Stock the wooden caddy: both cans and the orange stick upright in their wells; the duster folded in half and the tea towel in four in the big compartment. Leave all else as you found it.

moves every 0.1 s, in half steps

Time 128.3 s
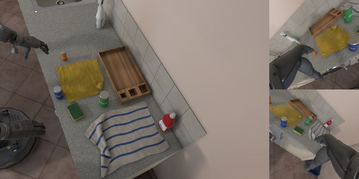C560 R419735315500600500587500549096t515488623i521606624m504606625r487607622l472604602e349741280 L397753433500600500413500451096t515512623i521394624m504394625r487393622l472396602e322735473

R496498501 L497498500
R494492500 L494492500
R493480498501500499500e506492492 L493478498501500499500e513500499
R490464498e508478485 L490462498e518494500
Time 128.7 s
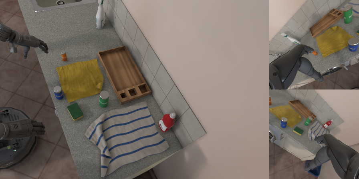C560 R418732315500600501587499549096t515488623i521606624m504606625r487607622l472604602e349740280 L396750433500600501413501451096t515512623i521394624m504394625r487393622l472396602e323735472

R489454497500500497500e502462485 L492452497500500497500e516482497
R493448498e502454493 L493448498e513478491
R496446501e503450497 L496448501e509476486
R499452501e502452496 L498454504e506474486
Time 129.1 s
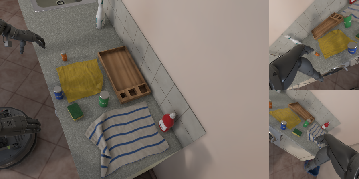C560 R417721314501600501587499549096t515488623i521606624m504606625r487607622l472604602e349730278 L395738432501600501413501451096t515512623i521394624m504394625r487393622l472396602e326730471

R500456503e499456493 L500458503e503472489
R499460501e498456491 L499460501e501470489
R499456501e496452496 L499456501e501468486
R497458503e497456494 L497460500e501472489
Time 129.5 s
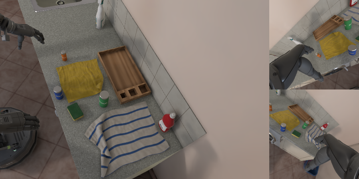C560 R417712314501600501587499549096t515488623i521606624m504606625r487607622l472604602e349720277 L396729433501600501413501451096t515512623i521394624m504394625r487393622l472396602e326723469

R497458503e499456496 L499460501e502472487
R499460501e499458496 L500462503e502474487
R500462503500500500500e499460496 L500464503e503474489
R501462504e500458497 L500464503e503474489
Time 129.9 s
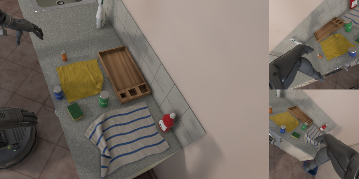C560 R417703314501600501587499549096t515488623i521606624m504606625r487607622l472604602e348710276 L396721433501600501413501451096t515512623i521394624m504394625r487393622l472396602e326717467

R501462504e500458497 L500464503499500501500e506478486
R500464503e502460496 L500468503e508482488
R501474504499500501500e502468490 L501476504e509488492
R503488503e505482493 Le513502494
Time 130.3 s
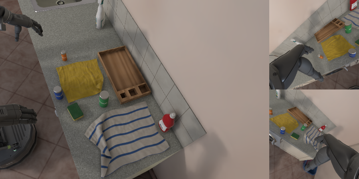C560 R418697315500600500587500549096t515488623i521606624m504606625r487607622l472604602e348702275 L396715433500600500413500451096t515512623i521394624m504394625r487393622l472396602e327713465

Re504498496 L500498503500500500500
R500500503 L500502503
hold
hold
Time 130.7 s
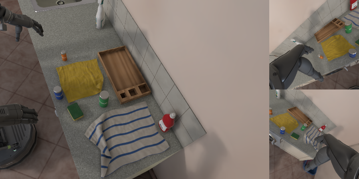C560 R419698315500600500587500549096t515488623i521606624m504606625r487607622l472604602e349701275 L397716433500600500413500451096t515512623i521394624m504394625r487393622l472396602e328714464

hold
hold
R501504501503502500500
R510514505506506500500
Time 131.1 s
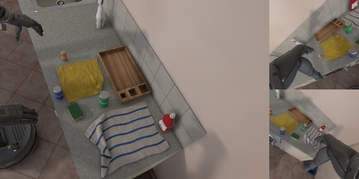C560 R419699315500600501588500548096t515488623i521606624m504606625r487607622l472604602e349702275 L397716433500600500413500451096t515512623i521394624m504394625r487393622l472396602e328714464

R517526507508508500500
R523538511513512502500e502520485
R527550516517516504500e501524483
R530562519520518504500e504534478
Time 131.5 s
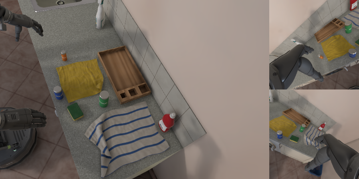C560 R425709318498599512592497539096t515488623i521606624m504606625r487607622l472604602e350706272 L397716433500600500413500451096t515512623i521394624m504394625r487393622l472396602e328714464

R530572519522520504500e506544473
R526576517525522507500e503550470
R522578513526522509500e503554470
R516576509526522509500e500556470
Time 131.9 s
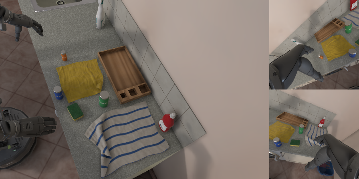C560 R431726322496595531597497522096t515488623i521606624m504606625r487607622l472604602e351716266 L397716433500600500413500451096t515512623i521394624m504394625r487393622l472396602e328714464

R511570503524522508500e500558473
R508564500522522510500e501560477
R507562502519520510500e505560482
R505556506516518509500e506556486
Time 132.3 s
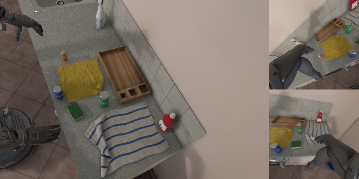C560 R434740323496588547600501507096t515488623i521606624m504606625r487607622l472604602e351729260 L397716433500600500413500451096t515512623i521394624m504394625r487393622l472396602e328714465

R505552514514516509500e510554491
R503550527514514509500e520552498
R503544540514512509500e523552501
R503540551512510508500e527546506
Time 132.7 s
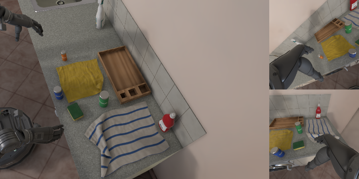C560 R435751330495582557600508497096t515488623i521606624m504606625r487607622l472604602e354741259 L397716433500600500413500451096t515512623i521394624m504394625r487393622l472396602e328714465

R501534561512506505500e531540510
R498526569511504503500e533532513
R493520576508502503500e536528519
R490512579508502500500e537522523
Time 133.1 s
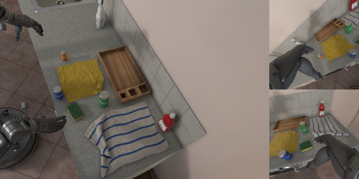C560 R435757346494577563599511495096t515488623i521606624m504606625r487607622l472604602e362748263 L397716433500600500413500451096t515512623i521394624m504394625r487393622l472396602e328714465

R486506580507500499500e535514525 Le500498494
R483500580506498497500e537506523
R480494580504498496500e537498526
R479494575503498495500e531492526 Le500498497
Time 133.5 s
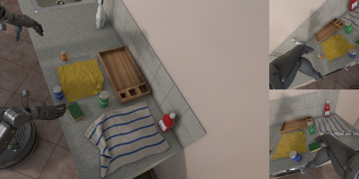C560 R432757363495575566599510496096t515488623i521606624m504606625r487607622l472604602e370750269 L397716433500600500413500451096t515512623i521394624m504394625r487393622l472396602e328714465

R478490565502498493500e528488523
R477488558502498493500e526488523
R479488551502498493500e520484517
R479488546502496493500e517482517
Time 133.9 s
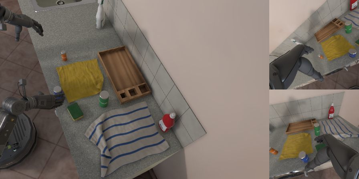C560 R428756375498574567600504498096t515488623i521606624m504606625r487607622l472604602e376747274 L397716433500600500413500451096t515512623i521394624m504394625r487393622l472396602e328714464

R479488537500498494500e515484514
R480490531500498494500e513486512
R484492525e509490508
R489492518500500497500e508492509
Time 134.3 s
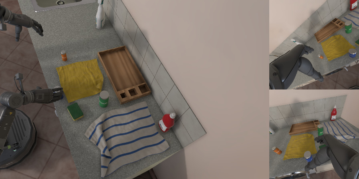C560 R425754381500574567600501499096t515488623i521606624m504606625r487607622l472604602e378744277 L397716433500600500413500451096t515512623i521394624m504394625r487393622l472396602e328714464

R491494511500500497500e505494506
R494496505e501498501
Re500500500
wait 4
R494496503
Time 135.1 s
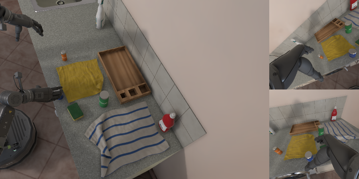C560 R424754382501574567600500499096t515488623i521606624m504606625r487607622l472604602e379744278 L397716433500600500413500451096t515512623i521394624m504394625r487393622l472396602e328714465

R493494501
hold
hold
hold
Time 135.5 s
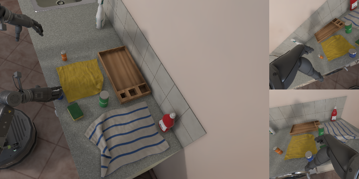C560 R424753382501574567600500499096t515488623i521606624m504606625r487607622l472604602e379743278 L397716433500600500413500451096t515512623i521394624m504394625r487393622l472396602e328714465

B504498499
B513494498
R501500501 B524488497
B535483496
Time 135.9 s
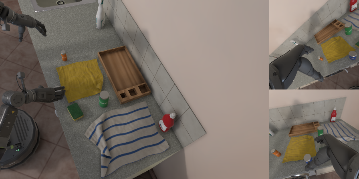C560 R430752382502574567600499498096t515488623i521606624m504606625r487607622l472604602e384743277 L403715433501600500413501451096t515512623i521394624m504394625r487393622l472396602e335714464

B544479494
B551476493
B555473493
B556472493
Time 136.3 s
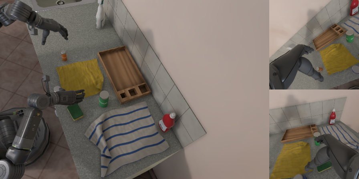C560 R457753380502574567600500496096t515488623i521606624m504606625r487607622l472604602e406744277 L432716432500600500412500453096t515512623i521394624m504394625r487393622l472396602e360714465

B556473493
B551475493
B546478494
B539481495
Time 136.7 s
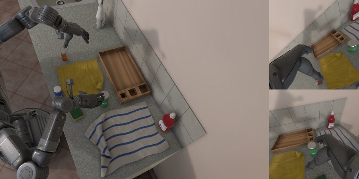C560 R482754378504574567600500494096t515488623i521606624m504606625r487607622l472604602e429743276 L458716430500600500411500455096t515512623i521394624m504394625r487393622l472396602e387714465

B530486496
B518491497
hold
hold
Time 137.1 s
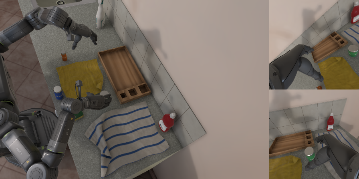C560 R489754377504574567600500494096t515488623i521606624m504606625r487607622l472604602e439743275 L465716430500600500410500456096t515512623i521394624m504394625r487393622l472396602e398714465

hold
hold
hold
hold
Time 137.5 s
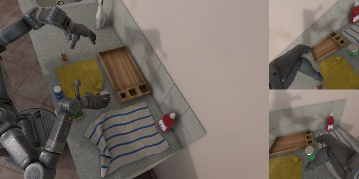C560 R488753377504574567600500494096t515488623i521606624m504606625r487607622l472604602e438743275 L464716430500600500410500456096t515512623i521394624m504394625r487393622l472396602e398714465

hold
hold
hold
hold
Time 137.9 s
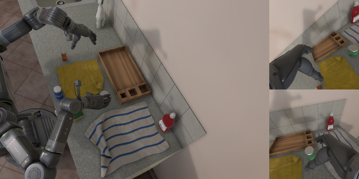C560 R488753377504574567600500494096t515488623i521606624m504606625r487607622l472604602e438743275 L464716430500600500410500456096t515512623i521394624m504394625r487393622l472396602e398714465

R504506502t500502501i500498501m500497500r500497500l500498501
R514516501t500505501i500495501m500495500r500495500l500497502
R523526501t500504501m500495500r500495500
R528532502t500506501i500494500m500495500r500495500
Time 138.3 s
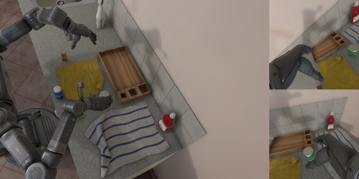C560 R493758377504574567600500494093t515492624i521600625m504601625r488601622l472602604e439744275 L465716430500600500410500456096t515512623i521394624m504394625r487393622l472396602e398714465

R525528501t500505500m500495500r500495500l500497502
R516518499t500507501i500498501m500499500l500496502
R506508500499500499500t500519501i500491501m500495500
Rt500499500i500499500m500498500
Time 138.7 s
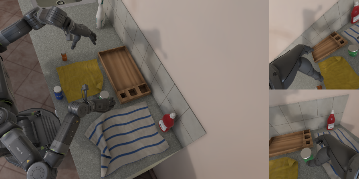C560 R496762377504574567600500494073t515506626i521592626m504596625r488597622l472598606e439746276 L465716430500600500410500456096t515512623i521394624m504394625r487393622l472396602e398714465

Rt500495499m500499500
hold
R497498503m500499500r500498500
R498508510t500506501i500497501m500497500l500498501
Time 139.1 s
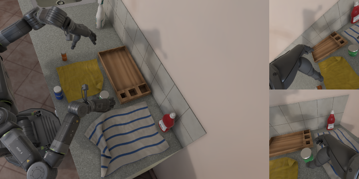C560 R496762377504574567600500494083t515498624i521596626m504596625r488596622l472598606e439746276 L465716430500600500410500456096t515512623i521394624m504394625r487393622l472396602e398714465

R499524517t500502500i500498500m500498500l501500500
R499540525t500508501i500496500m500498500l501499501
R498548531t500499499i500501499m500498500r500498500
R500548533t500502499i500497499m500495500r500495500l500497501
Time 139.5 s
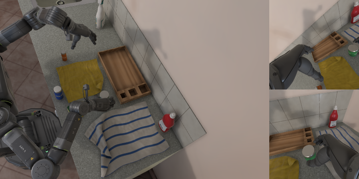C560 R497772383504575566600500494075t515503625i521593625m504593625r488594622l473596607e442748279 L465716430500600500410500456096t515512623i521394624m504394625r487393622l472396602e398714465

R498538531t500503499i500494500m500493500r500493500l500496502
R499530525t500510500i500488500m500488500r500489500l500492502
R499522520t500513500i500487500m500488500r500488500l500487502
R498510510t500512500i500488500m500489500r500488500l500486501
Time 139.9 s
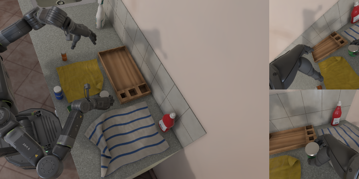C560 R497778388504575567600500494052t515513624i521580625m504580625r488581622l473583609e445750282 L465716430500600500410500456096t515512623i521394624m504394625r487393622l472396602e398714465

Rt500504500i500498500m500499500r500494500l500492500
R496498501t501516498i500494499m500497499
Rt502529494i500488498m500494498
Rt502533492i499484498m500491498
Rt502533491i499480496m500487497r500499500
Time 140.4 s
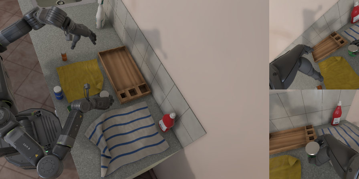C560 R497778388504574567600500494049t516516624i521580625m504581625r488577622l473578609e445750283 L465716430500600500410500456096t515512623i521394624m504394625r487393622l472396602e398714465

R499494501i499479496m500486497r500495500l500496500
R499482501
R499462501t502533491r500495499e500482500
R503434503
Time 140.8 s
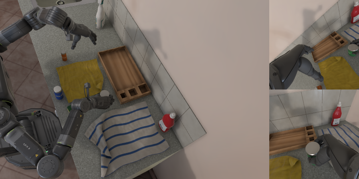C560 R497775388504575567600500494048t516516624i521579625m503580625r487575622l473574609e446749283 L465716430500600500410500456096t515512623i521394624m504394625r487393622l472396602e398714465

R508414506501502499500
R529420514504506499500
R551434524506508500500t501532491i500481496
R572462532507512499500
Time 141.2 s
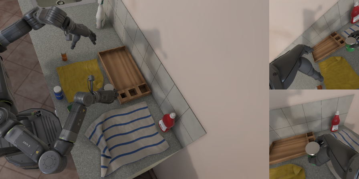C560 R504759391507573568600500490048t516516624i521578625m503580625r487575621l473574609e449744289 L464715430500600500410500456096t515512623i521394624m504394625r487393622l472396602e398714465

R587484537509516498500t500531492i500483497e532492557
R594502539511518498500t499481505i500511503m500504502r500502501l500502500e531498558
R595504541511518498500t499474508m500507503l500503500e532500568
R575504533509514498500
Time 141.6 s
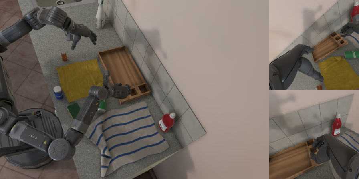C560 R525758400515568572598501478029t515528623i521571625m504572625r487574622l473576609e456743302 L465716430500600500410500456096t515512623i521394624m504394625r487393622l472396602e398714464

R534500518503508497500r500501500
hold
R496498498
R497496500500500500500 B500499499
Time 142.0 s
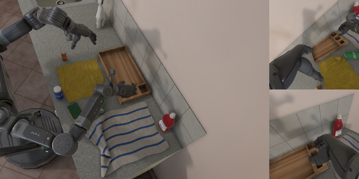C560 R530758402519566572597500475040t515519625i521574625m504574625r487575622l473577609e458743306 L465716430500600500410500456096t515512623i521394624m504394625r487393622l472396602e398714465

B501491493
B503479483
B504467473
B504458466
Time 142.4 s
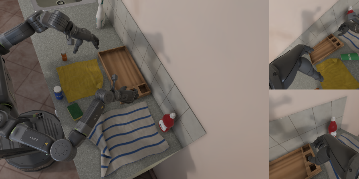C560 R534758388522567571596500471040t515519625i521574625m504574625r487575622l473577609e459743294 L471716419500600499408500460096t515512623i521394624m504394625r487393622l472396602e406714455

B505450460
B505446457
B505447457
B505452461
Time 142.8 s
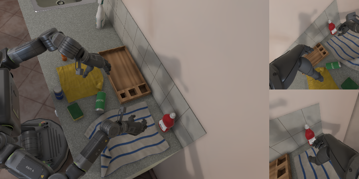C560 R546758342530566568591501459040t515519625i521574625m504574625r487575622l473577609e458743261 L487716381500600500404500472096t515512623i521394624m504394625r487393622l472396602e427714428

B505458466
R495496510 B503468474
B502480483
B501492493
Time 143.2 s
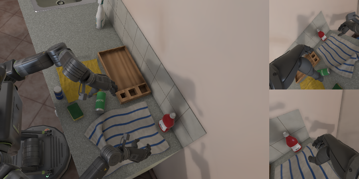C560 R550758313536566566587501451040t515519625i521574625m504574625r487575622l473577609e456743240 L494716357500600500402500480096t515512623i521394624m504394625r487393622l472396602e438714409

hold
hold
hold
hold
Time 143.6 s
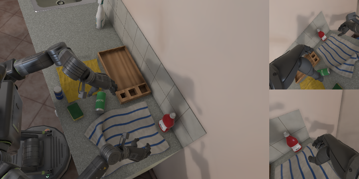C560 R550758315536567565587500451040t515519625i521574625m504574625r487575622l473577609e456743240 L494716359500600499402500480096t515512623i521394624m504394625r487393622l472396602e438714409

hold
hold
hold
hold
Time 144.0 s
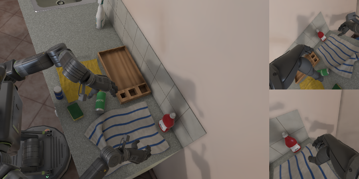C560 R550758313536566565587501451040t515519625i521574625m504574625r487575622l473577609e456743240 L494716357500600500402500480096t515512623i521394624m504394625r487393622l472396602e438714408

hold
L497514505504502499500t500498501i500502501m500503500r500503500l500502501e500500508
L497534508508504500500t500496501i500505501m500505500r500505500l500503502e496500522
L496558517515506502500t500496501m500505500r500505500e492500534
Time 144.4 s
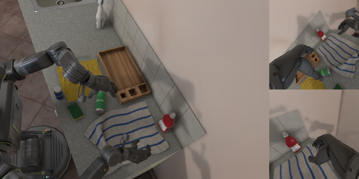C560 R550758314536566565587500451040t515519625i521574625m504574625r487575622l473577609e456743240 L494719358500600503402501481096t515510624i521397625m504397625r488396622l472397603e438714411

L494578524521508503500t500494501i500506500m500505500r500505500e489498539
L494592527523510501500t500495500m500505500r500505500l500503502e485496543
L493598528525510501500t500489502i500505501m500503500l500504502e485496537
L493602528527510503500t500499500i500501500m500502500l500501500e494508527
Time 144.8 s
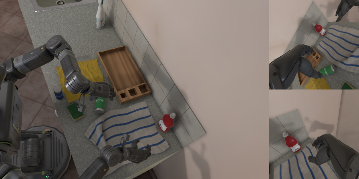C560 R550758314536566565587500451040t515519625i521574625m504574625r487575622l473577609e456743240 L493739364499598521401502489084t515502625i521403625m504402625r488402622l472401605e435713420

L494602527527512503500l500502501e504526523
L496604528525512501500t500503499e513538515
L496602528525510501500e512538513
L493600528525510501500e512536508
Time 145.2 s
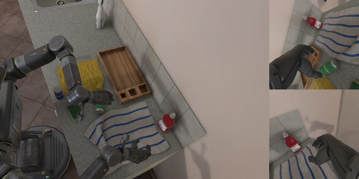C560 R550758314536566565587500451040t515519625i521574625m504574625r487575622l473577609e456743240 L493762371500592540400502497084t515503625i521404625m504403625r488403622l472403606e437720424

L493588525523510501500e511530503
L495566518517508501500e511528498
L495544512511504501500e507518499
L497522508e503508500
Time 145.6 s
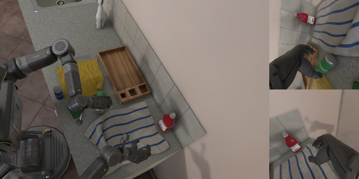C560 R550758314536567565587501451040t515519625i521574625m504574625r487575622l473577609e456743240 L492778375502585552400500503085t515503624i521404625m504403625r488403622l472403606e439725425

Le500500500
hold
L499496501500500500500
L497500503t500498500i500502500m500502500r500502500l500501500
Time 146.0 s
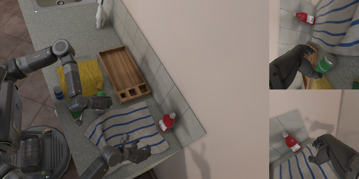C560 R550758314536566565587500451040t515519625i521574625m504574625r487575622l473577609e456743240 L492778376502585553400501503085t515503624i521404625m504403625r488403622l472403606e439725425

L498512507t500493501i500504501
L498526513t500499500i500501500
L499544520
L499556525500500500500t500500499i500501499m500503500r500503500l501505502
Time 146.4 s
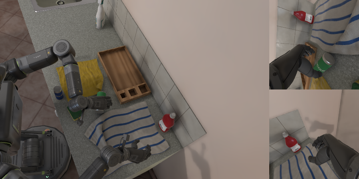C560 R550758314536566565587500451040t515519625i521574625m504574625r487575622l473577609e456743240 L492784378502585553400500503080t515500625i521406625m504405625r488404622l472404606e439729427

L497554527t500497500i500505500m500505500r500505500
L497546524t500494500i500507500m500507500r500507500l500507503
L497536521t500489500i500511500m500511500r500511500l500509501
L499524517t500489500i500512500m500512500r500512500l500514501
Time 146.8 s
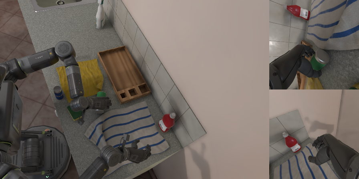C560 R550758314536566565587500451040t515519625i521574625m504574625r487575622l473577609e456743240 L492795383502585553400500503066t515494625i521414625m504413625r488413622l472413609e439735430

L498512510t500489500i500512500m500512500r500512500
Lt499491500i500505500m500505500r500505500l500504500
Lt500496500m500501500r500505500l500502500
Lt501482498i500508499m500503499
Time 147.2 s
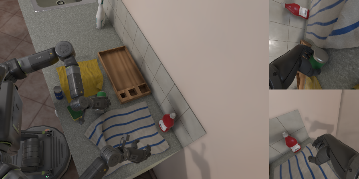C560 R550758314536566565587500451040t515519625i521574625m504574625r487575622l473577609e456743239 L492797384502585553400500503052t515488625i521421625m504421626r488423622l473423609e438736431

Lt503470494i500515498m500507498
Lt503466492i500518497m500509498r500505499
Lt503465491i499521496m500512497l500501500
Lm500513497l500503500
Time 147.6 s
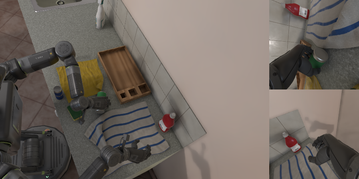C560 R550758314536566565587500451040t515519625i521574625m504574625r487575622l473577609e456743240 L492797384502585553400500503050t516486625i521421625m504421625r487425621l473424609e439736431

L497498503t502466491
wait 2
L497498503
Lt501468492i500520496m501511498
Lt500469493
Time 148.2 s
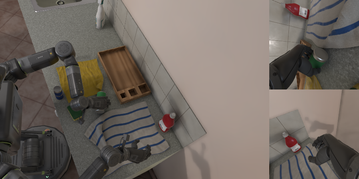C560 R550758314536566565587500451040t515519625i521574625m504574625r487575622l473577609e456743240 L492797384502585553400500503049t516486625i520422625m503421625r487426621l472426609e438736431

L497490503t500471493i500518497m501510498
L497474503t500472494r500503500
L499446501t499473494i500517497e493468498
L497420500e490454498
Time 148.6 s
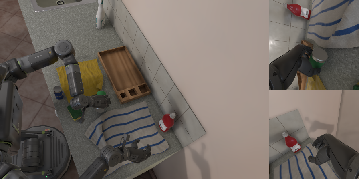C560 R550758314536566565587500451040t515519625i521574625m504574625r487575622l473577609e456743240 L492792384502585553400500503050t516486625i521422626m504421626r487427622l472426609e437733432

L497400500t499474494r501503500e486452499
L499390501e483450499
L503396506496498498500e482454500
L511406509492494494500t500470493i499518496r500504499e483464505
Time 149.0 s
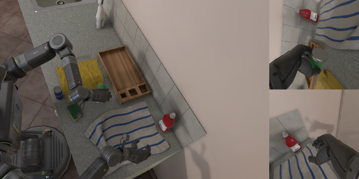C560 R550758314536566565587501451040t515519625i521574625m504574625r487575622l473577609e456743239 L493770384502585552400501503050t516486624i522422626m504422626r488427622l472426609e434722432

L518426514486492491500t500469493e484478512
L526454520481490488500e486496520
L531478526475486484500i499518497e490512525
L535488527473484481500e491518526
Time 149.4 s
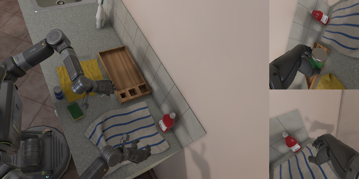C560 R550758314536566565587500451040t515519625i521574625m504574625r487575622l473577609e456743240 L499759388506592540401509494049t516486624i521422625m504422625r487428622l472426609e431720436

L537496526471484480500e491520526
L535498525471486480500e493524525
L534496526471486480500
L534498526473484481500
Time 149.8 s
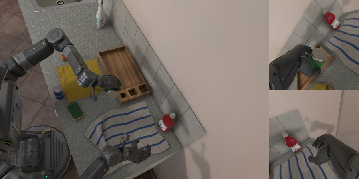C560 R550758314536566565587500451040t515519625i521574625m504574625r487575622l473577609e456743239 L508760392516597520404520479049t516486624i521422626m504422626r487428622l472426609e429726442

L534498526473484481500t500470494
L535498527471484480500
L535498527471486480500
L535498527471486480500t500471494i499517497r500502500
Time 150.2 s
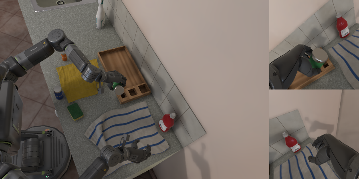C560 R550758314536566565587500451040t515519625i521574625m504574625r487575622l473577609e456743239 L516760397528596502411527463050t515487625i521423626m504422625r487428622l472426609e428732446

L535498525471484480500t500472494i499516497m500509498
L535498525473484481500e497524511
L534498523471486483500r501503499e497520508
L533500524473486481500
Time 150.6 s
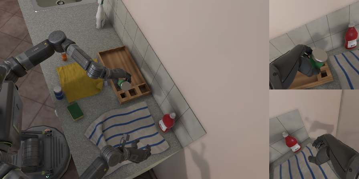C560 R550758314536567565587501451040t515519625i521574625m504574625r487575622l473577609e456743239 L525760402541590486420529447050t515487625i521423626m504422626r487427622l472426609e427737449

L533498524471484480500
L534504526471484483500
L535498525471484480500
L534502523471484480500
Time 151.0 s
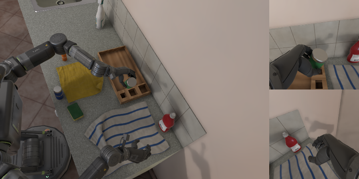C560 R550758314536566565587500451040t515519625i521574625m504574625r487575622l473577609e456743239 L534760407556578473431526432050t515487625i521423626m504422626r488427621l472426609e427744450

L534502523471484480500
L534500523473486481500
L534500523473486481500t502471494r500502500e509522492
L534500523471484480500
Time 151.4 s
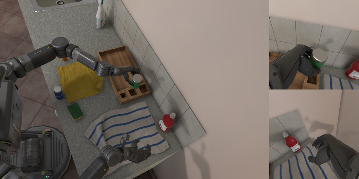C560 R550758314536566565587500451040t515519625i521574625m504574625r487575622l473577609e456743239 L543761412570563465443519420050t514487625i521423626m504422626r488427621l472426609e428750449

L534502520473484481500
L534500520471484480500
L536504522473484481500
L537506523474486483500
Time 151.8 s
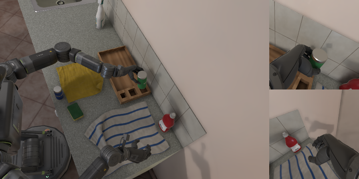C560 R550758314536566565587500451040t515519625i521574625m504574625r487575622l473577609e456743239 L552762416581544463455508411050t514487625i521422626m504422626r487427622l472426609e431757445

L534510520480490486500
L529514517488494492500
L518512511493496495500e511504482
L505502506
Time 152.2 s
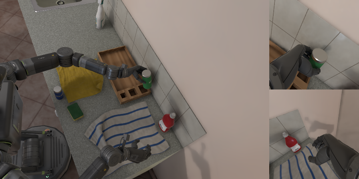C560 R550758314536567565587500451040t515519625i521574625m504574625r487575622l473577609e456743239 L559765420586535463460501408050t514487625i521422626m504422626r487427622l472426609e434760440

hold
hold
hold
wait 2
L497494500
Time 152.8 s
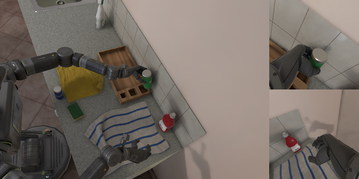C560 R550758314536566565587500451040t515519625i521574625m504574625r487575622l473577609e456743239 L559765420586534463460501408050t514487625i521422626m504422626r487427622l472426609e434760440

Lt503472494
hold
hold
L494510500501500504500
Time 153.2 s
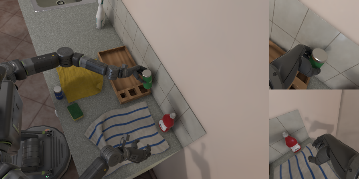C560 R550758314536566565587500451040t515519625i521574625m504574625r487575622l473577609e456743239 L559765420586535463460501408050t515487625i521422626m504422626r487427622l472426609e434760440

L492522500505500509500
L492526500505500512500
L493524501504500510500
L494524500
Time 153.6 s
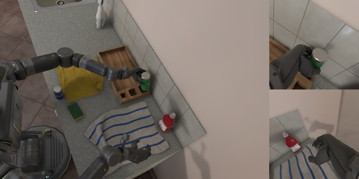C560 R550758314536566565587500451040t515519625i521574625m504574625r487575622l473577609e456743239 L558771420583542464460501408050t515487625i521422626m504422626r487427622l472426609e434761440

L496522501
L497518500500500500500
L497514500
L493506501
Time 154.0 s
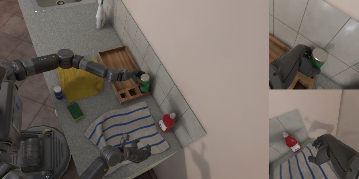C560 R550758314536566565587500451040t515519625i521574625m504574625r487575622l473577609e456743239 L558776419583543464460501408050t515487625i521422626m504422626r487427622l472426609e434763439

L490502504
L488500505
L490502504501500501500
L500504500502500509500
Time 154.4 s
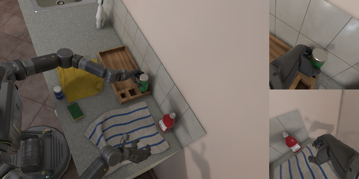C560 R550758314536566565587500451040t515519625i521574625m504574625r487575622l473577609e456743239 L557777420583544465460501408050t515487625i521422626m504422626r487427622l472426609e433764441

L510510496505500517500e521478476
L516512491507500520500e527472465
L516514494509500522500
L510512496506500516500
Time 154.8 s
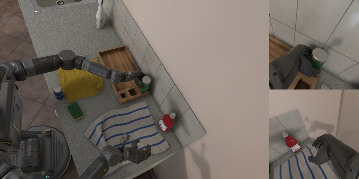C560 R550758314536566565587500451040t515519625i521574625m504574625r487575622l473577609e456743239 L560781419575558467460500408050t515487625i521422626m504422626r487427622l472426609e438759435

L503510497504500510500
L499504499
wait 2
Lt502478496i500512498m501507498
Lt501493500i500504500m500502500r500501500
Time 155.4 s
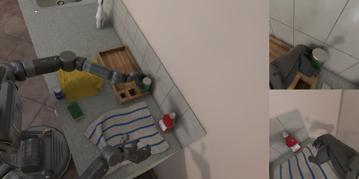C560 R550758314536566565587500451040t515519625i521574625m504574625r487575622l473577609e456743239 L561783418573560468460500408050t515487625i521422626m504422626r487427622l472426609e439759432

Lt500501500i500499500m500499500r500499500l500499500
Lt500501500i500499500m500499500r500498500l500498500
Lt500501500i500498500m500498500r500497500l500497500
Lt500501500i500498500m500498500r500497500l500497500
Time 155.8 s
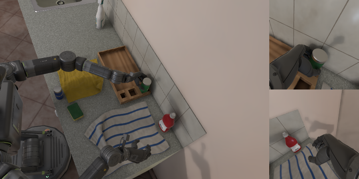C560 R550758314536566565587500451040t515519625i521574625m504574625r487575622l473577609e456743239 L561783418573560468460500408054t515489625i521420626m504420626r487425622l472425609e439759432

Lt500505500i500495500m500495500r500493500l500493500
Lt500508500i500491500m500491500r500486500l500486499
L497500503t500505500i500493500r500488500
hold
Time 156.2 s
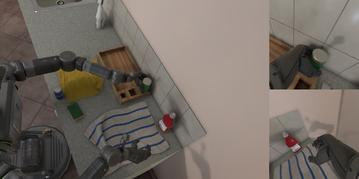C560 R550758314536566565587500451040t515519625i521574625m504574625r487575622l473577609e456743239 L561783418573560468460500408069t515496625i521412626m504412626r487413622l472411609e439759432

Ll500498500
Lt500499500
hold
hold
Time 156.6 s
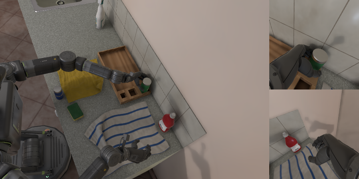C560 R550758314536566565587500451040t515519625i521574625m504574625r487575622l473577609e456743239 L561783419573560468460500408069t515495625i521412626m504411626r487411622l472409609e439759432

L494482503
L488462505
L477436507500502500500
L466426507501506501500t500503500i500497500m500498500r500497500l500497499
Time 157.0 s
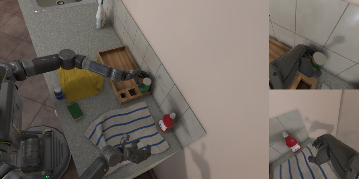C560 R550758314536566565587500451040t515519625i521574625m504574625r487575622l473577609e456743239 L559776419573560468460500409069t515495625i521412626m504411626r487411622l472409609e438756435

L447438504503516500500e467474556
L431460500503526500500l500498499
L417482497504532502500
L410496492504536502500
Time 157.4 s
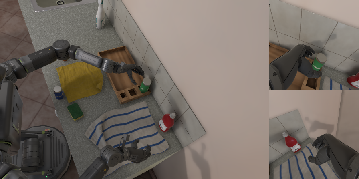C560 R550758314536566565587500451040t515519625i521574625m504574625r487575622l473577609e456743239 L545766419566562458445502416074t515498625i521409626m504409626r487408622l472407608e427753450

L408502491503538503500e425504569
L407502492503540503500e429498561
L407502492504540502500l500501500e426498555
L410502489504540502500e427500547
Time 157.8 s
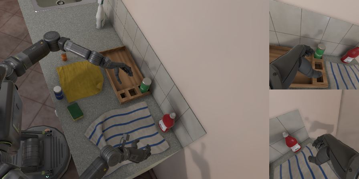C560 R550758314536567565587500451040t515519625i521574625m504574625r487575622l473577609e456743239 L525767417552564443424503435074t515498625i521409626m504409626r487408622l472407608e412753463

L407502489504540502500l500499500e427498541
L407502489504540502500l500499500
L410502489504540502500
L411500488504540502500
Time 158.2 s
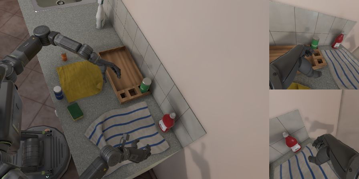C560 R550758314536566565587500451040t515519625i521574625m504574625r487575622l473577609e456743239 L504768414533567433409505459074t515498625i521409626m504409626r487408622l472407608e396753471

L409500488504540502500
L410500489504538502500
L410502489504538502500
L410502486504540502500
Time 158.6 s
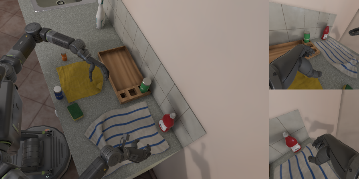C560 R550758314536566565587500451040t515519625i521574625m504574625r487575622l473577609e456743240 L484768412513569429401505487074t515498625i521409626m504409626r487408622l472407608e384754475

L410502486503540503500
L410500486503540503500
L410500486504540502500
L410500486504540502500
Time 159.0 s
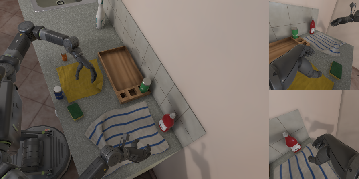C560 R550758314536566565587500451040t515519625i521574625m504574625r487575622l473577609e456743240 L464769409491572431401503516074t515498625i521409626m504409626r487408622l472407608e374754477

L410500486504538502500
L409502485504538502500
L413500484504538502500
L423500486504534502500
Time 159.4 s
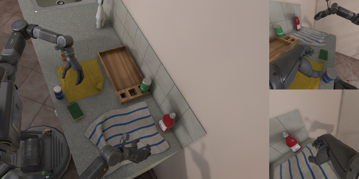C560 R550758314536566565587500451040t515519625i521574625m504574625r487575622l473577609e456743240 L444769406472574439410502543074t515498625i521409626m504409626r487408622l472407608e366753477

L441500491503526503500
L459500493501518501500
L480498496
L493498498
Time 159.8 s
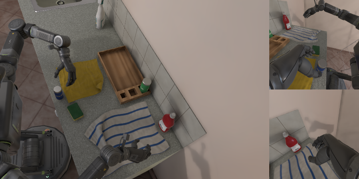C560 R550758314536567565587500451040t515519625i521574625m504574625r487575622l473577609e456743240 L434769405464575444416500555074t515498625i521409626m504409626r487408622l472407608e363752477

hold
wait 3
L500498497
hold
hold
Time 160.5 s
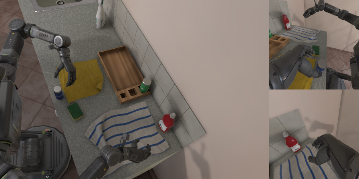C560 R550758314536567565587500451040t515519625i521574625m504574625r487575622l473577609e456743240 L434769405464574444416500555074t515498625i521409626m504409626r487408622l472407608e363752477

hold
L495510491i500498500r500502500l500502501
L490526482t501493500i500503500m500502499
L484540476t500499500i500501500m500502500
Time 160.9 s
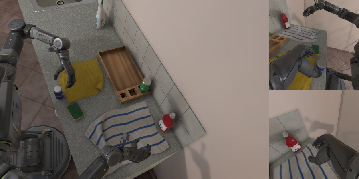C560 R550758314536567565587500451040t515519625i521574625m504574625r487575622l473577609e456743240 L433773402464574444416500555070t515495625i521410626m504410625r487409622l472408608e363752477

L482548473500502500500t500498500r500504500l500503501
L480548472t500487500i500506500m500505500r500506500l500505501
L483542475t500497500i500503500r500504500
L486532478t500494500i500508500m500509500r500507500l500507500
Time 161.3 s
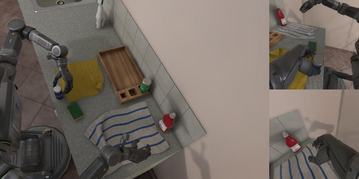C560 R550758314536567565587500451040t515519625i521574625m504574625r487575622l473577609e456743240 L430784397463574444417500556059t515488625i521414626m504415625r487415622l472414610e361753477

L488522481t500493499i500510499m500512500r500511500l500511500
L492510491t500491500i500510500m500512500r500512500l500510500
L497502497t500490500i500511500m500507500r500510500l500509500
L499498499t500503500i500505500m500502500l500503500
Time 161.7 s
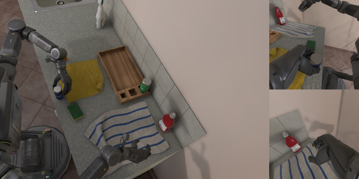C560 R550758314536566565587500451040t515519625i521574625m504574625r487575622l473577609e456743240 L429786395463574444417500556041t515482625i521426626m504426626r487428622l472427610e361753477

Li500506500m501500500l500503500
Lt500487498i500506499m500504499r500503500l500503500
Lt502472494i500512497m500507498
L497496500t503463489i499517495m500510497
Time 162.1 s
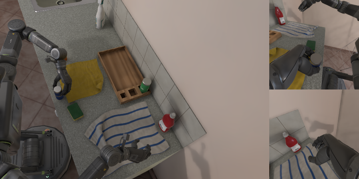C560 R550758314536567565587500451040t515519625i521574625m504574625r487575622l473577609e456743240 L429786395463574444417500556039t515481625i521427626m504426625r487432622l472430610e361753477

L499480499i499519495
L500460500i499521494m501513496r500502500l500502500
L506434500500496500500
L513414502500492500500e515488502
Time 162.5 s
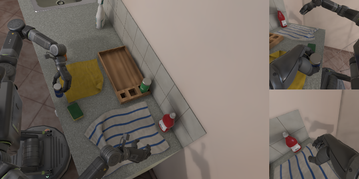C560 R550758314536567565587500451040t515519625i521574625m504574625r487575622l473577609e456743240 L430776395464574444416500554038t515480624i521427626m504426625r487433622l472431610e361752477

L532420503497486500500e525488501
L555440507496478498500t503469490r501505498
L572468511496468498500t502470491i500520495
L581488513495464497500t502471492i500519495m500512497
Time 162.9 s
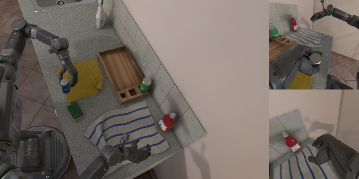C560 R550758314536567565587500451040t515519625i521574625m504574625r487575622l473577609e456743240 L443765397476573436407502537038t516480625i521428626m504427625r488434621l472432610e367751477

L584498513495462497500t502471492m500511497r500502499
L584500513495462497500t502472492i499517495
L584500513495462497500t501474493i499517496m501510497r500501500
L586500512495460497500t501475493i499516496
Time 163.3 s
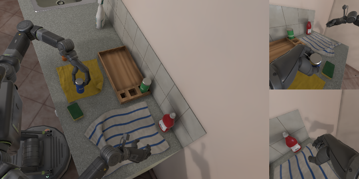C560 R550758314536567565587500451040t515519625i521574625m504574625r487575622l473577609e456743240 L463765400497570429401505509038t515480625i521428625m504427626r487434621l472432610e374752477

L586500512496460496500
L584500510497462497500
L584500510495462497500t502472493i500517496r500502500e550500490
L584502510495462497500t502470491i500518495m500511497e553498487
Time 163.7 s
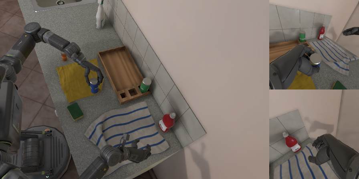C560 R550758314536567565587500451040t515519625i521574625m504574625r487575622l473577609e456743240 L483766403518567428402506481038t515481624i521428626m504427626r487434621l472432610e384753475

L584500510496460496500t502469491i499519495e556500485
L584500510496460496500
L584500510496460496500r500501500
L586502509496460498500t502470491i500518495
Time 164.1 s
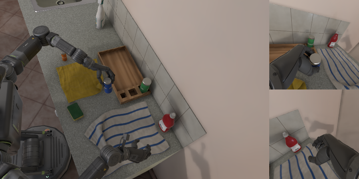C560 R550758314536567565587500451040t515519625i521574625m504574625r487575622l473577609e456743240 L503766405540565435412507453038t515480624i520428625m504427626r487434622l472432610e397754471

L587500511495460497500
L586500509495460497500
L586500509496460496500e572508454
L586502509497462497500t502471492e572504449
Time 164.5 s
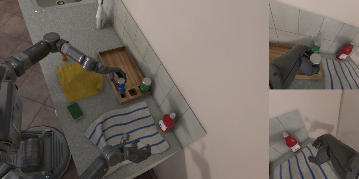C560 R550758314536566565587500451040t515519625i521574625m504574625r487575622l473577609e456743240 L523766408558561446429506430038t515480624i521428625m504427626r487434622l472432610e412756463

L585504508496464498500e573506443
L579510507496468498500e566508441
L562512506497478497500e547510453
L538514506500488497500t502472493i499517496e529508469
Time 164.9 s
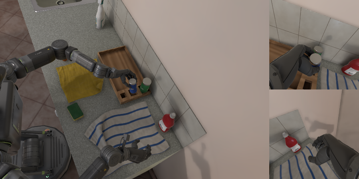C560 R550758314536566565587500451040t515519625i521574625m504574625r487575622l473577609e456743239 L539769409568559457444505417038t515481624i521428625m504427626r487434622l472432610e425758451

L518510505
L503502503500498500500
Lt502473493r501500500
hold
hold
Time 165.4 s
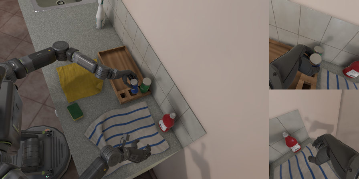C560 R550758314536566565587500451040t515519625i521574625m504574625r487575622l473577609e456743239 L540770410569559458445505417038t515481625i521428626m504427626r488434622l472432610e427758450

Lt502474493i499516496m501510497r500501500
hold
L497496503
Lt502472493
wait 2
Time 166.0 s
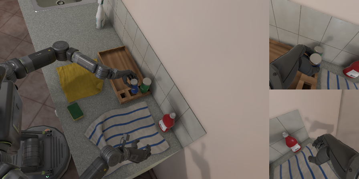C560 R550758314536566565587500451040t515519625i521574625m504574625r487575622l473577609e456743239 L541770410569559458445505417038t515481625i520428626m504427626r488434622l472432610e427758450

L497506503503500503500
L497514503504500504500
L497520503
L499520501
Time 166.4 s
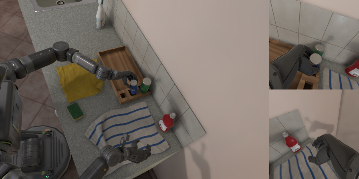C560 R550758314536566565587500451040t515519625i521574625m504574625r487575622l473577609e456743239 L540774410567562459445505417038t515481625i520428626m504427626r488434622l472432610e427759449

L497518500
L497512500
L494506503
L491502502
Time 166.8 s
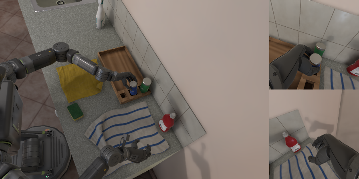C560 R550758314536566565587500451040t515519625i521574625m504574625r487575622l473577609e456743239 L540777411568561459445505417038t515481625i520428626m504427626r488434622l472432610e427761450

L489500502
L490502504501500501500
L500504500502500509500
L512508495505500517500
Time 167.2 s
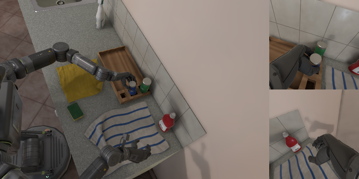C560 R550758314536566565587500451040t515519625i521574625m504574625r487575622l473577609e456743239 L540778411565565460445504417038t515481625i520428626m504427626r488434622l472432610e427761450

L516514491509500522500
L516518494509500522500
L510516496506500516500e523484474
L504514499504500510500
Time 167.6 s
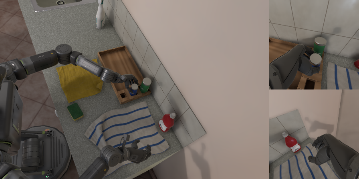C560 R550758314536567565587501451040t515519625i521574625m504574625r487575622l473577609e456743239 L543783409555576464444501417038t515481625i520428626m504427626r488434622l472432610e432758443

hold
hold
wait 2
Lt501486497i500508498m500505498r500500499
Lt501500500i500501500m500501500r500501500
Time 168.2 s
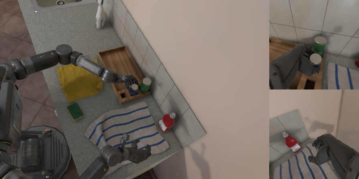C560 R550758314536566565587500451040t515519625i521574625m504574625r487575622l473577609e456743239 L543784410554576464444500417039t515481625i520428626m504427626r488434622l472432610e433757443

Lt500501500i500499500m500499500r500499500l500499500
Lt500501500i500498500m500498500r500498500l500498500
Lt500501500i500498500m500497500r500497500l500497500
Lt500502500i500497500m500497500r500496500l500496500
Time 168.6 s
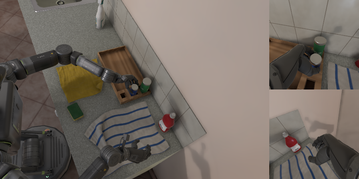C560 R550758314536566565587500451040t515519625i521574625m504574625r487575622l473577609e456743239 L543784410554576464444500417044t515484625i521425626m504425626r488432622l472430610e433757443

Lt500507500i500493500m500493500r500488500l500488500
L499494501i500492500m500493500r500487500l501488500
L494480503r500488500
L490460504l500495499
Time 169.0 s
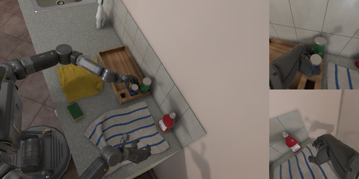C560 R550758314536566565587500451040t515519625i521574625m504574625r487575622l473577609e456743239 L543782410554576464444500417058t515490625i521418626m504417626r487419622l473417610e433757443

L484438509
L474426516501500501500i500499500l500497500
L455436524501502501500e476468533
L436456533501504501500
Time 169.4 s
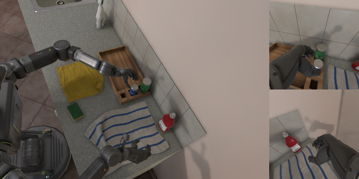C560 R550758314536566565587500451040t515519625i521574625m504574625r487575622l473577609e456743239 L537769413553577464444501417059t515491625i521416626m504417626r487416622l472413609e430751447

L420478545503506503500
L409494549503508506500
L405500550503508506500
L405500550503510503500e414500560
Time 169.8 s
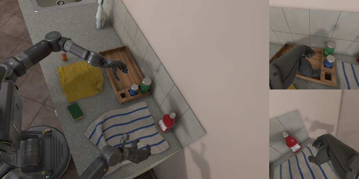C560 R550758314536566565587500451040t515519625i521574625m504574625r487575622l473577609e456743239 L518766423550579464440501420059t515491625i521416626m504417626r487416622l473413610e415751461

L407502549503510503500
L405500547504508504500
L407500546503508506500
L407500549501508504500
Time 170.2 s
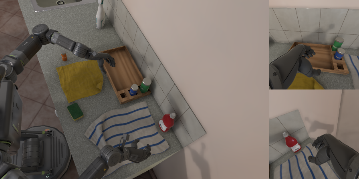C560 R550758314536566565587500451040t515519625i521574625m504574625r487575622l473577609e456743239 L498767433545581463435501424059t515491625i521416626m504417626r487416622l473413610e395751472

L405500550503508503500
L405500547504508504500
L407500546504508504500
L408500547504508504500
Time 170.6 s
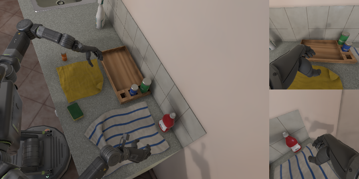C560 R550758314536566565587500451040t515519625i521574625m504574625r487575622l473577609e456743240 L478767444541583462431501427059t515491625i521416626m504417626r487416622l473413610e372750477

L408498547504508504500
L407498546503510503500
L407500546501508504500
L408498547503508506500e398498476
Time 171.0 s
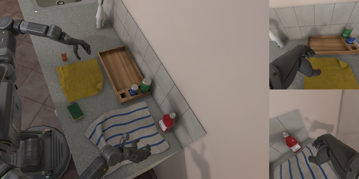C560 R550758314536567565587500451040t515519625i521574625m504574625r487575622l473577609e456743240 L458768455537585462427501432059t515491625i521416626m504417626r487416622l473413610e347748475

L407498546504508504500e403506469
L407500546503508503500e407508462
L408500547503508503500e417502459
L408500547504508504500e423502456
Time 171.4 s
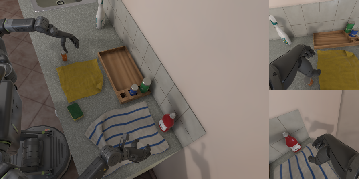C560 R550758314536567565587500451040t515519625i521574625m504574625r487575622l473577609e456743240 L437768465532586462423501436059t515491625i521416626m504417626r487416622l473413610e327749467

L415498543504508504500e434510459
L424498538503506503500
L446498527503506503500
L466500517
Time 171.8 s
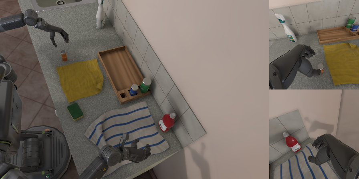C560 R549758314536566565587500451040t515519625i521574625m504574625r487575622l473577609e456743240 L421768474529588462420501440059t515491625i521416626m504417626r487416622l473413610e315751459

L485500508
hold
hold
hold
hold
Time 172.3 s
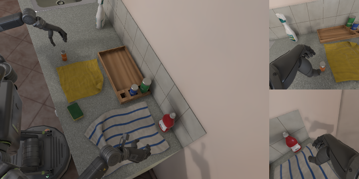C560 R550758314536566565587500451040t515519625i521574625m504574625r487575622l473577609e456743240 L419768475528588462420500440059t515491625i521416626m504417626r487416622l473413610e314751458

hold
L503498497
L504498496
hold
L500498497
hold
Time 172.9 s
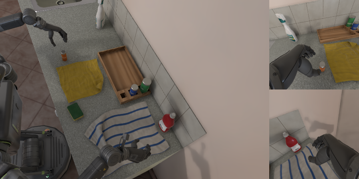C560 R550758314536566565587500451040t515519625i521574625m504574625r487575622l473577609e456743240 L419768474528588462420500440059t515491625i521416626m504417626r487416622l473413610e314751458

L500502497m500501500r500502500l500502500
L505516493t500491499i500504499m500503499
L508532488t500498500i500502500m500501500r500501500
L509548484
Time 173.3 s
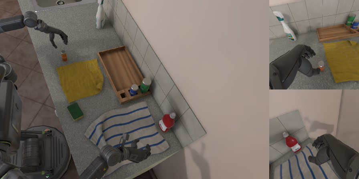C560 R550758314536566565587500451040t515519625i521574625m504574625r487575622l473577609e456743240 L420774473528588462420500440053t515487624i521418625m504418625r487418622l473415610e314751458

L511556479t500498500i500503500m500504500r500504500l500502500
L513554478t500496500i500505500m500505500r500505500l500503500
L512546481t500492500i500508500m500508500r500508500l500507500
L511536485t500489500i500511500m500512500r500511500l500510500e505504503
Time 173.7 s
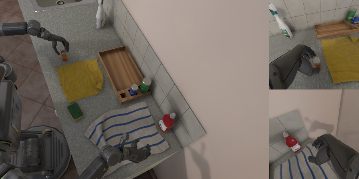C560 R550758314536566565587500451040t515519625i521574625m504574625r487575622l473577609e456743240 L423785469528588462420500440042t515482625i521425625m504425626r487424622l473421610e313750457

L508524488t500489500i500512500m500513500r500513500l500510500
L505510493t500490500i500511500m500508500r500511500l500510500
L500502497t500497500i500505500m500506500
Lt500492498i500504499m500503499r500505500l500506499
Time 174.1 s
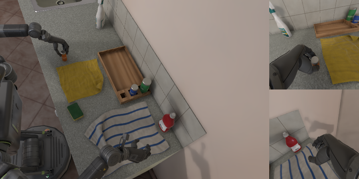C560 R550758314536566565587500451040t515519625i521574625m504574625r487575622l473577609e456743240 L424787468528588462420500440026t515475625i521434626m504435626r487437622l473433610e313751457

Lt502479493i500510496m500506497l500505499
Lt503468487i500515494m501508496l500504500
Lt503468487i499517494m501509496
L500494500i499519494m501512496r500501500l500502500
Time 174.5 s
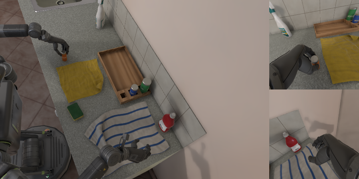C560 R550758314536566565587500451040t515519625i521574625m504574625r487575622l473577609e456743240 L424787468528588462420500440023t516471624i521433625m504433626r487440622l472437609e313751457

L501478499t502472489
L503456497t501480493i499516495m500511496
L507430493t501481494
L518416487500498500500t501479493
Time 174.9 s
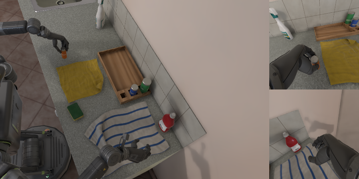C560 R550758314536566565587500451040t515519625i521574625m504574625r487575622l473577609e456743240 L425776467528588462420500440023t516472624i521434625m503434626r487440622l472438609e314750458

L538424474499494499500t501475491i499517495m501511496e542496532
L560444459497490497500t502471489i499518494m501512496e561496542
L579472448497488497500t502469488i499519494
L590490441497488494500
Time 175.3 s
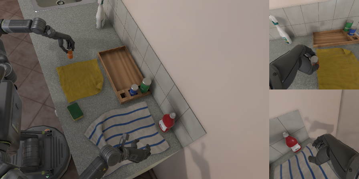C560 R550758314536566565587500451040t515519625i521574625m504574625r487575622l473577609e456743240 L439767458533587463425501434023t516472624i521434625m503434626r487440622l472438609e327749467

L593498439497486494500t502470488
L591500437496486496500m501513495
L590500438495486494500
L590500438496484493500t502475491i499517494m501512495
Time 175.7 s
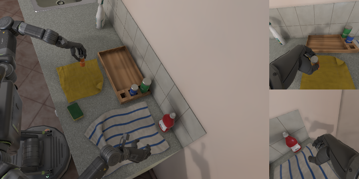C560 R550758314536567565587500451040t515519625i521574625m504574625r487575622l473577609e456743240 L459767445540585465432501427023t515471624i521434626m503434626r487440622l472438609e350749475

L591500437497484494500t501480493i499515495m501510496
L590500438497486494500
L591500437497486494500e631504490
L588502440496486496500t501478493
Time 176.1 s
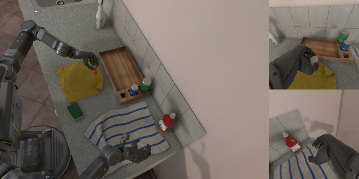C560 R550758314536567565587500451040t515519625i521574625m504574625r487575622l473577609e456743240 L480768432547582468440502420023t515472624i521434625m504434626r487440622l472438609e380751476

L589498437497486494500
L587500438497486494500t502476492m501510496
L590500438497484494500
L588502440496484496500t501477493
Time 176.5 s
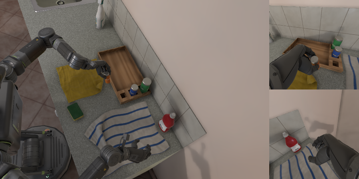C560 R550758314536567565587500451040t515519625i521574625m504574625r487575622l473577609e456743240 L500768419553580471450502413023t515472624i521434625m504434626r487440622l472438609e406752467

L587500438496486496500t502474491i499516495m501511496e596498436
L586502440497488494500t502471489i499518494e588496430
L581504444497488494500t503469488i499519494m500512495e576498432
L569510454499490496500
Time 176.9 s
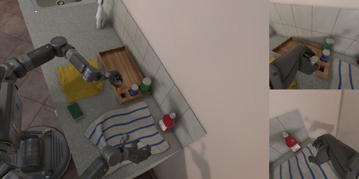C560 R550758314536567565587500451040t515519625i521574625m504574625r487575622l473577609e456743239 L519770406558578475458501409023t515472624i520434625m503434625r487440622l472438609e425751452

L549512467499494496500
L528510480i500519493
L510506493t502470489
Lt501478493i500514495m502510496
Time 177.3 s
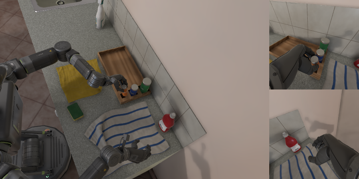C560 R550758314536566565587500451040t515519625i521574625m504574625r487575622l473577609e456743239 L525772402559577475460502408023t515472624i521435625m503434625r487440622l472438609e432753445

Lt501479494i499513496
Lm501509497
Lt502478493
hold
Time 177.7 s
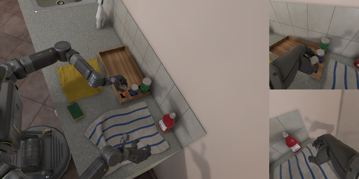C560 R550758314536566565587500451040t515519625i521574625m504574625r487575622l473577609e456743239 L525772402559577475460502408024t515473624i521435625m504434626r487440622l472438609e432753445

L496498504
hold
L494496503
L496496501
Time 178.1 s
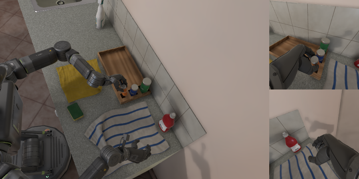C560 R550758314536566565587500451040t515519625i521574625m504574625r487575622l473577609e456743239 L525772402559577475460502408024t515473624i521434625m504434626r487440622l472438609e431753445

hold
hold
L499504501501498501500
L499512501504498504500
L499520501503500506500
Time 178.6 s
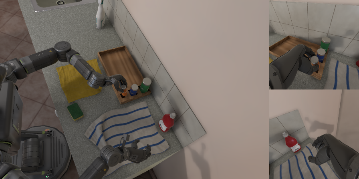C560 R550758314536566565587500451040t515519625i521574625m504574625r487575622l473577609e456743239 L525774403558578477460502408024t515473624i521434625m504434626r487440622l472438609e432753445

L499522501
L499520501
L496514501
L496508501
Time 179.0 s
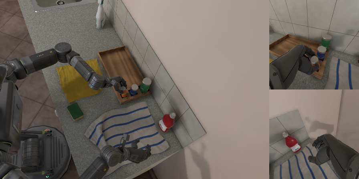C560 R550758314536566565587500451040t515519625i521574625m504574625r487575622l473577609e456743239 L525778403557579477460502408024t515473624i521434625m504434626r487440622l472438609e432755445

L494502503
L490500504
L488500505
L496502501503500506500
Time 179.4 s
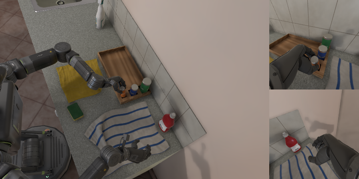C560 R550758314536566565587500451040t515519625i521574625m504574625r487575622l473577609e456743239 L524779403557579477460502408024t515473624i521434625m504434626r487440622l472438609e431756446

L506506497506500516500
L514514495509500522500e523482469
L517520492509500522500
L512520495508498517500t502477493i499514496
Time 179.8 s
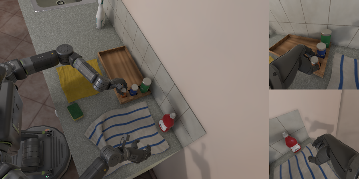C560 R550758314536566565587500451040t515519625i521574625m504574625r487575622l473577609e456743239 L527783402544588482460501408024t515473624i521434625m504434626r487440622l472438609e435753440

L506518497505500512500t502478493m501510496
L501510501503500506500
L499502501
hold
hold
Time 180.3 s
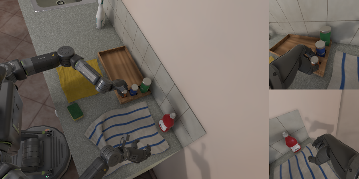C560 R550758314536566565587500451040t515519625i521574625m504574625r487575622l473577609e456743239 L527786402540590484460501408024t515473624i521434625m504434625r487440622l472438609e437754437

Lt501485496i499509497m500506498
L499496501t500497499i500502499m500502499
Lt500501500i500499500m500499500r500499500l500499500
Lt500501500i500499500m500498500r500498500l500498500
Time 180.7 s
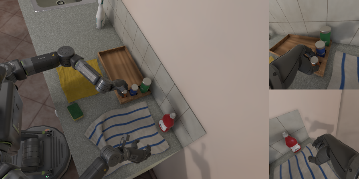C560 R550758314536566565587500451040t515519625i521574625m504574625r487575622l473577609e456743239 L527786402540590484460501408027t515475624i521433625m504433626r487440622l472438609e437753437

Lt500501500i500498500m500498500r500497500l500497500
Lt500502500i500498500m500498500r500497500l500497500
Lt500506500i500493500m500494500r500491500l500491500
L496492501t500507500i500492500m500492500r500487500l500487500
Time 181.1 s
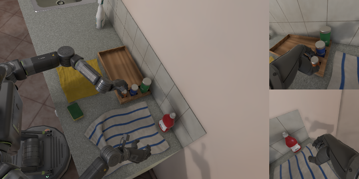C560 R550758314536566565587500451040t515519625i521574625m504574625r487575622l473577609e456743239 L527785402540590484460501408036t515479624i521428625m504428626r487433622l472431609e437753437

L494476503i500494500l500488500
L493454504r500493500
L490428504l500498500
L480412499e499454499
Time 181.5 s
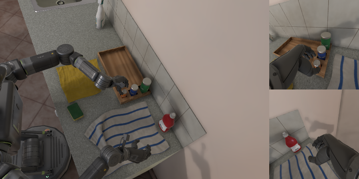C560 R550758314536566565587500451040t515519625i521574625m504574625r487575622l473577609e456743239 L526774402540590484460501408044t515483624i521424625m504424626r487424622l472422609e437749437

L462416488e496454504
L450432480
L454460479
L467476484
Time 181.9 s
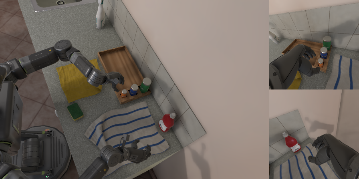C560 R550758314536566565587500451040t515519625i521574625m504574625r487575622l473577609e456743239 L517762398541590484460501408044t515483624i521424625m504424626r487423622l472422609e436742438

L481490490
hold
hold
hold
B500501502
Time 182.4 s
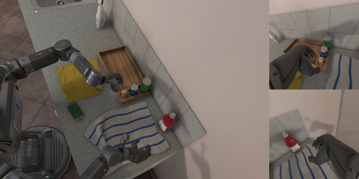C560 R550758314536566565587500451040t515519625i521574625m504574625r487575622l473577609e456743239 L516761397540590484460501408044t515483624i521424625m504424626r487423622l472422609e436742438

B499508513
B497520530
B495531547
L492500518 B494537557
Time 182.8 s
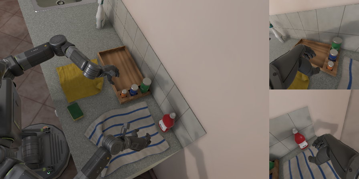C560 R549758335530566569591501459040t515519625i521574625m504574625r487575622l473577609e461743255 L508761415541590488468502405044t515483624i521424625m504424626r487423622l472422609e424742451

B494539559
B494536554
B496527542
B498516526
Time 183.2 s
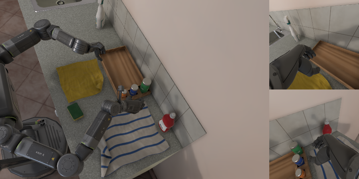C560 R540758382519567572597500474040t515519625i521574625m504574625r487575622l473577609e468743285 L486761454543590493484501401044t515483624i521424625m504424626r487423622l472422609e399742473

hold
hold
L502498496500500500500
hold
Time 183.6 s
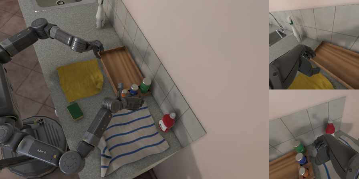C560 R540758383518566573597501475040t515519625i521574625m504574625r487575622l473577609e468743287 L486761454543590495485501401044t515483624i521424625m504424626r487423622l472422609e397742474

hold
hold
hold
hold
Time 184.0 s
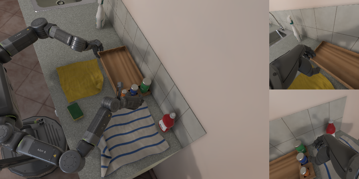C560 R540758384518567572597500476040t515519625i521574625m504574625r487575622l473577609e468743288 L485761456543590494485501401044t515483624i521424625m504424626r487423622l472422609e397742474

hold
hold
R484502506496496498500t500496500i500504500m500504500r500504500l500503500 L490502501501506501500t500504500i500496500m500496500r500496500l500495500
R468508512490492498500t500494500i500506500m500506500r500506500l500506500 L480508502503512503500
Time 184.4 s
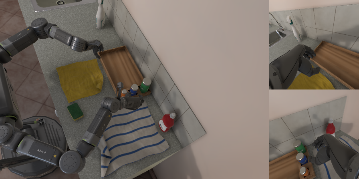C560 R539758384517567572597500477041t515519625i521575625m504575625r487576622l473578609e468743287 L485762455543590494484501401046t515483624i521423625m504423626r487422622l472420609e397742475

R448516520483486499500 L469516504505520506500
R432520526476482497500 L461522505507528510500
R420526531473478497500 L457526503508532512500
R415530533472476496500 L454528503508534512500
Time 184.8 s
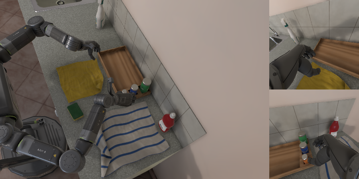C560 R525764389510578562599495490051t515514625i521580625m504580625r487581622l473583609e468743288 L477767456535593491465504406052t515487624i521420625m504420626r487420622l472417609e389745481

R416530532472476496500e505484520 L454528503509534513500
R415530533470476497500 L454528503509534513500
R415530533470476497500 L455528500508534512500
R415530533472476498500 L455528500508534512500e450504526
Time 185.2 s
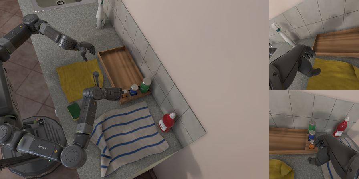C560 R507772396503589545599492509051t515514625i521580625m504580625r487581622l473583609e470740293 L467773456524597490442506419052t515487624i521420625m504420626r487420622l472417609e379748487

R416530532472476498500 L456528502509536513500e455504522
R415532531470474497500 L456526502509536513500e454506520
R413532532470474497500 L455528500508534512500e452510519
R416530532472476496500 L455526500508534512500
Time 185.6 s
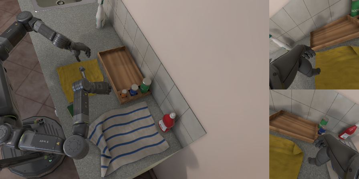C560 R488779402499597524596494529051t515514625i521580625m504580625r487581622l473583609e471736303 L457780457512599492422505438052t515487624i521420625m504420626r487420622l472417609e369749492

R418532531473478497500 L456530499509534513500
R425528530475480499500 L460524498509530510500
R444520521480484499500 L469518498507522507500
R462512512487490498500 L480512499503516506500
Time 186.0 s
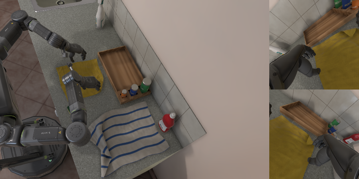C560 R473786408498600506590499543051t515514625i521580625m504580625r487581622l473583609e472735317 L449786457503600496410501457052t515487624i521420625m504420626r487420622l472417609e361751494

R480504505494494500500 L490504498
L497498497
hold
hold
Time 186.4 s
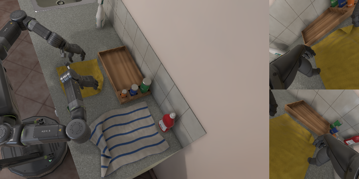C560 R470786408498600503589500546051t515514625i521580625m504580625r487581622l473583609e472734319 L447787457502600496408500460052t515487624i521420625m504420626r487420622l472417609e360751494

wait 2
R500498497
R502500496
hold
L499498496
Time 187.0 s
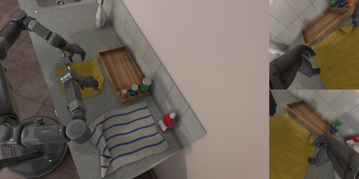C560 R471787408498600503589500546051t515514625i521580625m504580625r487581622l473583609e472735318 L447787457502600496408500460052t515487624i521420625m504420626r487420622l472417609e360751494

hold
hold
R499510496e500498497 L500510497
R497524494 L502524496
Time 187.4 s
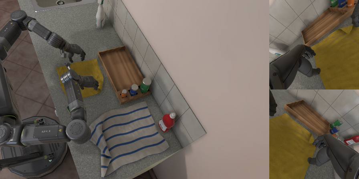C560 R471788408498600503589500546051t515514625i521580625m504580625r487581622l473583609e472734318 L447787457502600496408500460052t515487624i521420625m504420626r487420622l472417609e360752494

R499538493500500497500 L502540493
R499548493 L500548492501502499500
R499544493 L500542494
R499532496 L499532499
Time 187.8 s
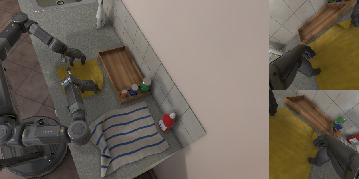C560 R471797407499600503589499546051t515514625i521580625m504580625r487581622l473583609e472739318 L448797456502600497408501461052t515487624i521420625m504420626r487420622l472417609e360756494

R499524496 L497524497
R497518497 L497518497
R499510499
R499502499 L499502499
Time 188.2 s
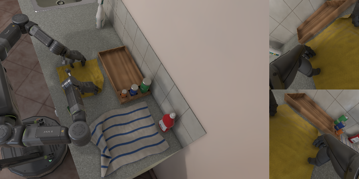C560 R471801407499600503589499546051t515513625i521580625m504580625r487581622l473583609e473742318 L448801456502600497408501461052t515487624i521420625m504420625r487420622l472417609e360758494

hold
Rt500505500i500497500m500497500r500497500l500497500 Lt500496500i500503500m500503500r500503500l500503500
Rt500507500i500495500m500495500r500495500l500495500 Lt500494500i500505500m500505500r500505500l500505500
Rr500495500l500495500 Li500505500m500505500r500505500l500505500
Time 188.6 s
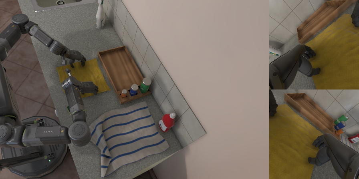C560 R471801407499600503589499546047t515516625i521577625m504578625r487578622l472580609e473742318 L448801456502600497408501461047t515484624i521423625m504422625r487422622l472420609e360758494

Rt500505500i500495500m500495500r500495500l500495500 Lt500495500i500505500m500505500r500506500l500505500
Rt500505500i500495500m500495500r500495500l500495500 Lt500496500i500505500m500505500r500506500l500505500
Ri500495500m500495500r500494500l500495500 Lt500496500i500505500m500505500r500506500l500505500
Rt500505500i500495500m500495500r500494500l500495500 Lt500496500i500505500m500505500r500506500l500505500
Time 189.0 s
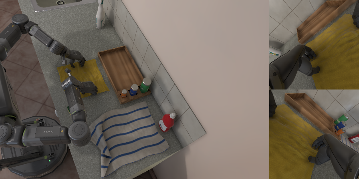C560 R471801407499600503589499546036t515520625i521571625m504572625r487571622l472574609e473742319 L448801456502600497408501461037t515481624i521429626m504428625r487429622l472426609e360758494

Rt500506500i500496500m500495500r500494500l500495500 Lt500496500i500505500m500505500r500506500l500505500
Ri500496500m500495500r500494500l500495500 Lt500495500i500505500m500505500r500506500l500505500
Rt500506499i500495500m500495500r500494500l500495500 Lt500495500i500506500m500505500r500506500l500505500
Rt500507499m500495500r500494500l500495500 Lt500495500i500506500m500505500r500506500l501505500
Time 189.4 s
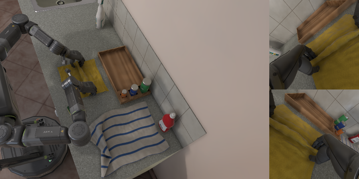C560 R471801407499600503589499546026t515524625i521566625m504565625r487564622l472567609e473742319 L448801456502600497408501461027t515477624i521435626m504434625r487437622l472432609e360758494

Ri500495500m500495500r500494500l500495500 Lt500495500i500506500m500505500r500506499l501505500
Rt500504500i500495500m500495500r500494500l500495500 Lt500494500i500506500m500505500r500506499l500505500
Rt500504500i500495500m500495500r500494500l500495500 Lt501494500i500506500m500505500r500506500l500505500
Rt500504500i500495500m500495500r500494500l500495500 Lt501494500i500506500m500505500l500505500
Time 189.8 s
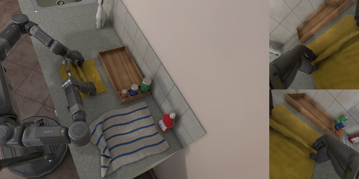C560 R471801407499600503589499546014t515530624i521559625m504559625r487556622l472561609e473742319 L448801456502600497408501461015t515471625i521443626m504441625r487445621l472439609e360758494

Rt500504500i500495500m500495500r500494500l500495500 Lt500494500i500506500m500505500r500505500l500505500
Rt500504500i500495500m500495500r500494499l500495500 Lt500494500i500507499m500505500r500506500l500505500
Rt500504500i500495500m500495500r500494499l501494500 Lt500494500i500507498m500505500r500506500l500505500
Rt500505500i500495500m500495500l501494500 Lt500494500m500505500l500505500
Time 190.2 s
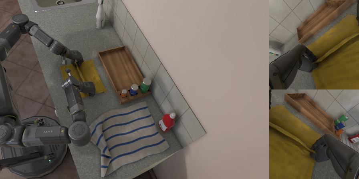C560 R471801407499600503589499546004t515534624i521554626m504553625r487549621l472554609e473742319 L448801456502600497408501461002t515465625i521450625m504447625r487451622l472445609e360758494

Rt500505500i500494499m500495500l501495500 Lt500493499m500505500l500505500
Rt500506500i500494498m500495500 Lt500497499m500505500l500504500
Rl500498500 Lt501489497i499504499m500502499
Rt501516495i499492497m500496498 Lt502476491i498511496m500504497
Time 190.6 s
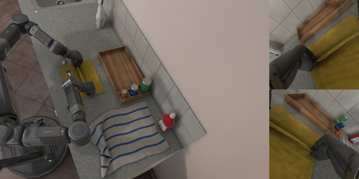C560 R471801407499600503589499546000t515536626i521550625m504548626r487547621l473549609e473742319 L448801456502600497408501461000t515464625i521450625m504452625r487453622l472450609e360758494

Rt503529488i498484494m501493496 Lt504464483i498518492m501507495
Rt505538480i498479490m501490494 Lt505463481i498520490m501509495
Ri497479490
hold
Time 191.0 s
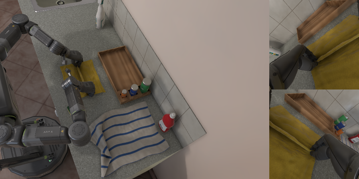C560 R471801407499600503589499546000t515538625i521550626m503547625r487547621l473549609e473742319 L448801456502600497408501461000t514461624i522449626m504451625r487453622l472451609e360758494

hold
hold
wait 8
R499488496 L500486500
R499472496 L500470500e501480501
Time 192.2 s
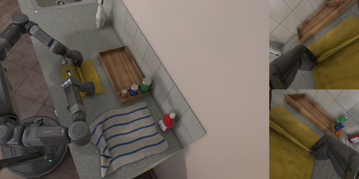C560 R471799407499600503589499546000t515538625i522550626m502547625r487547621l473549609e473741318 L448799456502600497408501461000t514460624i522450626m503451625r487453622l472451609e360758494

R500458497i497478489e496472498 L499456499
R499446499e494466500 L497446497
R499428499e493460495 L497428497
R500410500 L501410499
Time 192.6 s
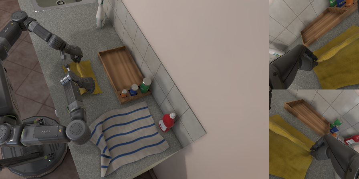C560 R471786407499600503589499546000t515538625i521550626m502547625r487547621l473549609e472734318 L448786456502600497408501461000t514460624i522450626m503451625r487453622l472451609e361752494

R510404502 L510404499
R522406507503500497500 L522404504503500497500
R545422514506500492500 L546420513505500493500
R568436522506500486500e493478507 L571436520506500486500e538474485
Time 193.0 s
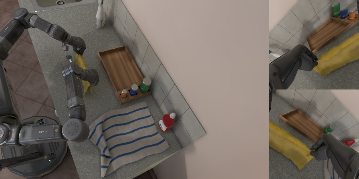C560 R478768410503600506589494545000t515538625i521550626m502547625r487547621l473549609e470727317 L456768458506600499408505461000t514460624i522450626m503451625r487453622l472451609e367745492

R588456529507500483500e497490511 L586458528508498482500
R596470532508500482500e499500514 L593472529510498481500
R597482534510500481500 L596482532510500481500
R599484535513500478500 L599482535510500478500
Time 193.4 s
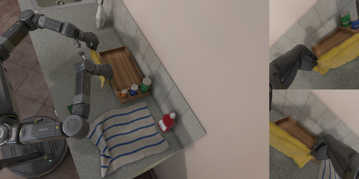C560 R500762418516598511587480545000t515538625i521550626m502547625r487547621l473549609e469726321 L477762466519598505410520461000t514460624i522450626m503451625r487453622l472451609e377743488

R596488535513500475500 L597486537511500477500
R597490537511500474500e503518530 L597490537514500474500e545506476
R597492539514500474500 L596494538513500472500
R598494541516500473500 L598494541513500470500
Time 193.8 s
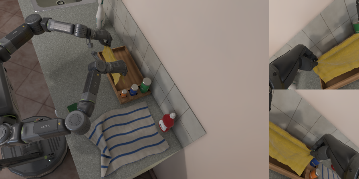C560 R522759426534592520582461542000t515538625i521550626m502547625r487547621l473549609e470730327 L499759474536592513415539463000t514460624i522450626m503451625r487453622l472451609e386744483

R597498542514500471500e497528548 L598498544513500470500
R595500544513500470500 L597498542514500471500
R590500543514500471500 L590500540514498471500e552520456
R581502540516500473500 L583500539514500471500e551518452
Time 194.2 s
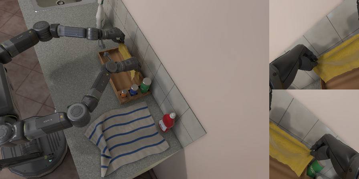C560 R544759436552581528572441537000t515538625i521550626m502547625r487547621l473549609e468737339 L521759484554581522426559468000t514460624i522450626m503451625r487453622l472451609e397748475

R561502529513500478500 L562502528511500477500e544516456
R539502519508500485500 L540504518508500485500
R518500508 L518500508505500490500
R501500501502500496500
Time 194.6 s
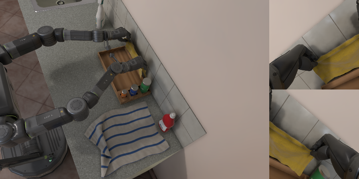C560 R552759440559575532566433535000t515538625i521550626m502547625r487547621l473549609e466742348 L529759488562574526432567471000t514460624i522450626m503451625r487453622l472451609e404750468

hold
hold
hold
hold
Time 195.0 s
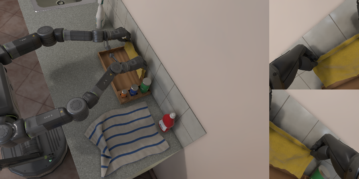C560 R552759440559574532566433535000t515538625i521550626m502547625r487547621l473549609e466742349 L529759488562574526432567471000t514460624i522450626m503451625r487453622l472451609e404751468

hold
R496500498 L497498497
hold
hold
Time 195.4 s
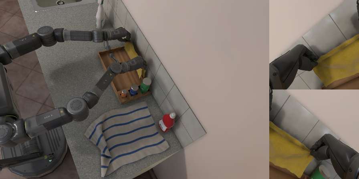C560 R552759441559574532566433535000t515538625i521550626m502547625r487547621l473549609e466742349 L529759488562574526432567471000t514460624i522450626m503451625r487453622l472451609e404751468

L497498497
hold
hold
hold
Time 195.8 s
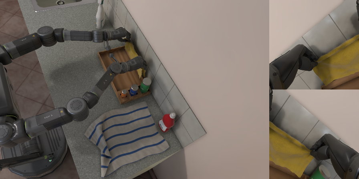C560 R552759441559574532566433535000t515538625i521550626m502547625r487547621l473549609e466742349 L529759488562574526432567471000t514460624i522450626m503451625r487453622l472451609e404751468

hold
hold
hold
hold
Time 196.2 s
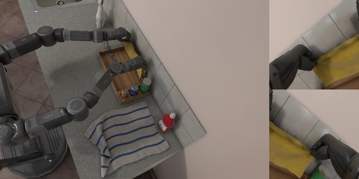C560 R552759441559574532566433535000t515538625i521550626m502547625r487547621l473549609e466742349 L529759488562574526432567471000t514460624i522450626m503451625r487453622l472451609e404751468

hold
hold
hold
R499512496 L499512499
R500528497 L499528499
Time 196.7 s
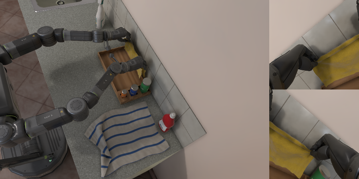C560 R552760440559574532566433535000t515538625i521550626m502547625r487547621l473549609e466743348 L529760488562574526432567471000t514460624i522450626m503451625r487453622l472451609e404751468

R497546497500498503500 L497546497
R493552495 L490552495500500503500
R478554487497500505500 L477554489497500505500
R463552479495500510500e515512468 L461550481495500510500
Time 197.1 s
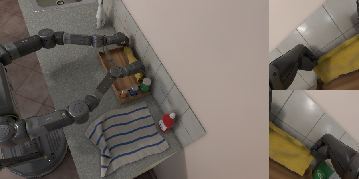C560 R550772440557576531567435536000t515538625i521550626m502547625r487547621l473549609e467748346 L527772487560576525430565470000t514460624i522450626m503451625r487453622l472451609e402758470

R452546473494500511500e515504460 L452546476495500512500
R448544472495500512500e515508460 L446544473494500514500
R446544473494500514500e512506465 L446546473494500514500
R448544474494500514500 L448546474494500514500
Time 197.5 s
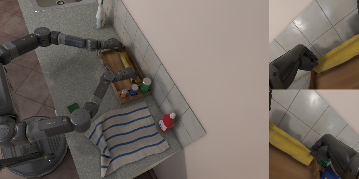C560 R539783434550582528573443538000t515538625i521550626m502547625r487547621l473549609e471749336 L516783482553582522425557467000t514460624i522450626m503451625r487453622l472451609e394763477

R448542474494500514500 L450544475494500514500e470508521
R449546473494500514500 L449544473494500514500
R449544473494500514500 L449542473494500514500
R450542475494500514500 L450540475494502511500
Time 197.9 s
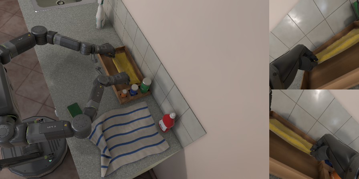C560 R528793429542588524578452541000t515538625i521550626m502547625r487547621l473549609e472752329 L505793477544588518420548465000t514460624i522450626m503451625r487453622l472451609e387765481

R461532481495500510500e502504487 L461530481495502510500
R472522487495500507500 L472522487497500508500
R485510492 L485512492
hold
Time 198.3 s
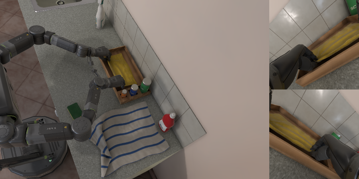C560 R521798426537590521580457542000t515539625i521550626m502547625r487547621l473549609e472752327 L498799474540590515417543464000t514460624i522449626m503451625r487453622l472451609e383767483

hold
hold
hold
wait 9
R503500500 L501498501
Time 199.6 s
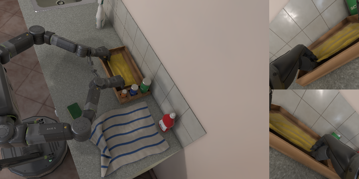C560 R521798426537591521580458542000t515538625i521550626m502547625r487547621l473549609e473752327 L498799474540591515417542464000t514460624i522449626m503451625r487453622l472451609e383767483

R504498502t504530485i498483492m502495496r500503501l499503500 L504496502t504472487i497516493m501505497r500497500l500498500
R507498502t501512494i500501499m501505499r500509501l498509501 L507496502t502490495i499502498m501495499r499489501l499492501
R507496502t500494499i500511500m500513500r500519502l499515500 L506494500t501508500i499490500m501488500r500485501l499486501
R503492500t500489500i499511499m501516501r500513500l500517500 L503490500t500513500i497488499m501486500r500485500l500485500
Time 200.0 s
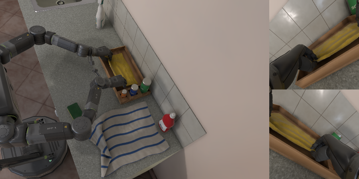C560 R523798426536591521580458542003t515539623i521557625m503556624r487560623l471560610e472752328 L500798474539591515417542464003t515461623i522445625m504442624r487441623l471440610e384767483

R500486500t500485502i499513499m501514501r501508499l501510499 L499486499t501515501i498485499m500488501r501492499
R493472495t500492501i500507500m501507501r500504499l501505499 L492474494t500508501i499492500m500494501r500495499l501494499
R485458492 L485458492t500502501
R478446487t500501500 L479444489r500499500e491470511
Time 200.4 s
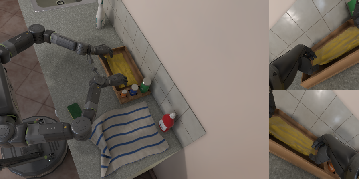C560 R521792426537591521580458542023t515528624i521566625m504566626r487566622l472568609e473750326 L498792474540591515417542464024t515473625i521434625m504434626r487434621l472432609e384765484

R474440486i500499500 L475440487t500499500i500501500m500501500
R473440481499500501500e500462482 L470442487500500503500
R469442477497498503500t500497500i500502500m500503500r500503500l500503500e498458477 L463442485498502504500t500502500i500498500m500498500r500497500l500498500
R459440467495498507500t500491500i500509500m500508500r500508500l500508500 L450438486498502507500t500508500i500492500m500492500r500492500l500492500
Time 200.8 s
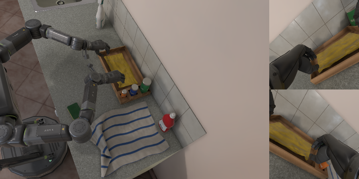C560 R514779421535591520581459543025t515527624i521567625m504567626r487568622l472570609e473742322 L491780471538591514416541464025t515473625i521433625m504433626r487433622l472431609e380758487

R451438458492496509500t500486500i500514500m500513500r500512500l500513500 L437438484498502513500t500513500i500487500m500487500r500488500l500487500
R445438450490496509500t500484500i500516500m500515500r500515500l500515500 L429436483498504515500t500516500i500484500m500484500r500487500l500485500
R441438448489496512500e492456458 L426438483498506515500r500489500l501491500
R442442450489496512500e488456462 L426442483498504515500r500493500l501496500e468458512
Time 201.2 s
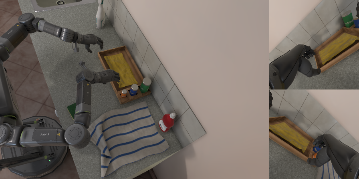C560 R502766411527595515582469548058t515510624i521584625m504583626r487583622l472586609e471733313 L475767468529595512411531466058t515489625i521417625m504417626r487417622l473415609e373751490

R449448455490496509500e489464470 L433448485498504513500l500498500
R462460464493498507500e491476475 L450458489498504510500
R476474476495498507500e494484484 L469474493500502508500
R489488488 L486488496
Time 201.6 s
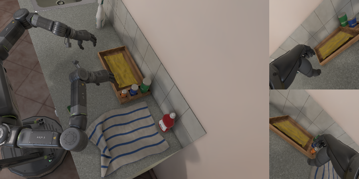C560 R495759404523597511583475551060t515509624i521584625m504584626r487584622l472586609e469727307 L465759466523597511409525468060t515491625i521416625m504416626r487416622l472413609e368745492

L495494497
hold
L499496499
hold
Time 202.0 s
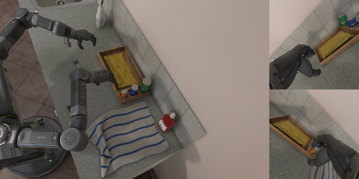C560 R495759404522597511583475551060t515509624i521584625m504584626r487584622l472586609e469726307 L465759466522597511409525468060t515491625i521416625m504416626r487415622l472413609e368744492

hold
R499496499
L500496497
R499496499
L499496499
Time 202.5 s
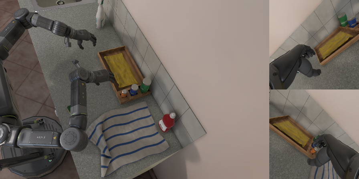C560 R495759404522597511583475551060t515509624i521584625m504584626r487584622l472586609e469726307 L465759465522597511409525468060t515491625i521416625m504416626r487415622l472413609e368744492

hold
hold
L499498499 B500497496
B501488484
B503475467
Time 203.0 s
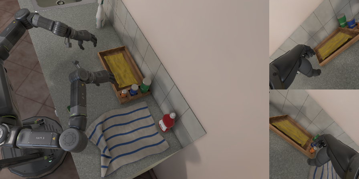C560 R496759401523597510583475549060t515509624i521584625m504584626r487584622l472586609e469726303 L468759463523597510408525469060t515491625i521416625m504416626r487415622l472413609e372744490

B504463451
L508496485501500501500 B503454440
B503450435
B503452436
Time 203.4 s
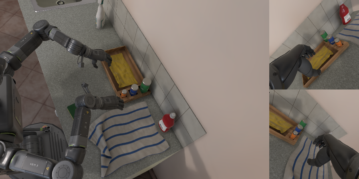C560 R511759359523597507591476534060t515509624i521584625m504584626r487584622l472586609e467727268 L494759424523597507404524485060t515491625i521416625m504416626r487415622l472413609e403744469

B503456441
B503464452
B502475466
B501488483
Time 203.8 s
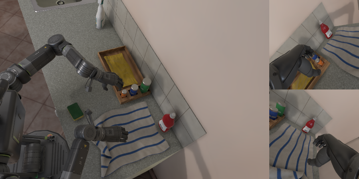C560 R516759321524597504595475520060t515509624i521584625m504584626r487584622l472586609e460726240 L509758389524597503403524500060t515491625i521416625m504416626r487415622l472413609e426744448

hold
hold
hold
hold
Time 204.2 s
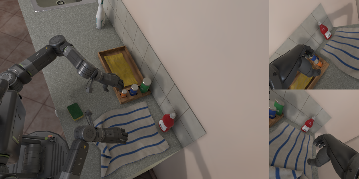C560 R516759322525597502595475520060t515509624i521584625m504584626r487584622l472586609e459726239 L509759390525597502403525500060t515491625i521416625m504416626r487415622l472413609e427744447

hold
hold
hold
L496498501
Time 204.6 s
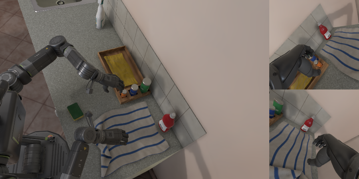C560 R516759321524597503595475519060t515509624i521584625m504584626r487584622l472586609e459726238 L510759388524597503403524501060t515491625i521416625m504416626r487415622l472413609e428744446

hold
hold
R507506493500498503500 L500506494500496503500
R519518488498494504500 L502516487498492504500
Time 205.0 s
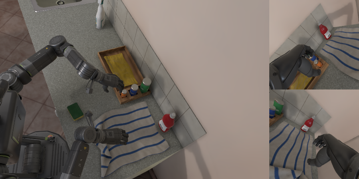C560 R517759321524597503595476520060t515509624i521584625m504584626r487584622l472586609e459727238 L510759389524597503403524499060t515491625i521416625m504416626r487415622l472413609e428744446

R538536479497490508500 L507534478497486508500
R558550472498486513500 L510552469496478514500
R571562466498482515500 L514562461495472515500
R574568463496482517500 L514566458495470515500
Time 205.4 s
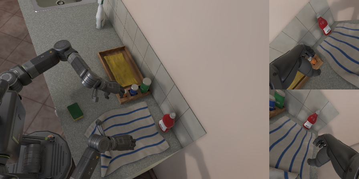C560 R529770315514599502594486530060t515509624i521584625m504584626r487584622l472586609e461734237 L512770383514599503402515484060t515491625i521416625m504416626r487415622l472413609e435747439

R573566464496482517500 L512566462495470518500
R568560468496482514500 L509564465496472517500e540514451
R552548475497484511500 L507550472497478511500
R535534482497490508500e513516526 L505532482497484508500
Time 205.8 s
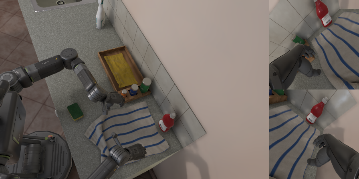C560 R543784308502600501590498543060t515509624i521584625m504584626r487584622l472586609e464742242 L514784375502600501407503464060t515491625i521416625m504416626r487415622l472413609e444750429

R517516492498494504500 L502516490
R506502497500498500500 L497504497499498501500
hold
hold
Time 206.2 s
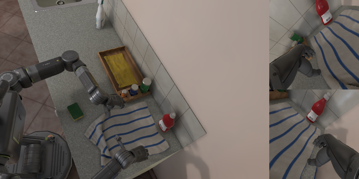C560 R546786307500600500589500545060t515509624i521584625m504584626r487584622l472586609e465743244 L514786374500600500408500460060t515491625i521416625m504416626r487415622l472413609e445751428

R497498500
hold
hold
L499500501
hold
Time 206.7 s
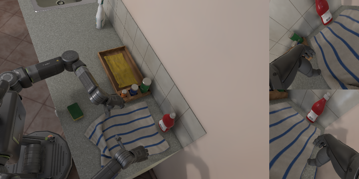C560 R546786307500600500589500545060t515509624i521584625m504584626r487584622l472586609e465743243 L515787374500600500408500461060t515491625i521416625m504416626r487415622l472413609e445751428

hold
hold
R497510500 L497510500
R496524498 L497524497
R495542497 L497540494
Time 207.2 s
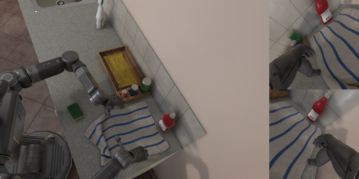C560 R545789307500600500589500545060t515509624i521584625m504584626r487584622l472586609e465744243 L514790374500600500408500460060t515491625i521416625m504416626r487415622l472413609e445753428

R496548496 L498548491
R495544497 L496544493
R496532498 L497532497
R497524500 L497522500
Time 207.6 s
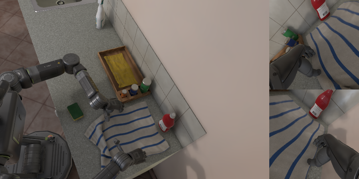C560 R545799306500600500589500545060t515509624i521584625m504584626r487584622l472586609e465749242 L514799372500600500408500460060t515491625i521416625m504416626r487415622l472413609e445758427

R497518500 L497518500
R497508500 L497510500
hold
L499502501501500501500
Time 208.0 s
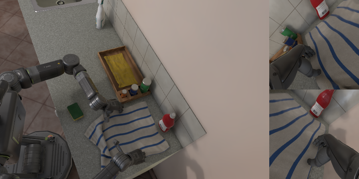C560 R545801306501600500589499545060t515509624i521584625m504584625r487584622l472586609e465750242 L514801372501600500408501461060t515491625i521416625m504416625r487415622l472413609e445759427

Rt500504500i500497500m500497500r500497500l500496500 Lt500498500i500503500m500503500r500503500l500502500
Rt500506500i500495500m500495500r500495500l500494500 Lt500495500i500505500m500505500r500505500l500505500
Rt500506500i500495500r500495500l500494500 L497502500i500505500r500505500
Rt500505500i500495500m500495500r500495500l500494500 Li500505500m500505500r500505500l500504500
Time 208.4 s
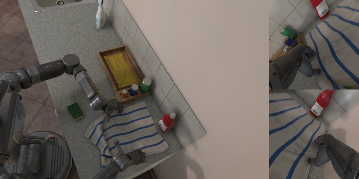C560 R545801306500600500589499545052t515513624i521580625m504580625r487580622l472581609e465750242 L514801372500600500408500461054t515488625i521420625m504419625r487420622l472418609e445759427

Rt500504500i500495500m500495500r500495500l500494500 Lt500496500i500505500m500505500r500505500l500504500
Rt500504500i500495500m500495500r500495500l500494500 Lt500496500i500505500m500505500r500505500l500504500
Rt500504500i500495500m500495500r500495500l501494500 Lt500496500i500505500m500505500r500505500l500504500
Rt500505500i500495500m500495500r500494500l501494500 Lt500495500i500505500m500504500r500505500l500504500
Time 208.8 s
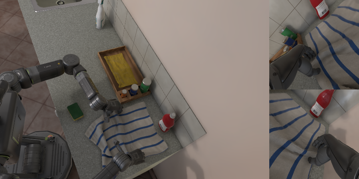C560 R545801306500600500589500545044t515516624i521574625m504575625r487574622l472573609e465750242 L514801372500600500408500461045t515486625i521426625m504425625r487426622l472422609e445759427

Rt500505500i500495500m500495500r500494500l500495500 Lt500495500i500505500m500504500r500505500l500504500
Rt500505500i500495500m500495500r500494500l500495500 Lt500495500i500504500m500504500r500505500l500504500
Rt500505500i500495500m500495500r500494500l500495500 Lt500495499i500504500m500504500r500505500l500505500
Rt500506500i500495500m500495500r500494500l500495500 Lt500494499i500505500m500504500r500505500l500505500
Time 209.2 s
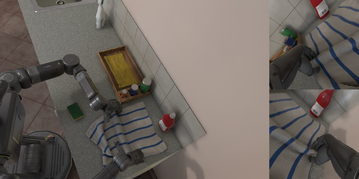C560 R545801306500600500589500545033t515520625i521568625m504569625r487566622l472566609e465750242 L514801372500600500408500461036t515481624i521431625m504430625r487432622l472428609e445759427

Rt500506500i500495500m500495500r500494500l500495500 Lt500494500m500504500r500505500l500505500
Rt500506500i500495500m500495500r500494500l500495500 Li500505500m500504500r500505500l500505500
Rt500506500i500495500m500495500r500494500l500495500 Lt500496500i500505500m500504500r500505500l500506500
Rt500506500i500495500m500495500r500494500l500495500 Lt500495500i500505500m500504500r500505500l500506500
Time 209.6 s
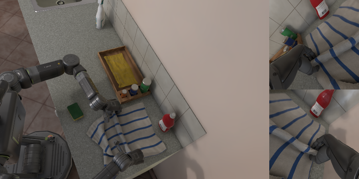C560 R545801306500600500589500545021t515526625i521562625m504562625r487559622l472560609e465750242 L514801372500600500408500461025t515476624i521436625m504435625r487439622l472435609e445759427

Rt500507500i500495500m500495500r500494500l500495500 Lt500495500i500505500m500504500r500505500l500506500
Rt500507500i500495500m500495500r500494500l500495500 Lt500495500i500505500m500504500r500506500l501506500
Rt500507500i500494500m500495500r500494500l500495500 Lt500495500i500505500m500504500r500506500l501506500
Rt500507500i500494500m500495500r500494499l500495500 Lt500495500i500505500m500504500r500506500l500506500
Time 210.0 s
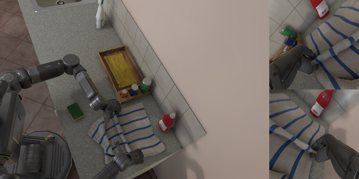C560 R545801306500600500589500545008t515533625i521556626m504556625r487551622l472553609e465750242 L514801372500600500408500461014t515470624i521442625m504440625r487446622l473442610e445759427

Rt500507500i500494500m500495500l501495500 Lt500495500i500505500m500504500r500506500l500506500
Rt500507500i500494499m500495500 Lt500495500i500505500m500504501r500506500l500506500
Rt500508500i500494499m500494500 Lt500494500i500505500m500504501l500505500
Rt500507499i500497499m500498499 Lt500494500i500506499m500505500
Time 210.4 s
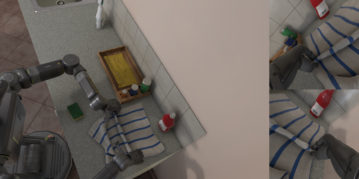C560 R545801306500600500589500545000t515537626i521551626m504551626r487547621l473549609e465750242 L514801372500600500408500461003t515465625i521448626m504446625r487453622l472450610e445759427

Rt502519493i499490496m501495497 Lt500494500m500505500
R499506499t504532485i498483492m501492495 Lt500493500m500505500
Rt505540479i497478489m501489494 Lt500497499i500503499m500503500
L499504501t502483494i499510496m500504498
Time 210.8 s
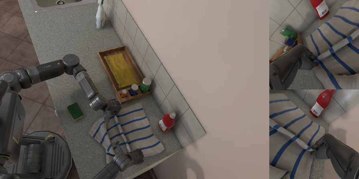C560 R545801307500600501589500545000t514540625i520552626m504551626r487547621l473549609e465750242 L514801372500600500408500461000t515463626i521449626m504450626r487453622l472451610e445759427

Rt506538480 Lt503470486i498517492m500508495
Lt505460480i497522489m501510494
hold
Li497522489
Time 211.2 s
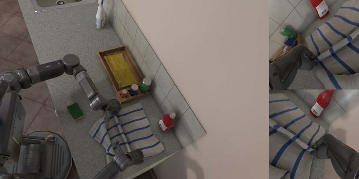C560 R545801307500600501589499545000t514540625i521552626m504551626r487547621l473549609e465750242 L514801372500600500408500461000t515462625i522449626m506450625r487453622l472451610e445759427

hold
hold
R499490499 L499490501
R499476499e500482503 L499474501e501482501
R499460499 L497458500e503474497
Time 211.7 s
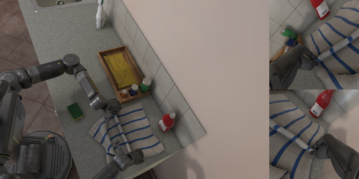C560 R545799306500600500589500545000t514541625i521552626m504551626r487547621l473549609e465749242 L515799372500600500408500461000t516461625i522449626m507450626r487453622l472451610e445757427

R497446500 L497448500e501474499
R494430500 L497430500e503468497
R496416501 L497416500e505460493
R499406501 L497408500e505456490
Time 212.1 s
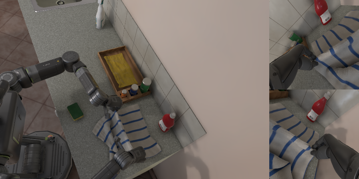C560 R545785306500600500589500545000t514541625i521552626m504551626r487547621l473549609e465742242 L514785372500600500408500460000t516461625i522449626m507450626r487453622l472451610e446750426

R499400501 L499402499e505452488
R496402501 L499402499e504452486
R496402501 L499402499e502452485
R496400501499504499500 L503400500500502500500e503448479
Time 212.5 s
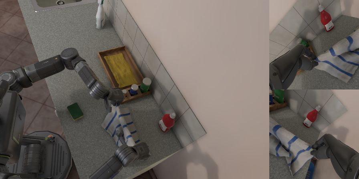C560 R545764306500600500589500545000t514541625i521552626m504551626r487547621l473549609e464732246 L515764372500600500408500461000t516461625i522449626m507450626r487453622l472451610e447739423

R493406498499506499500 L508406500500506497500
R489414494500512497500 L520414501500514494500
R485436492500518494500 L528436502500520494500
R486456491500520492500 L532456503500520494500
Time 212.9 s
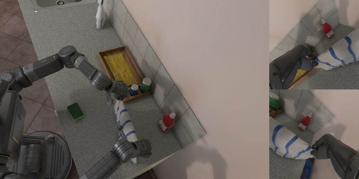C560 R543746305503600500593497537000t514541625i521552626m504551626r487547621l473549609e462724248 L519746372502600500405502469000t516461625i522449626m507450626r487453622l472451610e447731419

R486480491500518494500 L528480502500516494500
R486490491502518496500 L528490502502516493500
R485494492500518494500 L531494502500518492500
R481492490500524492500 L540492499500524492500
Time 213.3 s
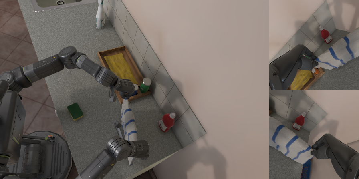C560 R541743303507600500597493523000t514541625i521552626m504551625r487547621l473549609e460721245 L526743372507600500402507482000t516461625i522449626m507450626r487453622l472451610e447731418

R475490490500530492500 L551492497500532492500
R474490489500534492500e485478489 L557492495501536489500
R474492491501536489500 L560492495499534487500
R473490494501534489500 L557490495501532489500
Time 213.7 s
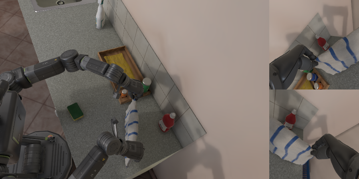C560 R536742301515599498599485499000t514541625i521552626m504551625r487547621l473549609e457717241 L539742371514599498401514507000t516461625i522449626m507450626r487453622l472451610e450732413

R476490497500530492500 L551490494501530489500
R482492498500524494500i497477489 L537494494500524492500
R487494498499516496500 L524496497500516494500
L510496499
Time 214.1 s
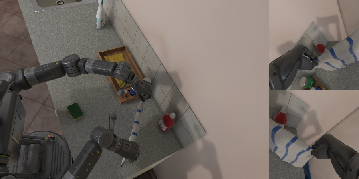C560 R533740300519598495596480481000t514541625i522551626m504551625r487547621l473549609e456715242 L549741370518598496405519525000t516461625i522449626m507450626r487453622l472451610e452732406

R496498501500502500500 L500496500500502497500
hold
hold
hold
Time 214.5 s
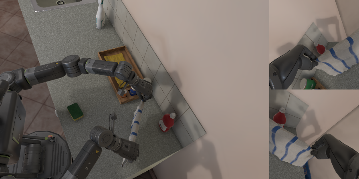C560 R532740300519598495596480480000t514541625i522551626m504551625r487547621l473549609e456715242 L549740370519598496405520526000t516461625i522449626m507450626r487453622l472451610e452732406

hold
hold
R497498503
hold
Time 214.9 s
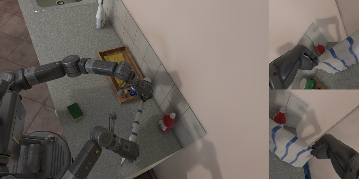C560 R532740300519598495596480480000t514541625i522551626m504551625r487547621l473549609e456715242 L549740370519598496405520526000t516461625i522449626m507450626r487453622l472451610e452732406

L496498501
hold
hold
hold
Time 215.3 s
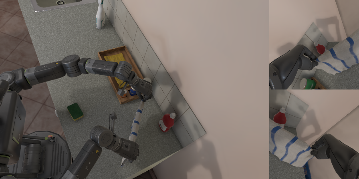C560 R532740300519598495596480480000t514541625i522551626m504551625r487547621l473549609e456715243 L549740370519598496405520526000t516461625i522449626m507450626r487453622l472451610e452732407

hold
hold
hold
hold
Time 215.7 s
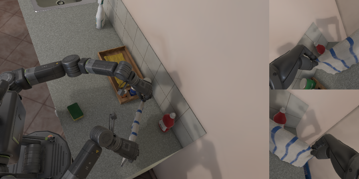C560 R532740300519598495596480480000t514541625i522551626m504551625r487547621l473549609e456715243 L549740370519598496405520526000t516461625i522449626m507450626r487453622l472451610e452732407

hold
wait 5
R486510502 L486510502
R473524506 L473524506e489522542
R461538508 L461536511e483528559
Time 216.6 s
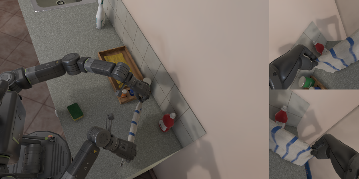C560 R529744301519598495596480480000t514541625i522551626m504551625r487547621l473549609e456716241 L546744370520598496405520526000t516461625i522449626m507450626r487453622l472451610e451735411

R454542512501500499500 L454542512499500499500
R447548513500500497500 L448550514497500497500
R444550512499500496500e495508483 L443550514499500496500
R441552512497500494500 L440552514499500496500
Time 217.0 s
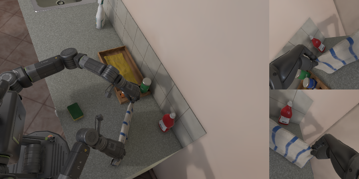C560 R518755304522597495595477480000t514541625i522551626m504551625r487547621l473549609e455719237 L534755373523597495406523525000t516461625i522449626m507450626r487453622l472451610e445743426

R440554514499500493500 L438554515497502494500
R438554515499500493500 L438554515496502493500
R438556515497500494500 L440554514499500493500
R440554514496500493500e509506510 L438554512499500493500
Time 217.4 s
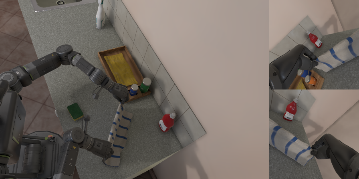C560 R505768307528596494594471481000t514541625i522551626m504551625r487547621l473549609e456722236 L522767376528596494408529525000t516461625i522449626m507450626r487453622l472451610e436753439

R440554514498500491500 L438556512497500494500
R440552514499500493500 L440554514497500494500
R437556513497500494500 L440556514499500493500
R440554514497500494500 L440554514499502493500
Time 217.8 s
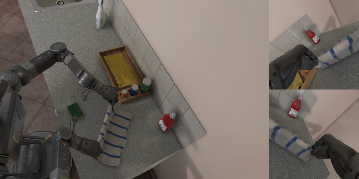C560 R492780310534594492592465481000t514541625i522551626m504551625r487547621l473549609e460725241 L509780380534594492409534525000t516461625i522449626m507450626r487453622l472451610e424761449

R440554514499500493500e521506551 L440554514497502494500e440520535
R440554514499500493500e516486569 L441554512497500494500
R438554512497500494500e515482580 L440554514499500493500
R438554512497502494500e514486597 L440554514499500493500
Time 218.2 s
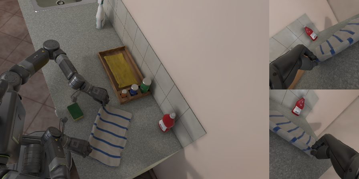C560 R479792313539592491590460482000t514541625i522551626m504551625r487547621l473549609e464724254 L496792383539592491411540524000t516461625i522449626m507450626r487453622l472451610e411766456

R443552511499502493500e516502596 L441550512498500491500
R454542509497500494500 L451544509
R467530505 L466530504500500497500
R482516500 L483512499500500497500
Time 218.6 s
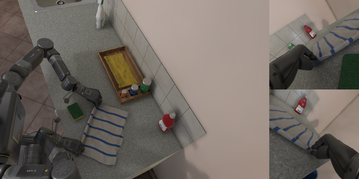C560 R471800315542590490588456482000t514541625i522552626m504551626r487547621l473549609e467727271 L487800385543590490413544524000t516461625i522449626m507449626r487453622l472451610e400769460

R493504498500500500500 L495502497
hold
hold
R503502497t505536481l500501500 L503500497t504464481
R504500496t504525488i498486494m501495497r500504501l499505501 L506500497t502474487i497514493m498505496r500495500l499496500
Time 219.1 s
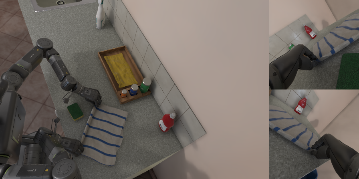C560 R471800315543590490588456482000t514541625i522552626m504551626r487547621l473549609e467728272 L487800385543590490413544524000t516461625i522449626m507450626r487453622l472451610e399769460

R507498496t502504496i499501498m500506499r500508500l498513501 L507498496t500494496i499497500m498494499r500487500l499489500
R509498495t501489500i499513500m500512500r500518501l499514500 L509496498t500510500i501488500m498488500r500484500l500483500
R506492497t501486500i499516501m500514500r500514500l500514500 L506490497t501513500i503486500m499485501r501490499l500488500
R499484499t501485501i498513500l501508499 L499484499t501514501i502488499r500492500l500493500
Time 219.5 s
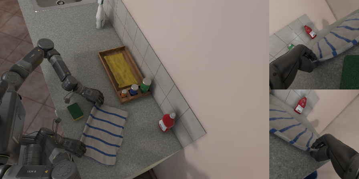C560 R472800315542590490588457482012t515535624i522562626m504562625r487563622l472564610e467727270 L489800385542590490413544524013t515467624i521439626m504438625r488439622l472436610e400769459

R487468501i499504499m500504500r500503500 L487466501t500506500i500495499m500496500l501496500
R480450502t500498500e483452505 L479448503t500501500
R479440503i500499500m500499500e471428510 L473440503500498500500i500501500
R481438506500496500500t499499500i500503500m500503500r500504500l500504500e464424502 L472438501499496501500t500503500i500498500m500497500r500496500l500496500
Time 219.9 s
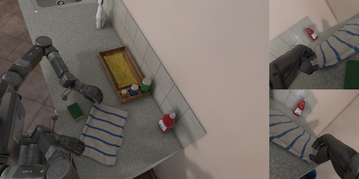C560 R469790316542590490588457482024t515527624i521566625m504566625r487565622l472568609e464717270 L485790385543590490413544523023t515472624i521434625m504434625r487434622l472432610e398764461

R500450506500490503500t500492500i500508500m500509500r500510500l500509500e469440471 L477448499497490503500t500508500i500492500m500491500r500491500l500491500
R525464501500484506500t500487500i500513500m500514500r500514500l500514500e469454444 L485462495496484504500t500514500i500486500m500486500r500486500l500487500
R551482500498476510500t500485500i500515500m500515500r500515500l501512500e475474421 L491482487495478507500t500515500i500485500m500485500r500485500l501487500
R568492501498468510500e481498404 L497494484493472507500
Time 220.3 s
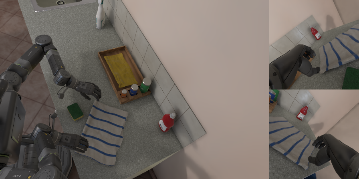C560 R473783317539592494592460493049t515515624i521579625m504579625r487580622l472581609e457707260 L481782385541591492410542512050t515485624i521421625m504420625r487420622l473419610e402762460

R578498503499464511500l501503500e481514401 L499498484491468508500l500494499
R578500506498464513500l500503500 L497500481491466508500
R573498507498464510500t500499500 L497498479493466507500
R569496508498464510500l499502500 L496498477493466507500
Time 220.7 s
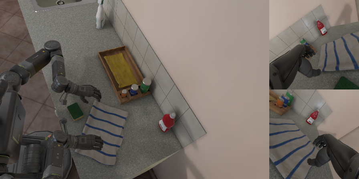C560 R490783319531595501593469519059t515510624i521584625m504584625r487584622l473586609e453711241 L481783381537593495408536486059t515490624i521416625m504416625r487415622l473413609e416766453

R556498509498470510500e491514465 L495498480493470507500e563502460
R545500508500474508500e494508481 L494498481494476505500
R534500508500480506500 L495498486497482505500
R528498507500482506500 L495498486497484505500
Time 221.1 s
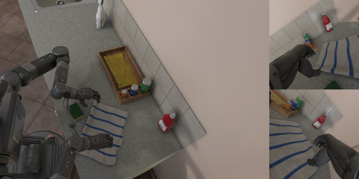C560 R500783321524597506589475538060t515509624i521584625m504584625r487584622l472587609e452713236 L480782377534594497411531467059t515490624i521416625m504416625r487415622l472413609e427766445

R531498510500478506500 L495498480494480505500e543492464
R539498514498474507500 L497498473493474507500e551472458
R546498515498470510500 L499498469493470507500e552422459
R544498517498466510500e512508516 L499498469493468507500e546390459
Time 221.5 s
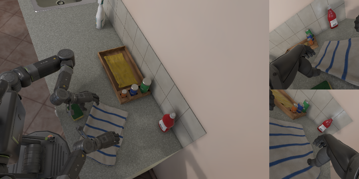C560 R509783324516598508582482555060t515509624i521584625m504584625r487584622l472587609e453713237 L479783372530595498417525449059t515490624i521416625m504416625r487415622l472413609e437759437

R537498518498470510500 L499496474493470507500e536402457
R529496517500474508500 L497496476493476507500e525426462
R520496514500480506500 L498498480494482505500e517450468
R516498512498482504500 L500498482496484504500e516464470
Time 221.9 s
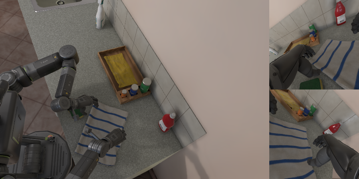C560 R516783328508599510570488570060t515509624i521584625m504584625r487584622l472587609e456717240 L479783367526596499428519434059t515490624i521416625m504416625r487415622l472413609e444741429

R516500515497478505500 L500500479496480504500e519468461
R520500520498472507500 L502500472494472505500e522464453
R521504521498468510500 L502502466493468507500e523464445
R520506522498466510500 L502504463491468508500e520468442
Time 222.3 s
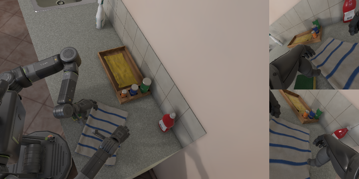C560 R520783332500600509556493583060t515509624i521584625m504584625r487584622l472587609e462727244 L480783361523597499442513420059t515490624i521416625m504416625r487415622l472413609e448734418

R516506524498464510500 L502506463490468507500e519480446
R513506523498464510500 L502508463490468507500e517486447
R511508525497466511500 L502508466491468508500e514482447
R509508522498470510500 L503506470493472507500e508480458
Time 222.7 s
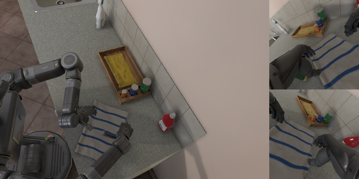C560 R523786336489599506533498594060t515509624i521584625m504584625r487584622l472587609e468737256 L481786353517598498463504407059t515490624i521416625m504416625r487415622l472413609e452730406

R505504517498476507500 L501504477493478504500e503480468
R501504510498484504500 L499504484496486504500e503490479
R500500506 L498500491e502496485
L499498499500498500500
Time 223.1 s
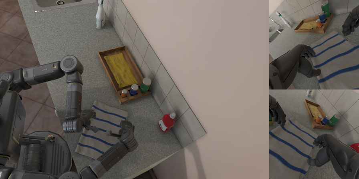C560 R524787339485599503521500598060t515509624i521584625m504584625r487584622l472587609e470740264 L481787349515599496474500404059t515490624i521416625m504416625r487415622l472413609e452727401

hold
hold
hold
hold
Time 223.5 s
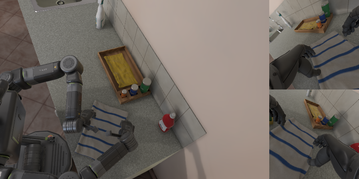C560 R524787339485599503521500598060t515509624i521584625m504584625r487584622l472587609e470740264 L481787349515599496474500403059t515490624i521416625m504416625r487415622l472413609e452727401

R492508500501500501500 L494510500e500500500
R484522501504500502500 L492524500500502497500e500498494
R479538500504500502500 L493538498503502495500e501492486
R476544500505502503500 L493544498505502493500e501490477
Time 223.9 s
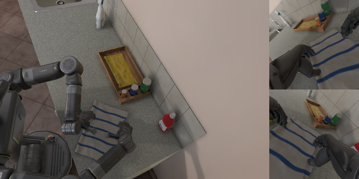C560 R521793339484598506521498598060t515509624i521584625m504584625r487584622l472587609e470743261 L481793349518598498473502404059t515490624i521416625m504416625r487415622l472413609e452726399

R482542500 L493542498e501490480
R489534499 L496534501
R494522503501500499500 L497522503500500497500
R494522503 L497520503
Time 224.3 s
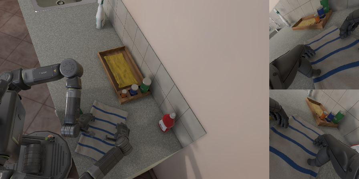C560 R519800339483598508522496598060t515509624i521584625m504584625r487584622l472587609e469747258 L480800349520598498473504404059t515490624i521416625m504416625r487415622l472413609e453726396

R499508501 L499510501500500500500
hold
hold
Rt500503500i500497500m500497500r501497500l500497500 Lt500496500i500504500m500503500r500503500l500504500
Rt500506500i500495500m500495500r500495500l500495500 Lt500493500i500506500m500505500r500505500l500506500
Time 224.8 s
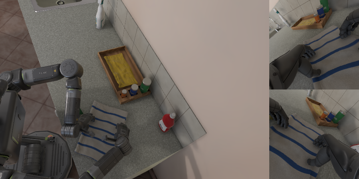C560 R519800339483598508522496598059t515509624i521584625m504584625r487584622l472586609e469748258 L480801349519598498473504404059t515490624i521417625m504416625r488415622l473414609e453727396

Ri500495500l500495500 Ll500506500
Rt500505500i500495500m500495500r500495500l500495500 Li500505500m500505500r500505500l500506500
Rt500505500i500495500m500495500r500495500l500495500 Lt499496500i500505500m500505500r500505500l500506500
Ri500495500m500495500r500495500l500495500 Lt499496500m500505500r500505500l500506500
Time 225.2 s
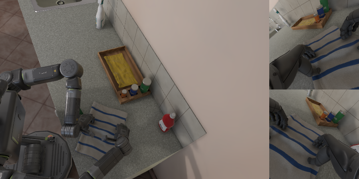C560 R519800339483598508522496598048t516514624i521577625m504578625r487578622l472579609e469748258 L480801349519598498473504404047t516485624i521424625m504422625r488421622l472422609e453727396

Rt499504500i500495500m500495500r500495500l500495500 Li500504500m500505500r500505500l500506500
Rt499504500i500496500m500495500r500494500l500495500 Lt500496500i500504500m500505500r500505500l500506500
Rt499504500i500496500m500495500r500494500l500495500 Lt500496500i500504500m500505500r500505500l500505500
Rt500505500i500496500m500495500r500494500l500495500 Lt500496500i500504500m500505500r500505500l500505500
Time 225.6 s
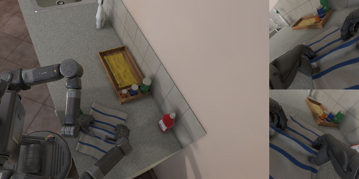C560 R519800339483598508522496598038t515518624i521571625m504571625r487572622l472572609e469748258 L480801349519598498473504404039t516482624i521429625m504428625r488427622l472430609e453727396

Rt500505500i500496500m500495500r500494500l501495500 Lt499496500i500504500m500504500r500505500l500505500
Rt500505500i500496500m500496500r500494500l501495500 Lt499496500i500504500m500504500r500505500l500505500
Rt500505500i500496500m500496500r500494500l500495500 Lt499495500i500504500m500504500r500505500l500505500
Rt499505500i500496500m500496500r500494500l500495500 Li500504500m500504500r500505500l500505500
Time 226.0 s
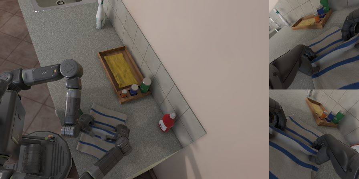C560 R519800339483598508522496598028t516523624i521566625m504566625r488565622l473566609e469748258 L480801349519598498473504404030t515479624i521434625m505433625r488433622l472436609e453727396

Rt499505500i500496500m500496500r500495500l500495500 Lt500495500i500504500m499504500r500505500l500505500
Rt500505500i500496500m500496500r500495500l500495500 Lt500495500i500504500m499504500r500505500l500505500
Rt500505500i500495500m500496500r500495500l500495500 Lt500495500i500504500m500504500r500505500l500505500
Rt500506500i500495500m499496501r500495500l500495500 Lt499495500i500504500m500504500r500505500l500505500
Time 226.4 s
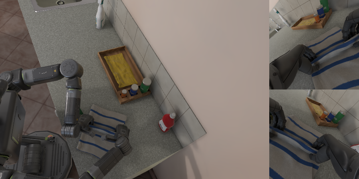C560 R519800339483598508521496598017t515529625i521561625m505560625r488558622l472560609e469748258 L480801349519598498473504404020t516474624i521439625m504438625r488439621l472442609e453727396

Rt500505500i500495500m499496501r500495500l500495500 Lt499495500i500504500m500504501r500505500l500505500
Rt500506500i500495500m500496500r500495500l500495500 Lt499495500i500504500m500504501r500505500l501505500
Rt500506500i500495500m500495500r500495500l500495500 Lt500495500i500504500m500504500r500505500l501505500
Rt500506500i500495500m500496500r500495500l500495500 Lt500494500i500504500m500504500r500505500
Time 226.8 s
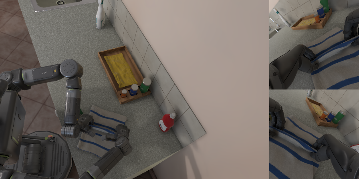C560 R519800339483598508521496598004t515535625i521555626m504554625r488552621l472553609e469748258 L480801349519598498473504404009t515468624i521444625m504444625r488445621l473449609e453727396

Rt500506500i500494500m500496501r500495500l500496500 Lt500494500i500505500m500504501r500505500
Rt500507499i500494499m500496500 Lt500494500i500505500r500504500l500501500
Rt500508499i500494498m500495500 Lt500494500i500505500m500504501r500504500
Rt500511497m500498499 Lt500492499i500506498m500505500
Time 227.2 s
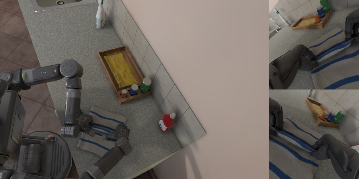C560 R519800339483598508521496598000t515536626i521552626m504551626r488547622l472549609e469748258 L480800349520598499473504404002t515465626i521448626m504448625r488451621l473451609e453727396

Rt502525491i499487495m501495497 Lt500490497m500502499
Rt504537483i498481492m501491495 Lt502474490i498512495m500506497
Rt504540480i497478490m501490495 Lt504461483i497518492m501510495
Lt505458479i497520490m501511494
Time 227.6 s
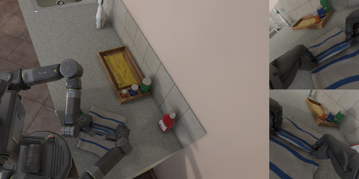C560 R519800339483598508522496598000t515538626i522552626m505551626r488547622l472549609e469748258 L480800349520598498473504404000t515465626i521451625m504449625r488452621l473451609e453726396

Rt504540479m500489494
Li497521490m500511494
hold
Ri496478490
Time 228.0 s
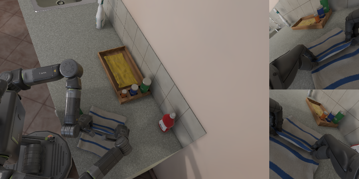C560 R519800339483598508521496598000t515539625i522551626m503551625r488547621l472549609e469748258 L480800349520598498473504404000t516464626i521449626m506449625r488453621l473451609e453727396

Rm502489495
hold
hold
R500490500499500501500 L499490501499500501500
R500476500496500501500 L497474503496500501500
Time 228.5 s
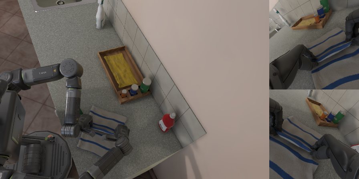C560 R519799339482598507521497598000t514539625i522551626m502550625r488547621l472549609e469747258 L480799349519598497473503404000t515464626i521449626m506449625r488453621l473451609e453726396

R499458501496500501500 L497460503496500501500
R497446503496500501500t505540480 L496448501496500501500
R497428500e499460511 L496430501e477446507
R497416500497500500500 L499416501e467428502
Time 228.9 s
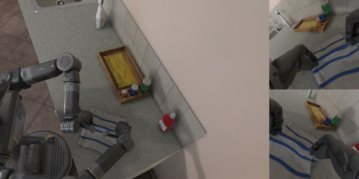C560 R519787339481598505521499598000t515539626i522551626m502550626r488547621l472549609e469741260 L480787349519598495473500404000t515464626i521449626m506449625r488453621l473451609e450719399

R496406498i496478489m503489494 L499408501e460422498
R496404498500502500500 L500404503500502500500e456426499
R496408498501510499500 L504408507500510500500e460444512
R495416494501516499500 L508416512501516499500e466462522
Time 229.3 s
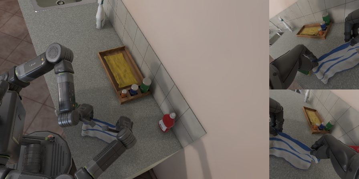C560 R519767339482598506526499596000t515540626i523552626m504551626r488547621l472549609e467731261 L481767350518598494468500405000t515464626i521449626m506449625r488453621l473451609e441704400

R495436491501520499500 L510438518503522497500e467468526
R495462488501524499500 L512460519502524496500e467472526
R496480490501522499500 L510478518500522497500e476484527
R495490491503520497500 L508490515501520499500e487496525
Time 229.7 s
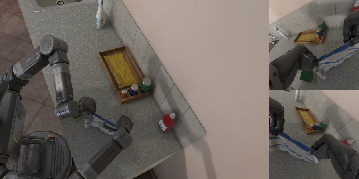C560 R518759337485598510542498591000t515540625i523552626m504551626r488547621l472549609e464724255 L484759354519598492453502412000t515464626i521449626m506449625r488453621l473451609e434698406

R496494490503524497500 L512494519503524497500
R494490487503528497500 L514494522502528496500
R491490487502532496500 L517492525502532496500
R489490488502534496500 L518490527504534496500
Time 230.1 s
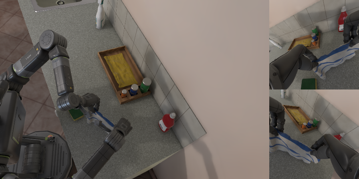C560 R517758334490598514561495579000t515540625i523552626m504551626r488547621l472549609e460719248 L488758358519598490435505425000t515463626i521449626m506449625r488453621l473451609e432700414

R489492488503532497500 L518490524504532496500
R489492491503528497500 L516492518502526496500e493524541
R492494494501522499500 L513494512500522497500
R493494495501518499500e483474496 L512496511501520499500
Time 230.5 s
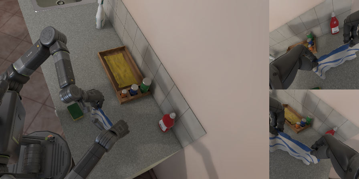C560 R516757332494598518575492566000t515540625i523552626m504551626r488547621l472549609e456713243 L491757362519597488421508439000t515463626i521449626m506449625r488453621l473451609e430704423

R492492494500522497500e477464499 L516494512503522497500
R485490492502530496500e472458498 L520492517502528496500
R482490495503534497500e469454504 L524490518502534496500
R483492496503536497500 L526490517502536496500
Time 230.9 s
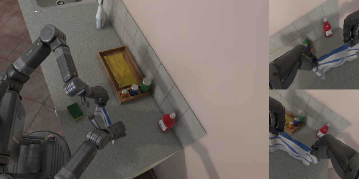C560 R514755331501598520587489548000t515540625i523552626m504551626r488547621l472549609e450704243 L497755365518597486410511458000t515463626i521449626m506449625r488453621l473451609e427708430

R483492496502536496500e472458514 L527490516502536496500
R482490498502536496500e480472510 L530490516503536495500
R483490496503534497500e488484508 L529490514503534495500
R485492498503532497500e494488508 L525492513503530497500
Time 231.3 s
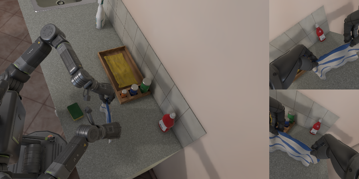C560 R511754330509597520596486523000t515540625i523552626m504551626r488547621l472549609e445698245 L503754369517597483402514483000t515463625i521449626m506449626r488453621l473451609e425714437

R487492498503524497500 L518492508503524497500
R490494498501516499500 L511494503502516496500
L504496502
R496498498500502500500 L500498500500502500500
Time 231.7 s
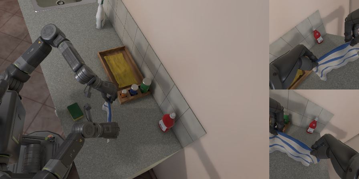C560 R509753330512597520598485513000t515540625i523552626m504551626r488547621l472549609e444696247 L506753370517597482401516493000t515463625i521449626m506449626r488453621l473451609e424716439

hold
R499498499
hold
hold
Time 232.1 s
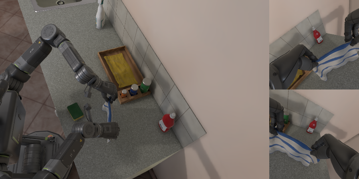C560 R510753330512597520598485513000t515540625i523552626m504551626r488547621l472549609e444696247 L506753369516597482401515493000t515463625i521449626m506449626r488453621l473451609e425716439

hold
L497498497
hold
hold
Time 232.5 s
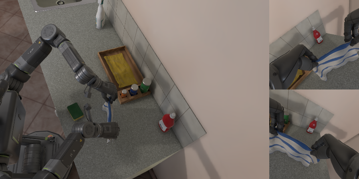C560 R510753330512597520598485513000t515540625i523552626m504551626r488547621l472549609e444696247 L506753369516597482401515493000t515463625i521449626m506449626r488453621l473451609e425716439

hold
hold
hold
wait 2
B499505507
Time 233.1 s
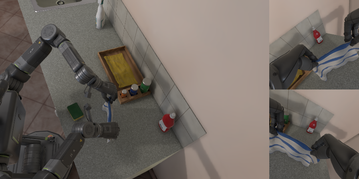C560 R510753330512597520598485513000t515540625i523552626m504551626r488547621l472549609e444696247 L506753369516597482401515493000t515463625i521449626m506449626r488453621l473451609e425716439

B497516521
B494528539
B492538553
B490546562
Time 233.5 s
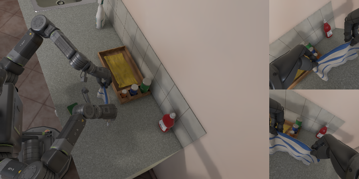C560 R504753360509597522595485526000t515540625i523552626m504551626r488547621l472549609e448695266 L495753398518597485403515481000t515463625i521449626m506449626r488453621l473451609e409716454

B489549566
B489546563
B490540556
B492532545
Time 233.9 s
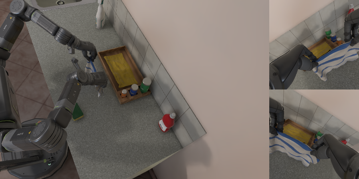C560 R487753403506597523589485543000t515540625i523552626m504551626r488547621l472549609e451695299 L471753439521597488408515463000t515463625i521449626m506449626r488453621l473451609e377716477

B495521530
hold
hold
hold
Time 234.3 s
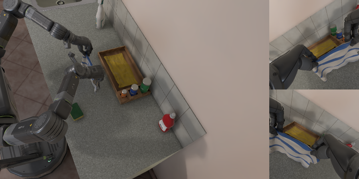C560 R484753409505597523588485545000t515540625i523552626m504551626r488547621l472549609e450696308 L467753444521597489409515460000t515463625i521449626m506449626r488453621l473451609e368716482

hold
hold
hold
hold
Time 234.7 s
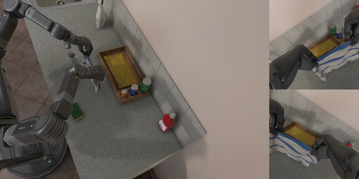C560 R484753409505597523588485546000t515540625i523552626m504551626r488547621l472549609e450696308 L467753445521597489410515460000t515463625i521449626m506449626r488453621l473451609e367716482

hold
hold
hold
hold
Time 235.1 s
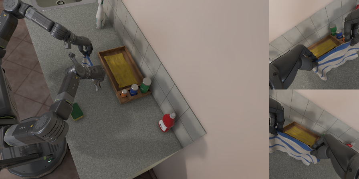C560 R484753409505597523588485546000t515540625i523552626m504551626r488547621l472549609e450696309 L467753444521597489410515460000t515463625i521449626m506449626r488453621l473451609e367716482

hold
R511496506502500496500 L511496506502500496500
R530496516505500490500 L529496517505500490500
R554500530509500484500 L554500530509500484500
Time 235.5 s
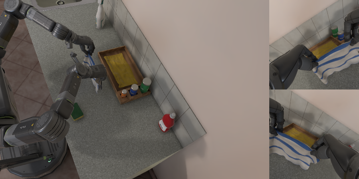C560 R489753412510596525587479545000t515540625i523552626m504551626r488547621l472549609e451696310 L472753447526596491410521461000t515463625i521449626m506449626r488453621l473451609e368717482

R574502541511500479500e515518538 L574500541510500478500
R584500546513500475500e526532541 L585500547511500474500e534518493
R586498549513500472500e536550540 L588498550513500472500e537520491
R589498549514500471500e533552543 L588496547514500471500e542528490
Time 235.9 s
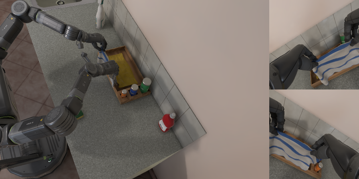C560 R508753423527590533581460543000t515540625i523552626m504551626r488547621l472549609e457703318 L491753458543590499416540464000t515463625i521449626m506449626r488453621l473451609e375721481

R592500549514500471500e527552551 L589498549514500471500e547536490
R591496550514500471500e524554554 L591496550513500470500e550538484
R591498550517502471500e522562558 L592498552513500470500e556544479
R592498552517500471500 L593498551513500470500
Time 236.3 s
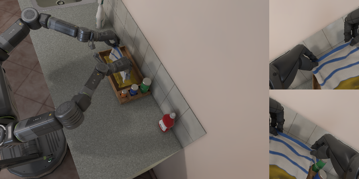C560 R529753434544579542571440537000t515540625i523552626m504551626r488547621l472549609e462715330 L512753470561579508426560469000t515463625i521449626m506449626r488453621l473451609e386729478

R592500552514500471500e522596566 L592498549514498471500
R587504546513502472500 L585504547513498472500
R577512538513502475500 L574508541511500474500
R550522525509500484500 L549522528508500482500
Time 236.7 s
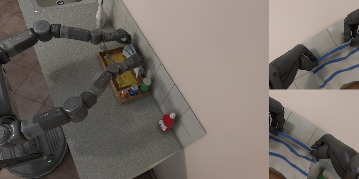C560 R548755445557566548559426532000t515540625i523552626m504551626r488547621l472549609e464734345 L531755480574566514438575474000t515463625i521449626m506449626r488453621l473451609e400741469

R523530511506500492500 L523530514
R503536500503500497500 L504536502
R491542492500500503500 L489540494499500501500
R474548486497500508500e510504481 L471548486495500510500
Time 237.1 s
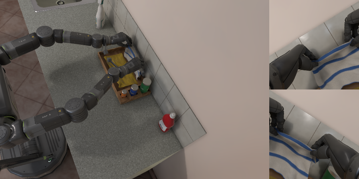C560 R548764445557566549559426532000t515540625i523552626m504551626r488547621l472549609e464742348 L531764481574566514438574474000t515463625i521449626m506449626r488453621l473451609e402750467

R459550478494500514500 L459550478492500515500e471494531
R449552473490500519500 L449552476492500518500
R445554471490500522500 L445552474492500521500
R446550473490500519500 L446552473490500522500
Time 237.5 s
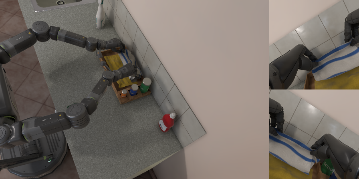C560 R537776440547576544568436536000t515540625i523552626m504551626r488547621l472549609e467739339 L520776475564576510429563470000t515463625i521449626m506449626r488453621l473451609e395749475

R448552474490500519500 L448552474489500521500
R449552473489500521500e502484482 L449552476490500519500
R449552473489500521500 L448552474492500521500
R448548474490500519500 L449550473492500521500e479490513
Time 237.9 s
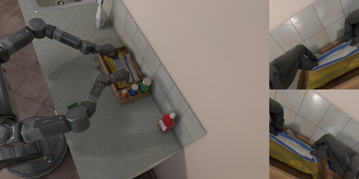C560 R525789434536585538577450540000t515540625i523552626m504551626r488547621l472549609e468737333 L508788470552585504421550465000t515463625i521449626m506449626r488453621l473451609e389749480

R449550473490500519500 L449550473490500519500e485492511
R460538479492500515500 L460538479492500515500
R471528486494500511500 L471526486495500512500
R484516491497500508500 L485514492
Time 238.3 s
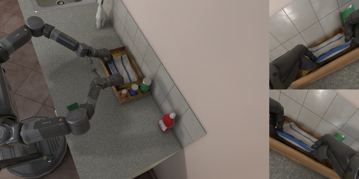C560 R517797431527590534581460542000t515540625i523552626m504551626r488547621l472549609e469737330 L501797466543590500416540463000t515463625i521449626m506449626r488453621l473451609e385748482

L493504495
L497498497499500501500
L499498499
hold
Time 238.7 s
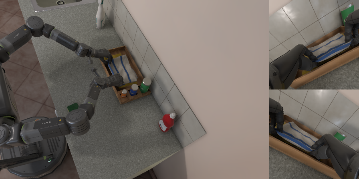C560 R517797430526591534582461542000t515540625i523552626m504551626r488547621l472549609e469737330 L500797466542591499416539463000t515463625i521449626m506449626r488453621l473451609e385748482

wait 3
L500496500
hold
hold
L499498499
hold
R500498500t504535483i496480491m500490495r500502500l500501500 L500498500t504464483i498519491m499509495r500499500l499499500
R503496500t502518492i498494497m500500498r499509501l499507501 L503496500t502481492i499506497m498500498r499492501l499493501
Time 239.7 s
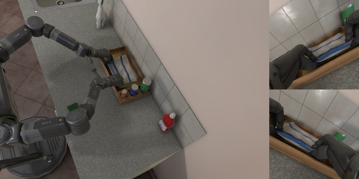C560 R517797430526591534582461542000t515540625i523552626m504551626r488547621l472549609e469737330 L501797466542591499416539463000t515463625i521449626m506449626r488452621l472451609e385748482

R506496500t501496498i499510500m500511499r500515501l499517501 L504494502t500501498i500491499m498490499r499484501l499486501
R506496500t501489499i499514500m501513500r500517501l501516500 L506494500t500509499i500487499m498487499r500487500l500485500
R503492500t501486500i499515500m500513500r500511499l501511499 L503492500t500512500i500486499m499488500r501492499l501491499
R500486500i499507499m500506500r500505499l501504499 L501486499i500491500m500494500r500495500l501494499
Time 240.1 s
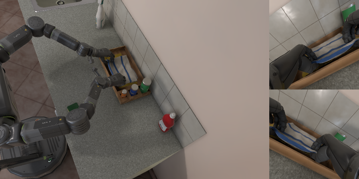C560 R519797431526591534582461542018t515531624i521565626m504564625r487565622l472566610e469737331 L502796467542591499416539463018t515469624i521437625m504436625r488438622l472436609e386747481

R493470495t500496500i500501499 L493470495t500503500i500498500r500496500
R484450491e495464491 L484450491m500501500
R477436486t500501500i500499500m500499500 L474436489l500499500
R473432481497500500500 L470432487501500501500e481458506
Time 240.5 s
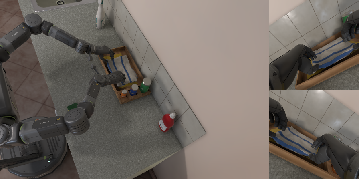C560 R516787430526591534582461542023t515528624i521566625m504566625r487566621l472567609e468730328 L499787466542591499416539463023t515472624i521435625m504435625r487434622l472433609e383742483

R469434474494500500500t500494500i500506500m500506500r500507500l500507500 L461434489504502504500t500506500i500494500m500493500r500493500l500493500e473454508
R464436463490500501500t500488500i500512500m500512500r500512500l500512500 L449436494505502509500t500512500i500488500m500488500r500488500l500488500e468452510
R456438448486498502500t500484500i500516500m500516500r500513500l500515500 L434438495506500513500t500517500i500484500m500483500r500484500l500483500
R449432433481498503500t500483500i500517500m500517500r500515500l501514500e476436449 L418432495509500516500t500518500i500482500m500483500r500483500l501486500
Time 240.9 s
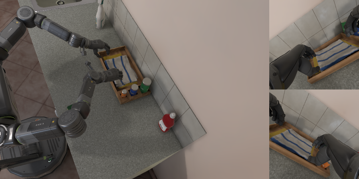C560 R508774422525593528582464545045t515517624i521577625m504577625r487577622l472579610e465718321 L488774464537593502413535465045t515483624i521423625m504423625r487422622l472420609e375732485

R445436426480500505500t500487500i500512500m500513500r500513500l501510500e470436449 L411436496510500518500m500488500r500488500l501491500
R447440429480500505500m500507500e469442453 L415440498512500519500i500493500
R455452441481500503500l500503499 L429452499509500516500l500498499
R470464457486500502500 L451464499506500513500l499498499
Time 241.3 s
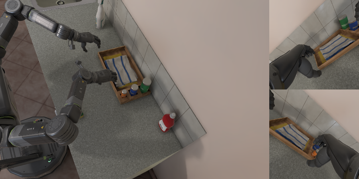C560 R497761407523596514583473549069t515505624i521589625m504589625r487589622l473589609e458706310 L470761464526596510410528467069t515495624i521411625m504411625r487411622l473411609e364723487

R483480475491498502500 L470482500
L489490499
hold
hold
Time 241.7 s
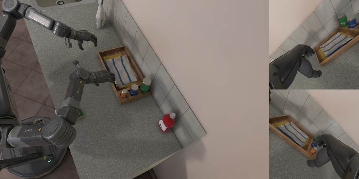C560 R495759404522597511583475551070t515504624i521589625m504589625r487590622l473589609e457704307 L466759465522597511409525467070t515495624i521411625m504411625r487411622l473412610e362722487

hold
hold
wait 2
R499498496
hold
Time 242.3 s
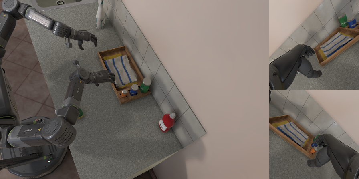C560 R495759403522597511583475551070t515504624i521589625m504589625r487590622l473589609e457704307 L466759465523597511409525467070t515495624i521411625m504411625r487411622l473412610e362722487

L497496497
R499496499
hold
L499498499
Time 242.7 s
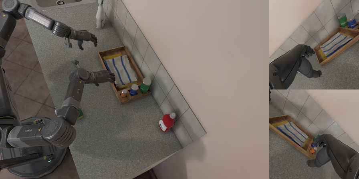C560 R495759403522597511583475551070t515504624i521589625m504589625r487590622l473589609e457704307 L466759464523597511409525467070t515495624i521411625m504411625r487411622l473412610e362722487

hold
hold
hold
hold
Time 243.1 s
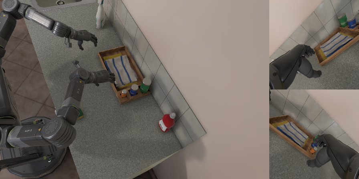C560 R495759403522597511583475551070t515504624i521589625m504589625r487590622l473589609e457704307 L466759465523597511409525467070t515495624i521411625m504411625r487411622l473412610e362722487

hold
hold
hold
hold
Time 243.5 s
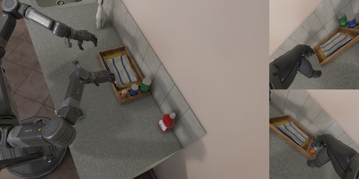C560 R495759403522597511583475551070t515504624i521589625m504589625r487590622l473589609e457704307 L466759465523597511409525467070t515495624i521411625m504411625r487411622l473412610e362722487

done
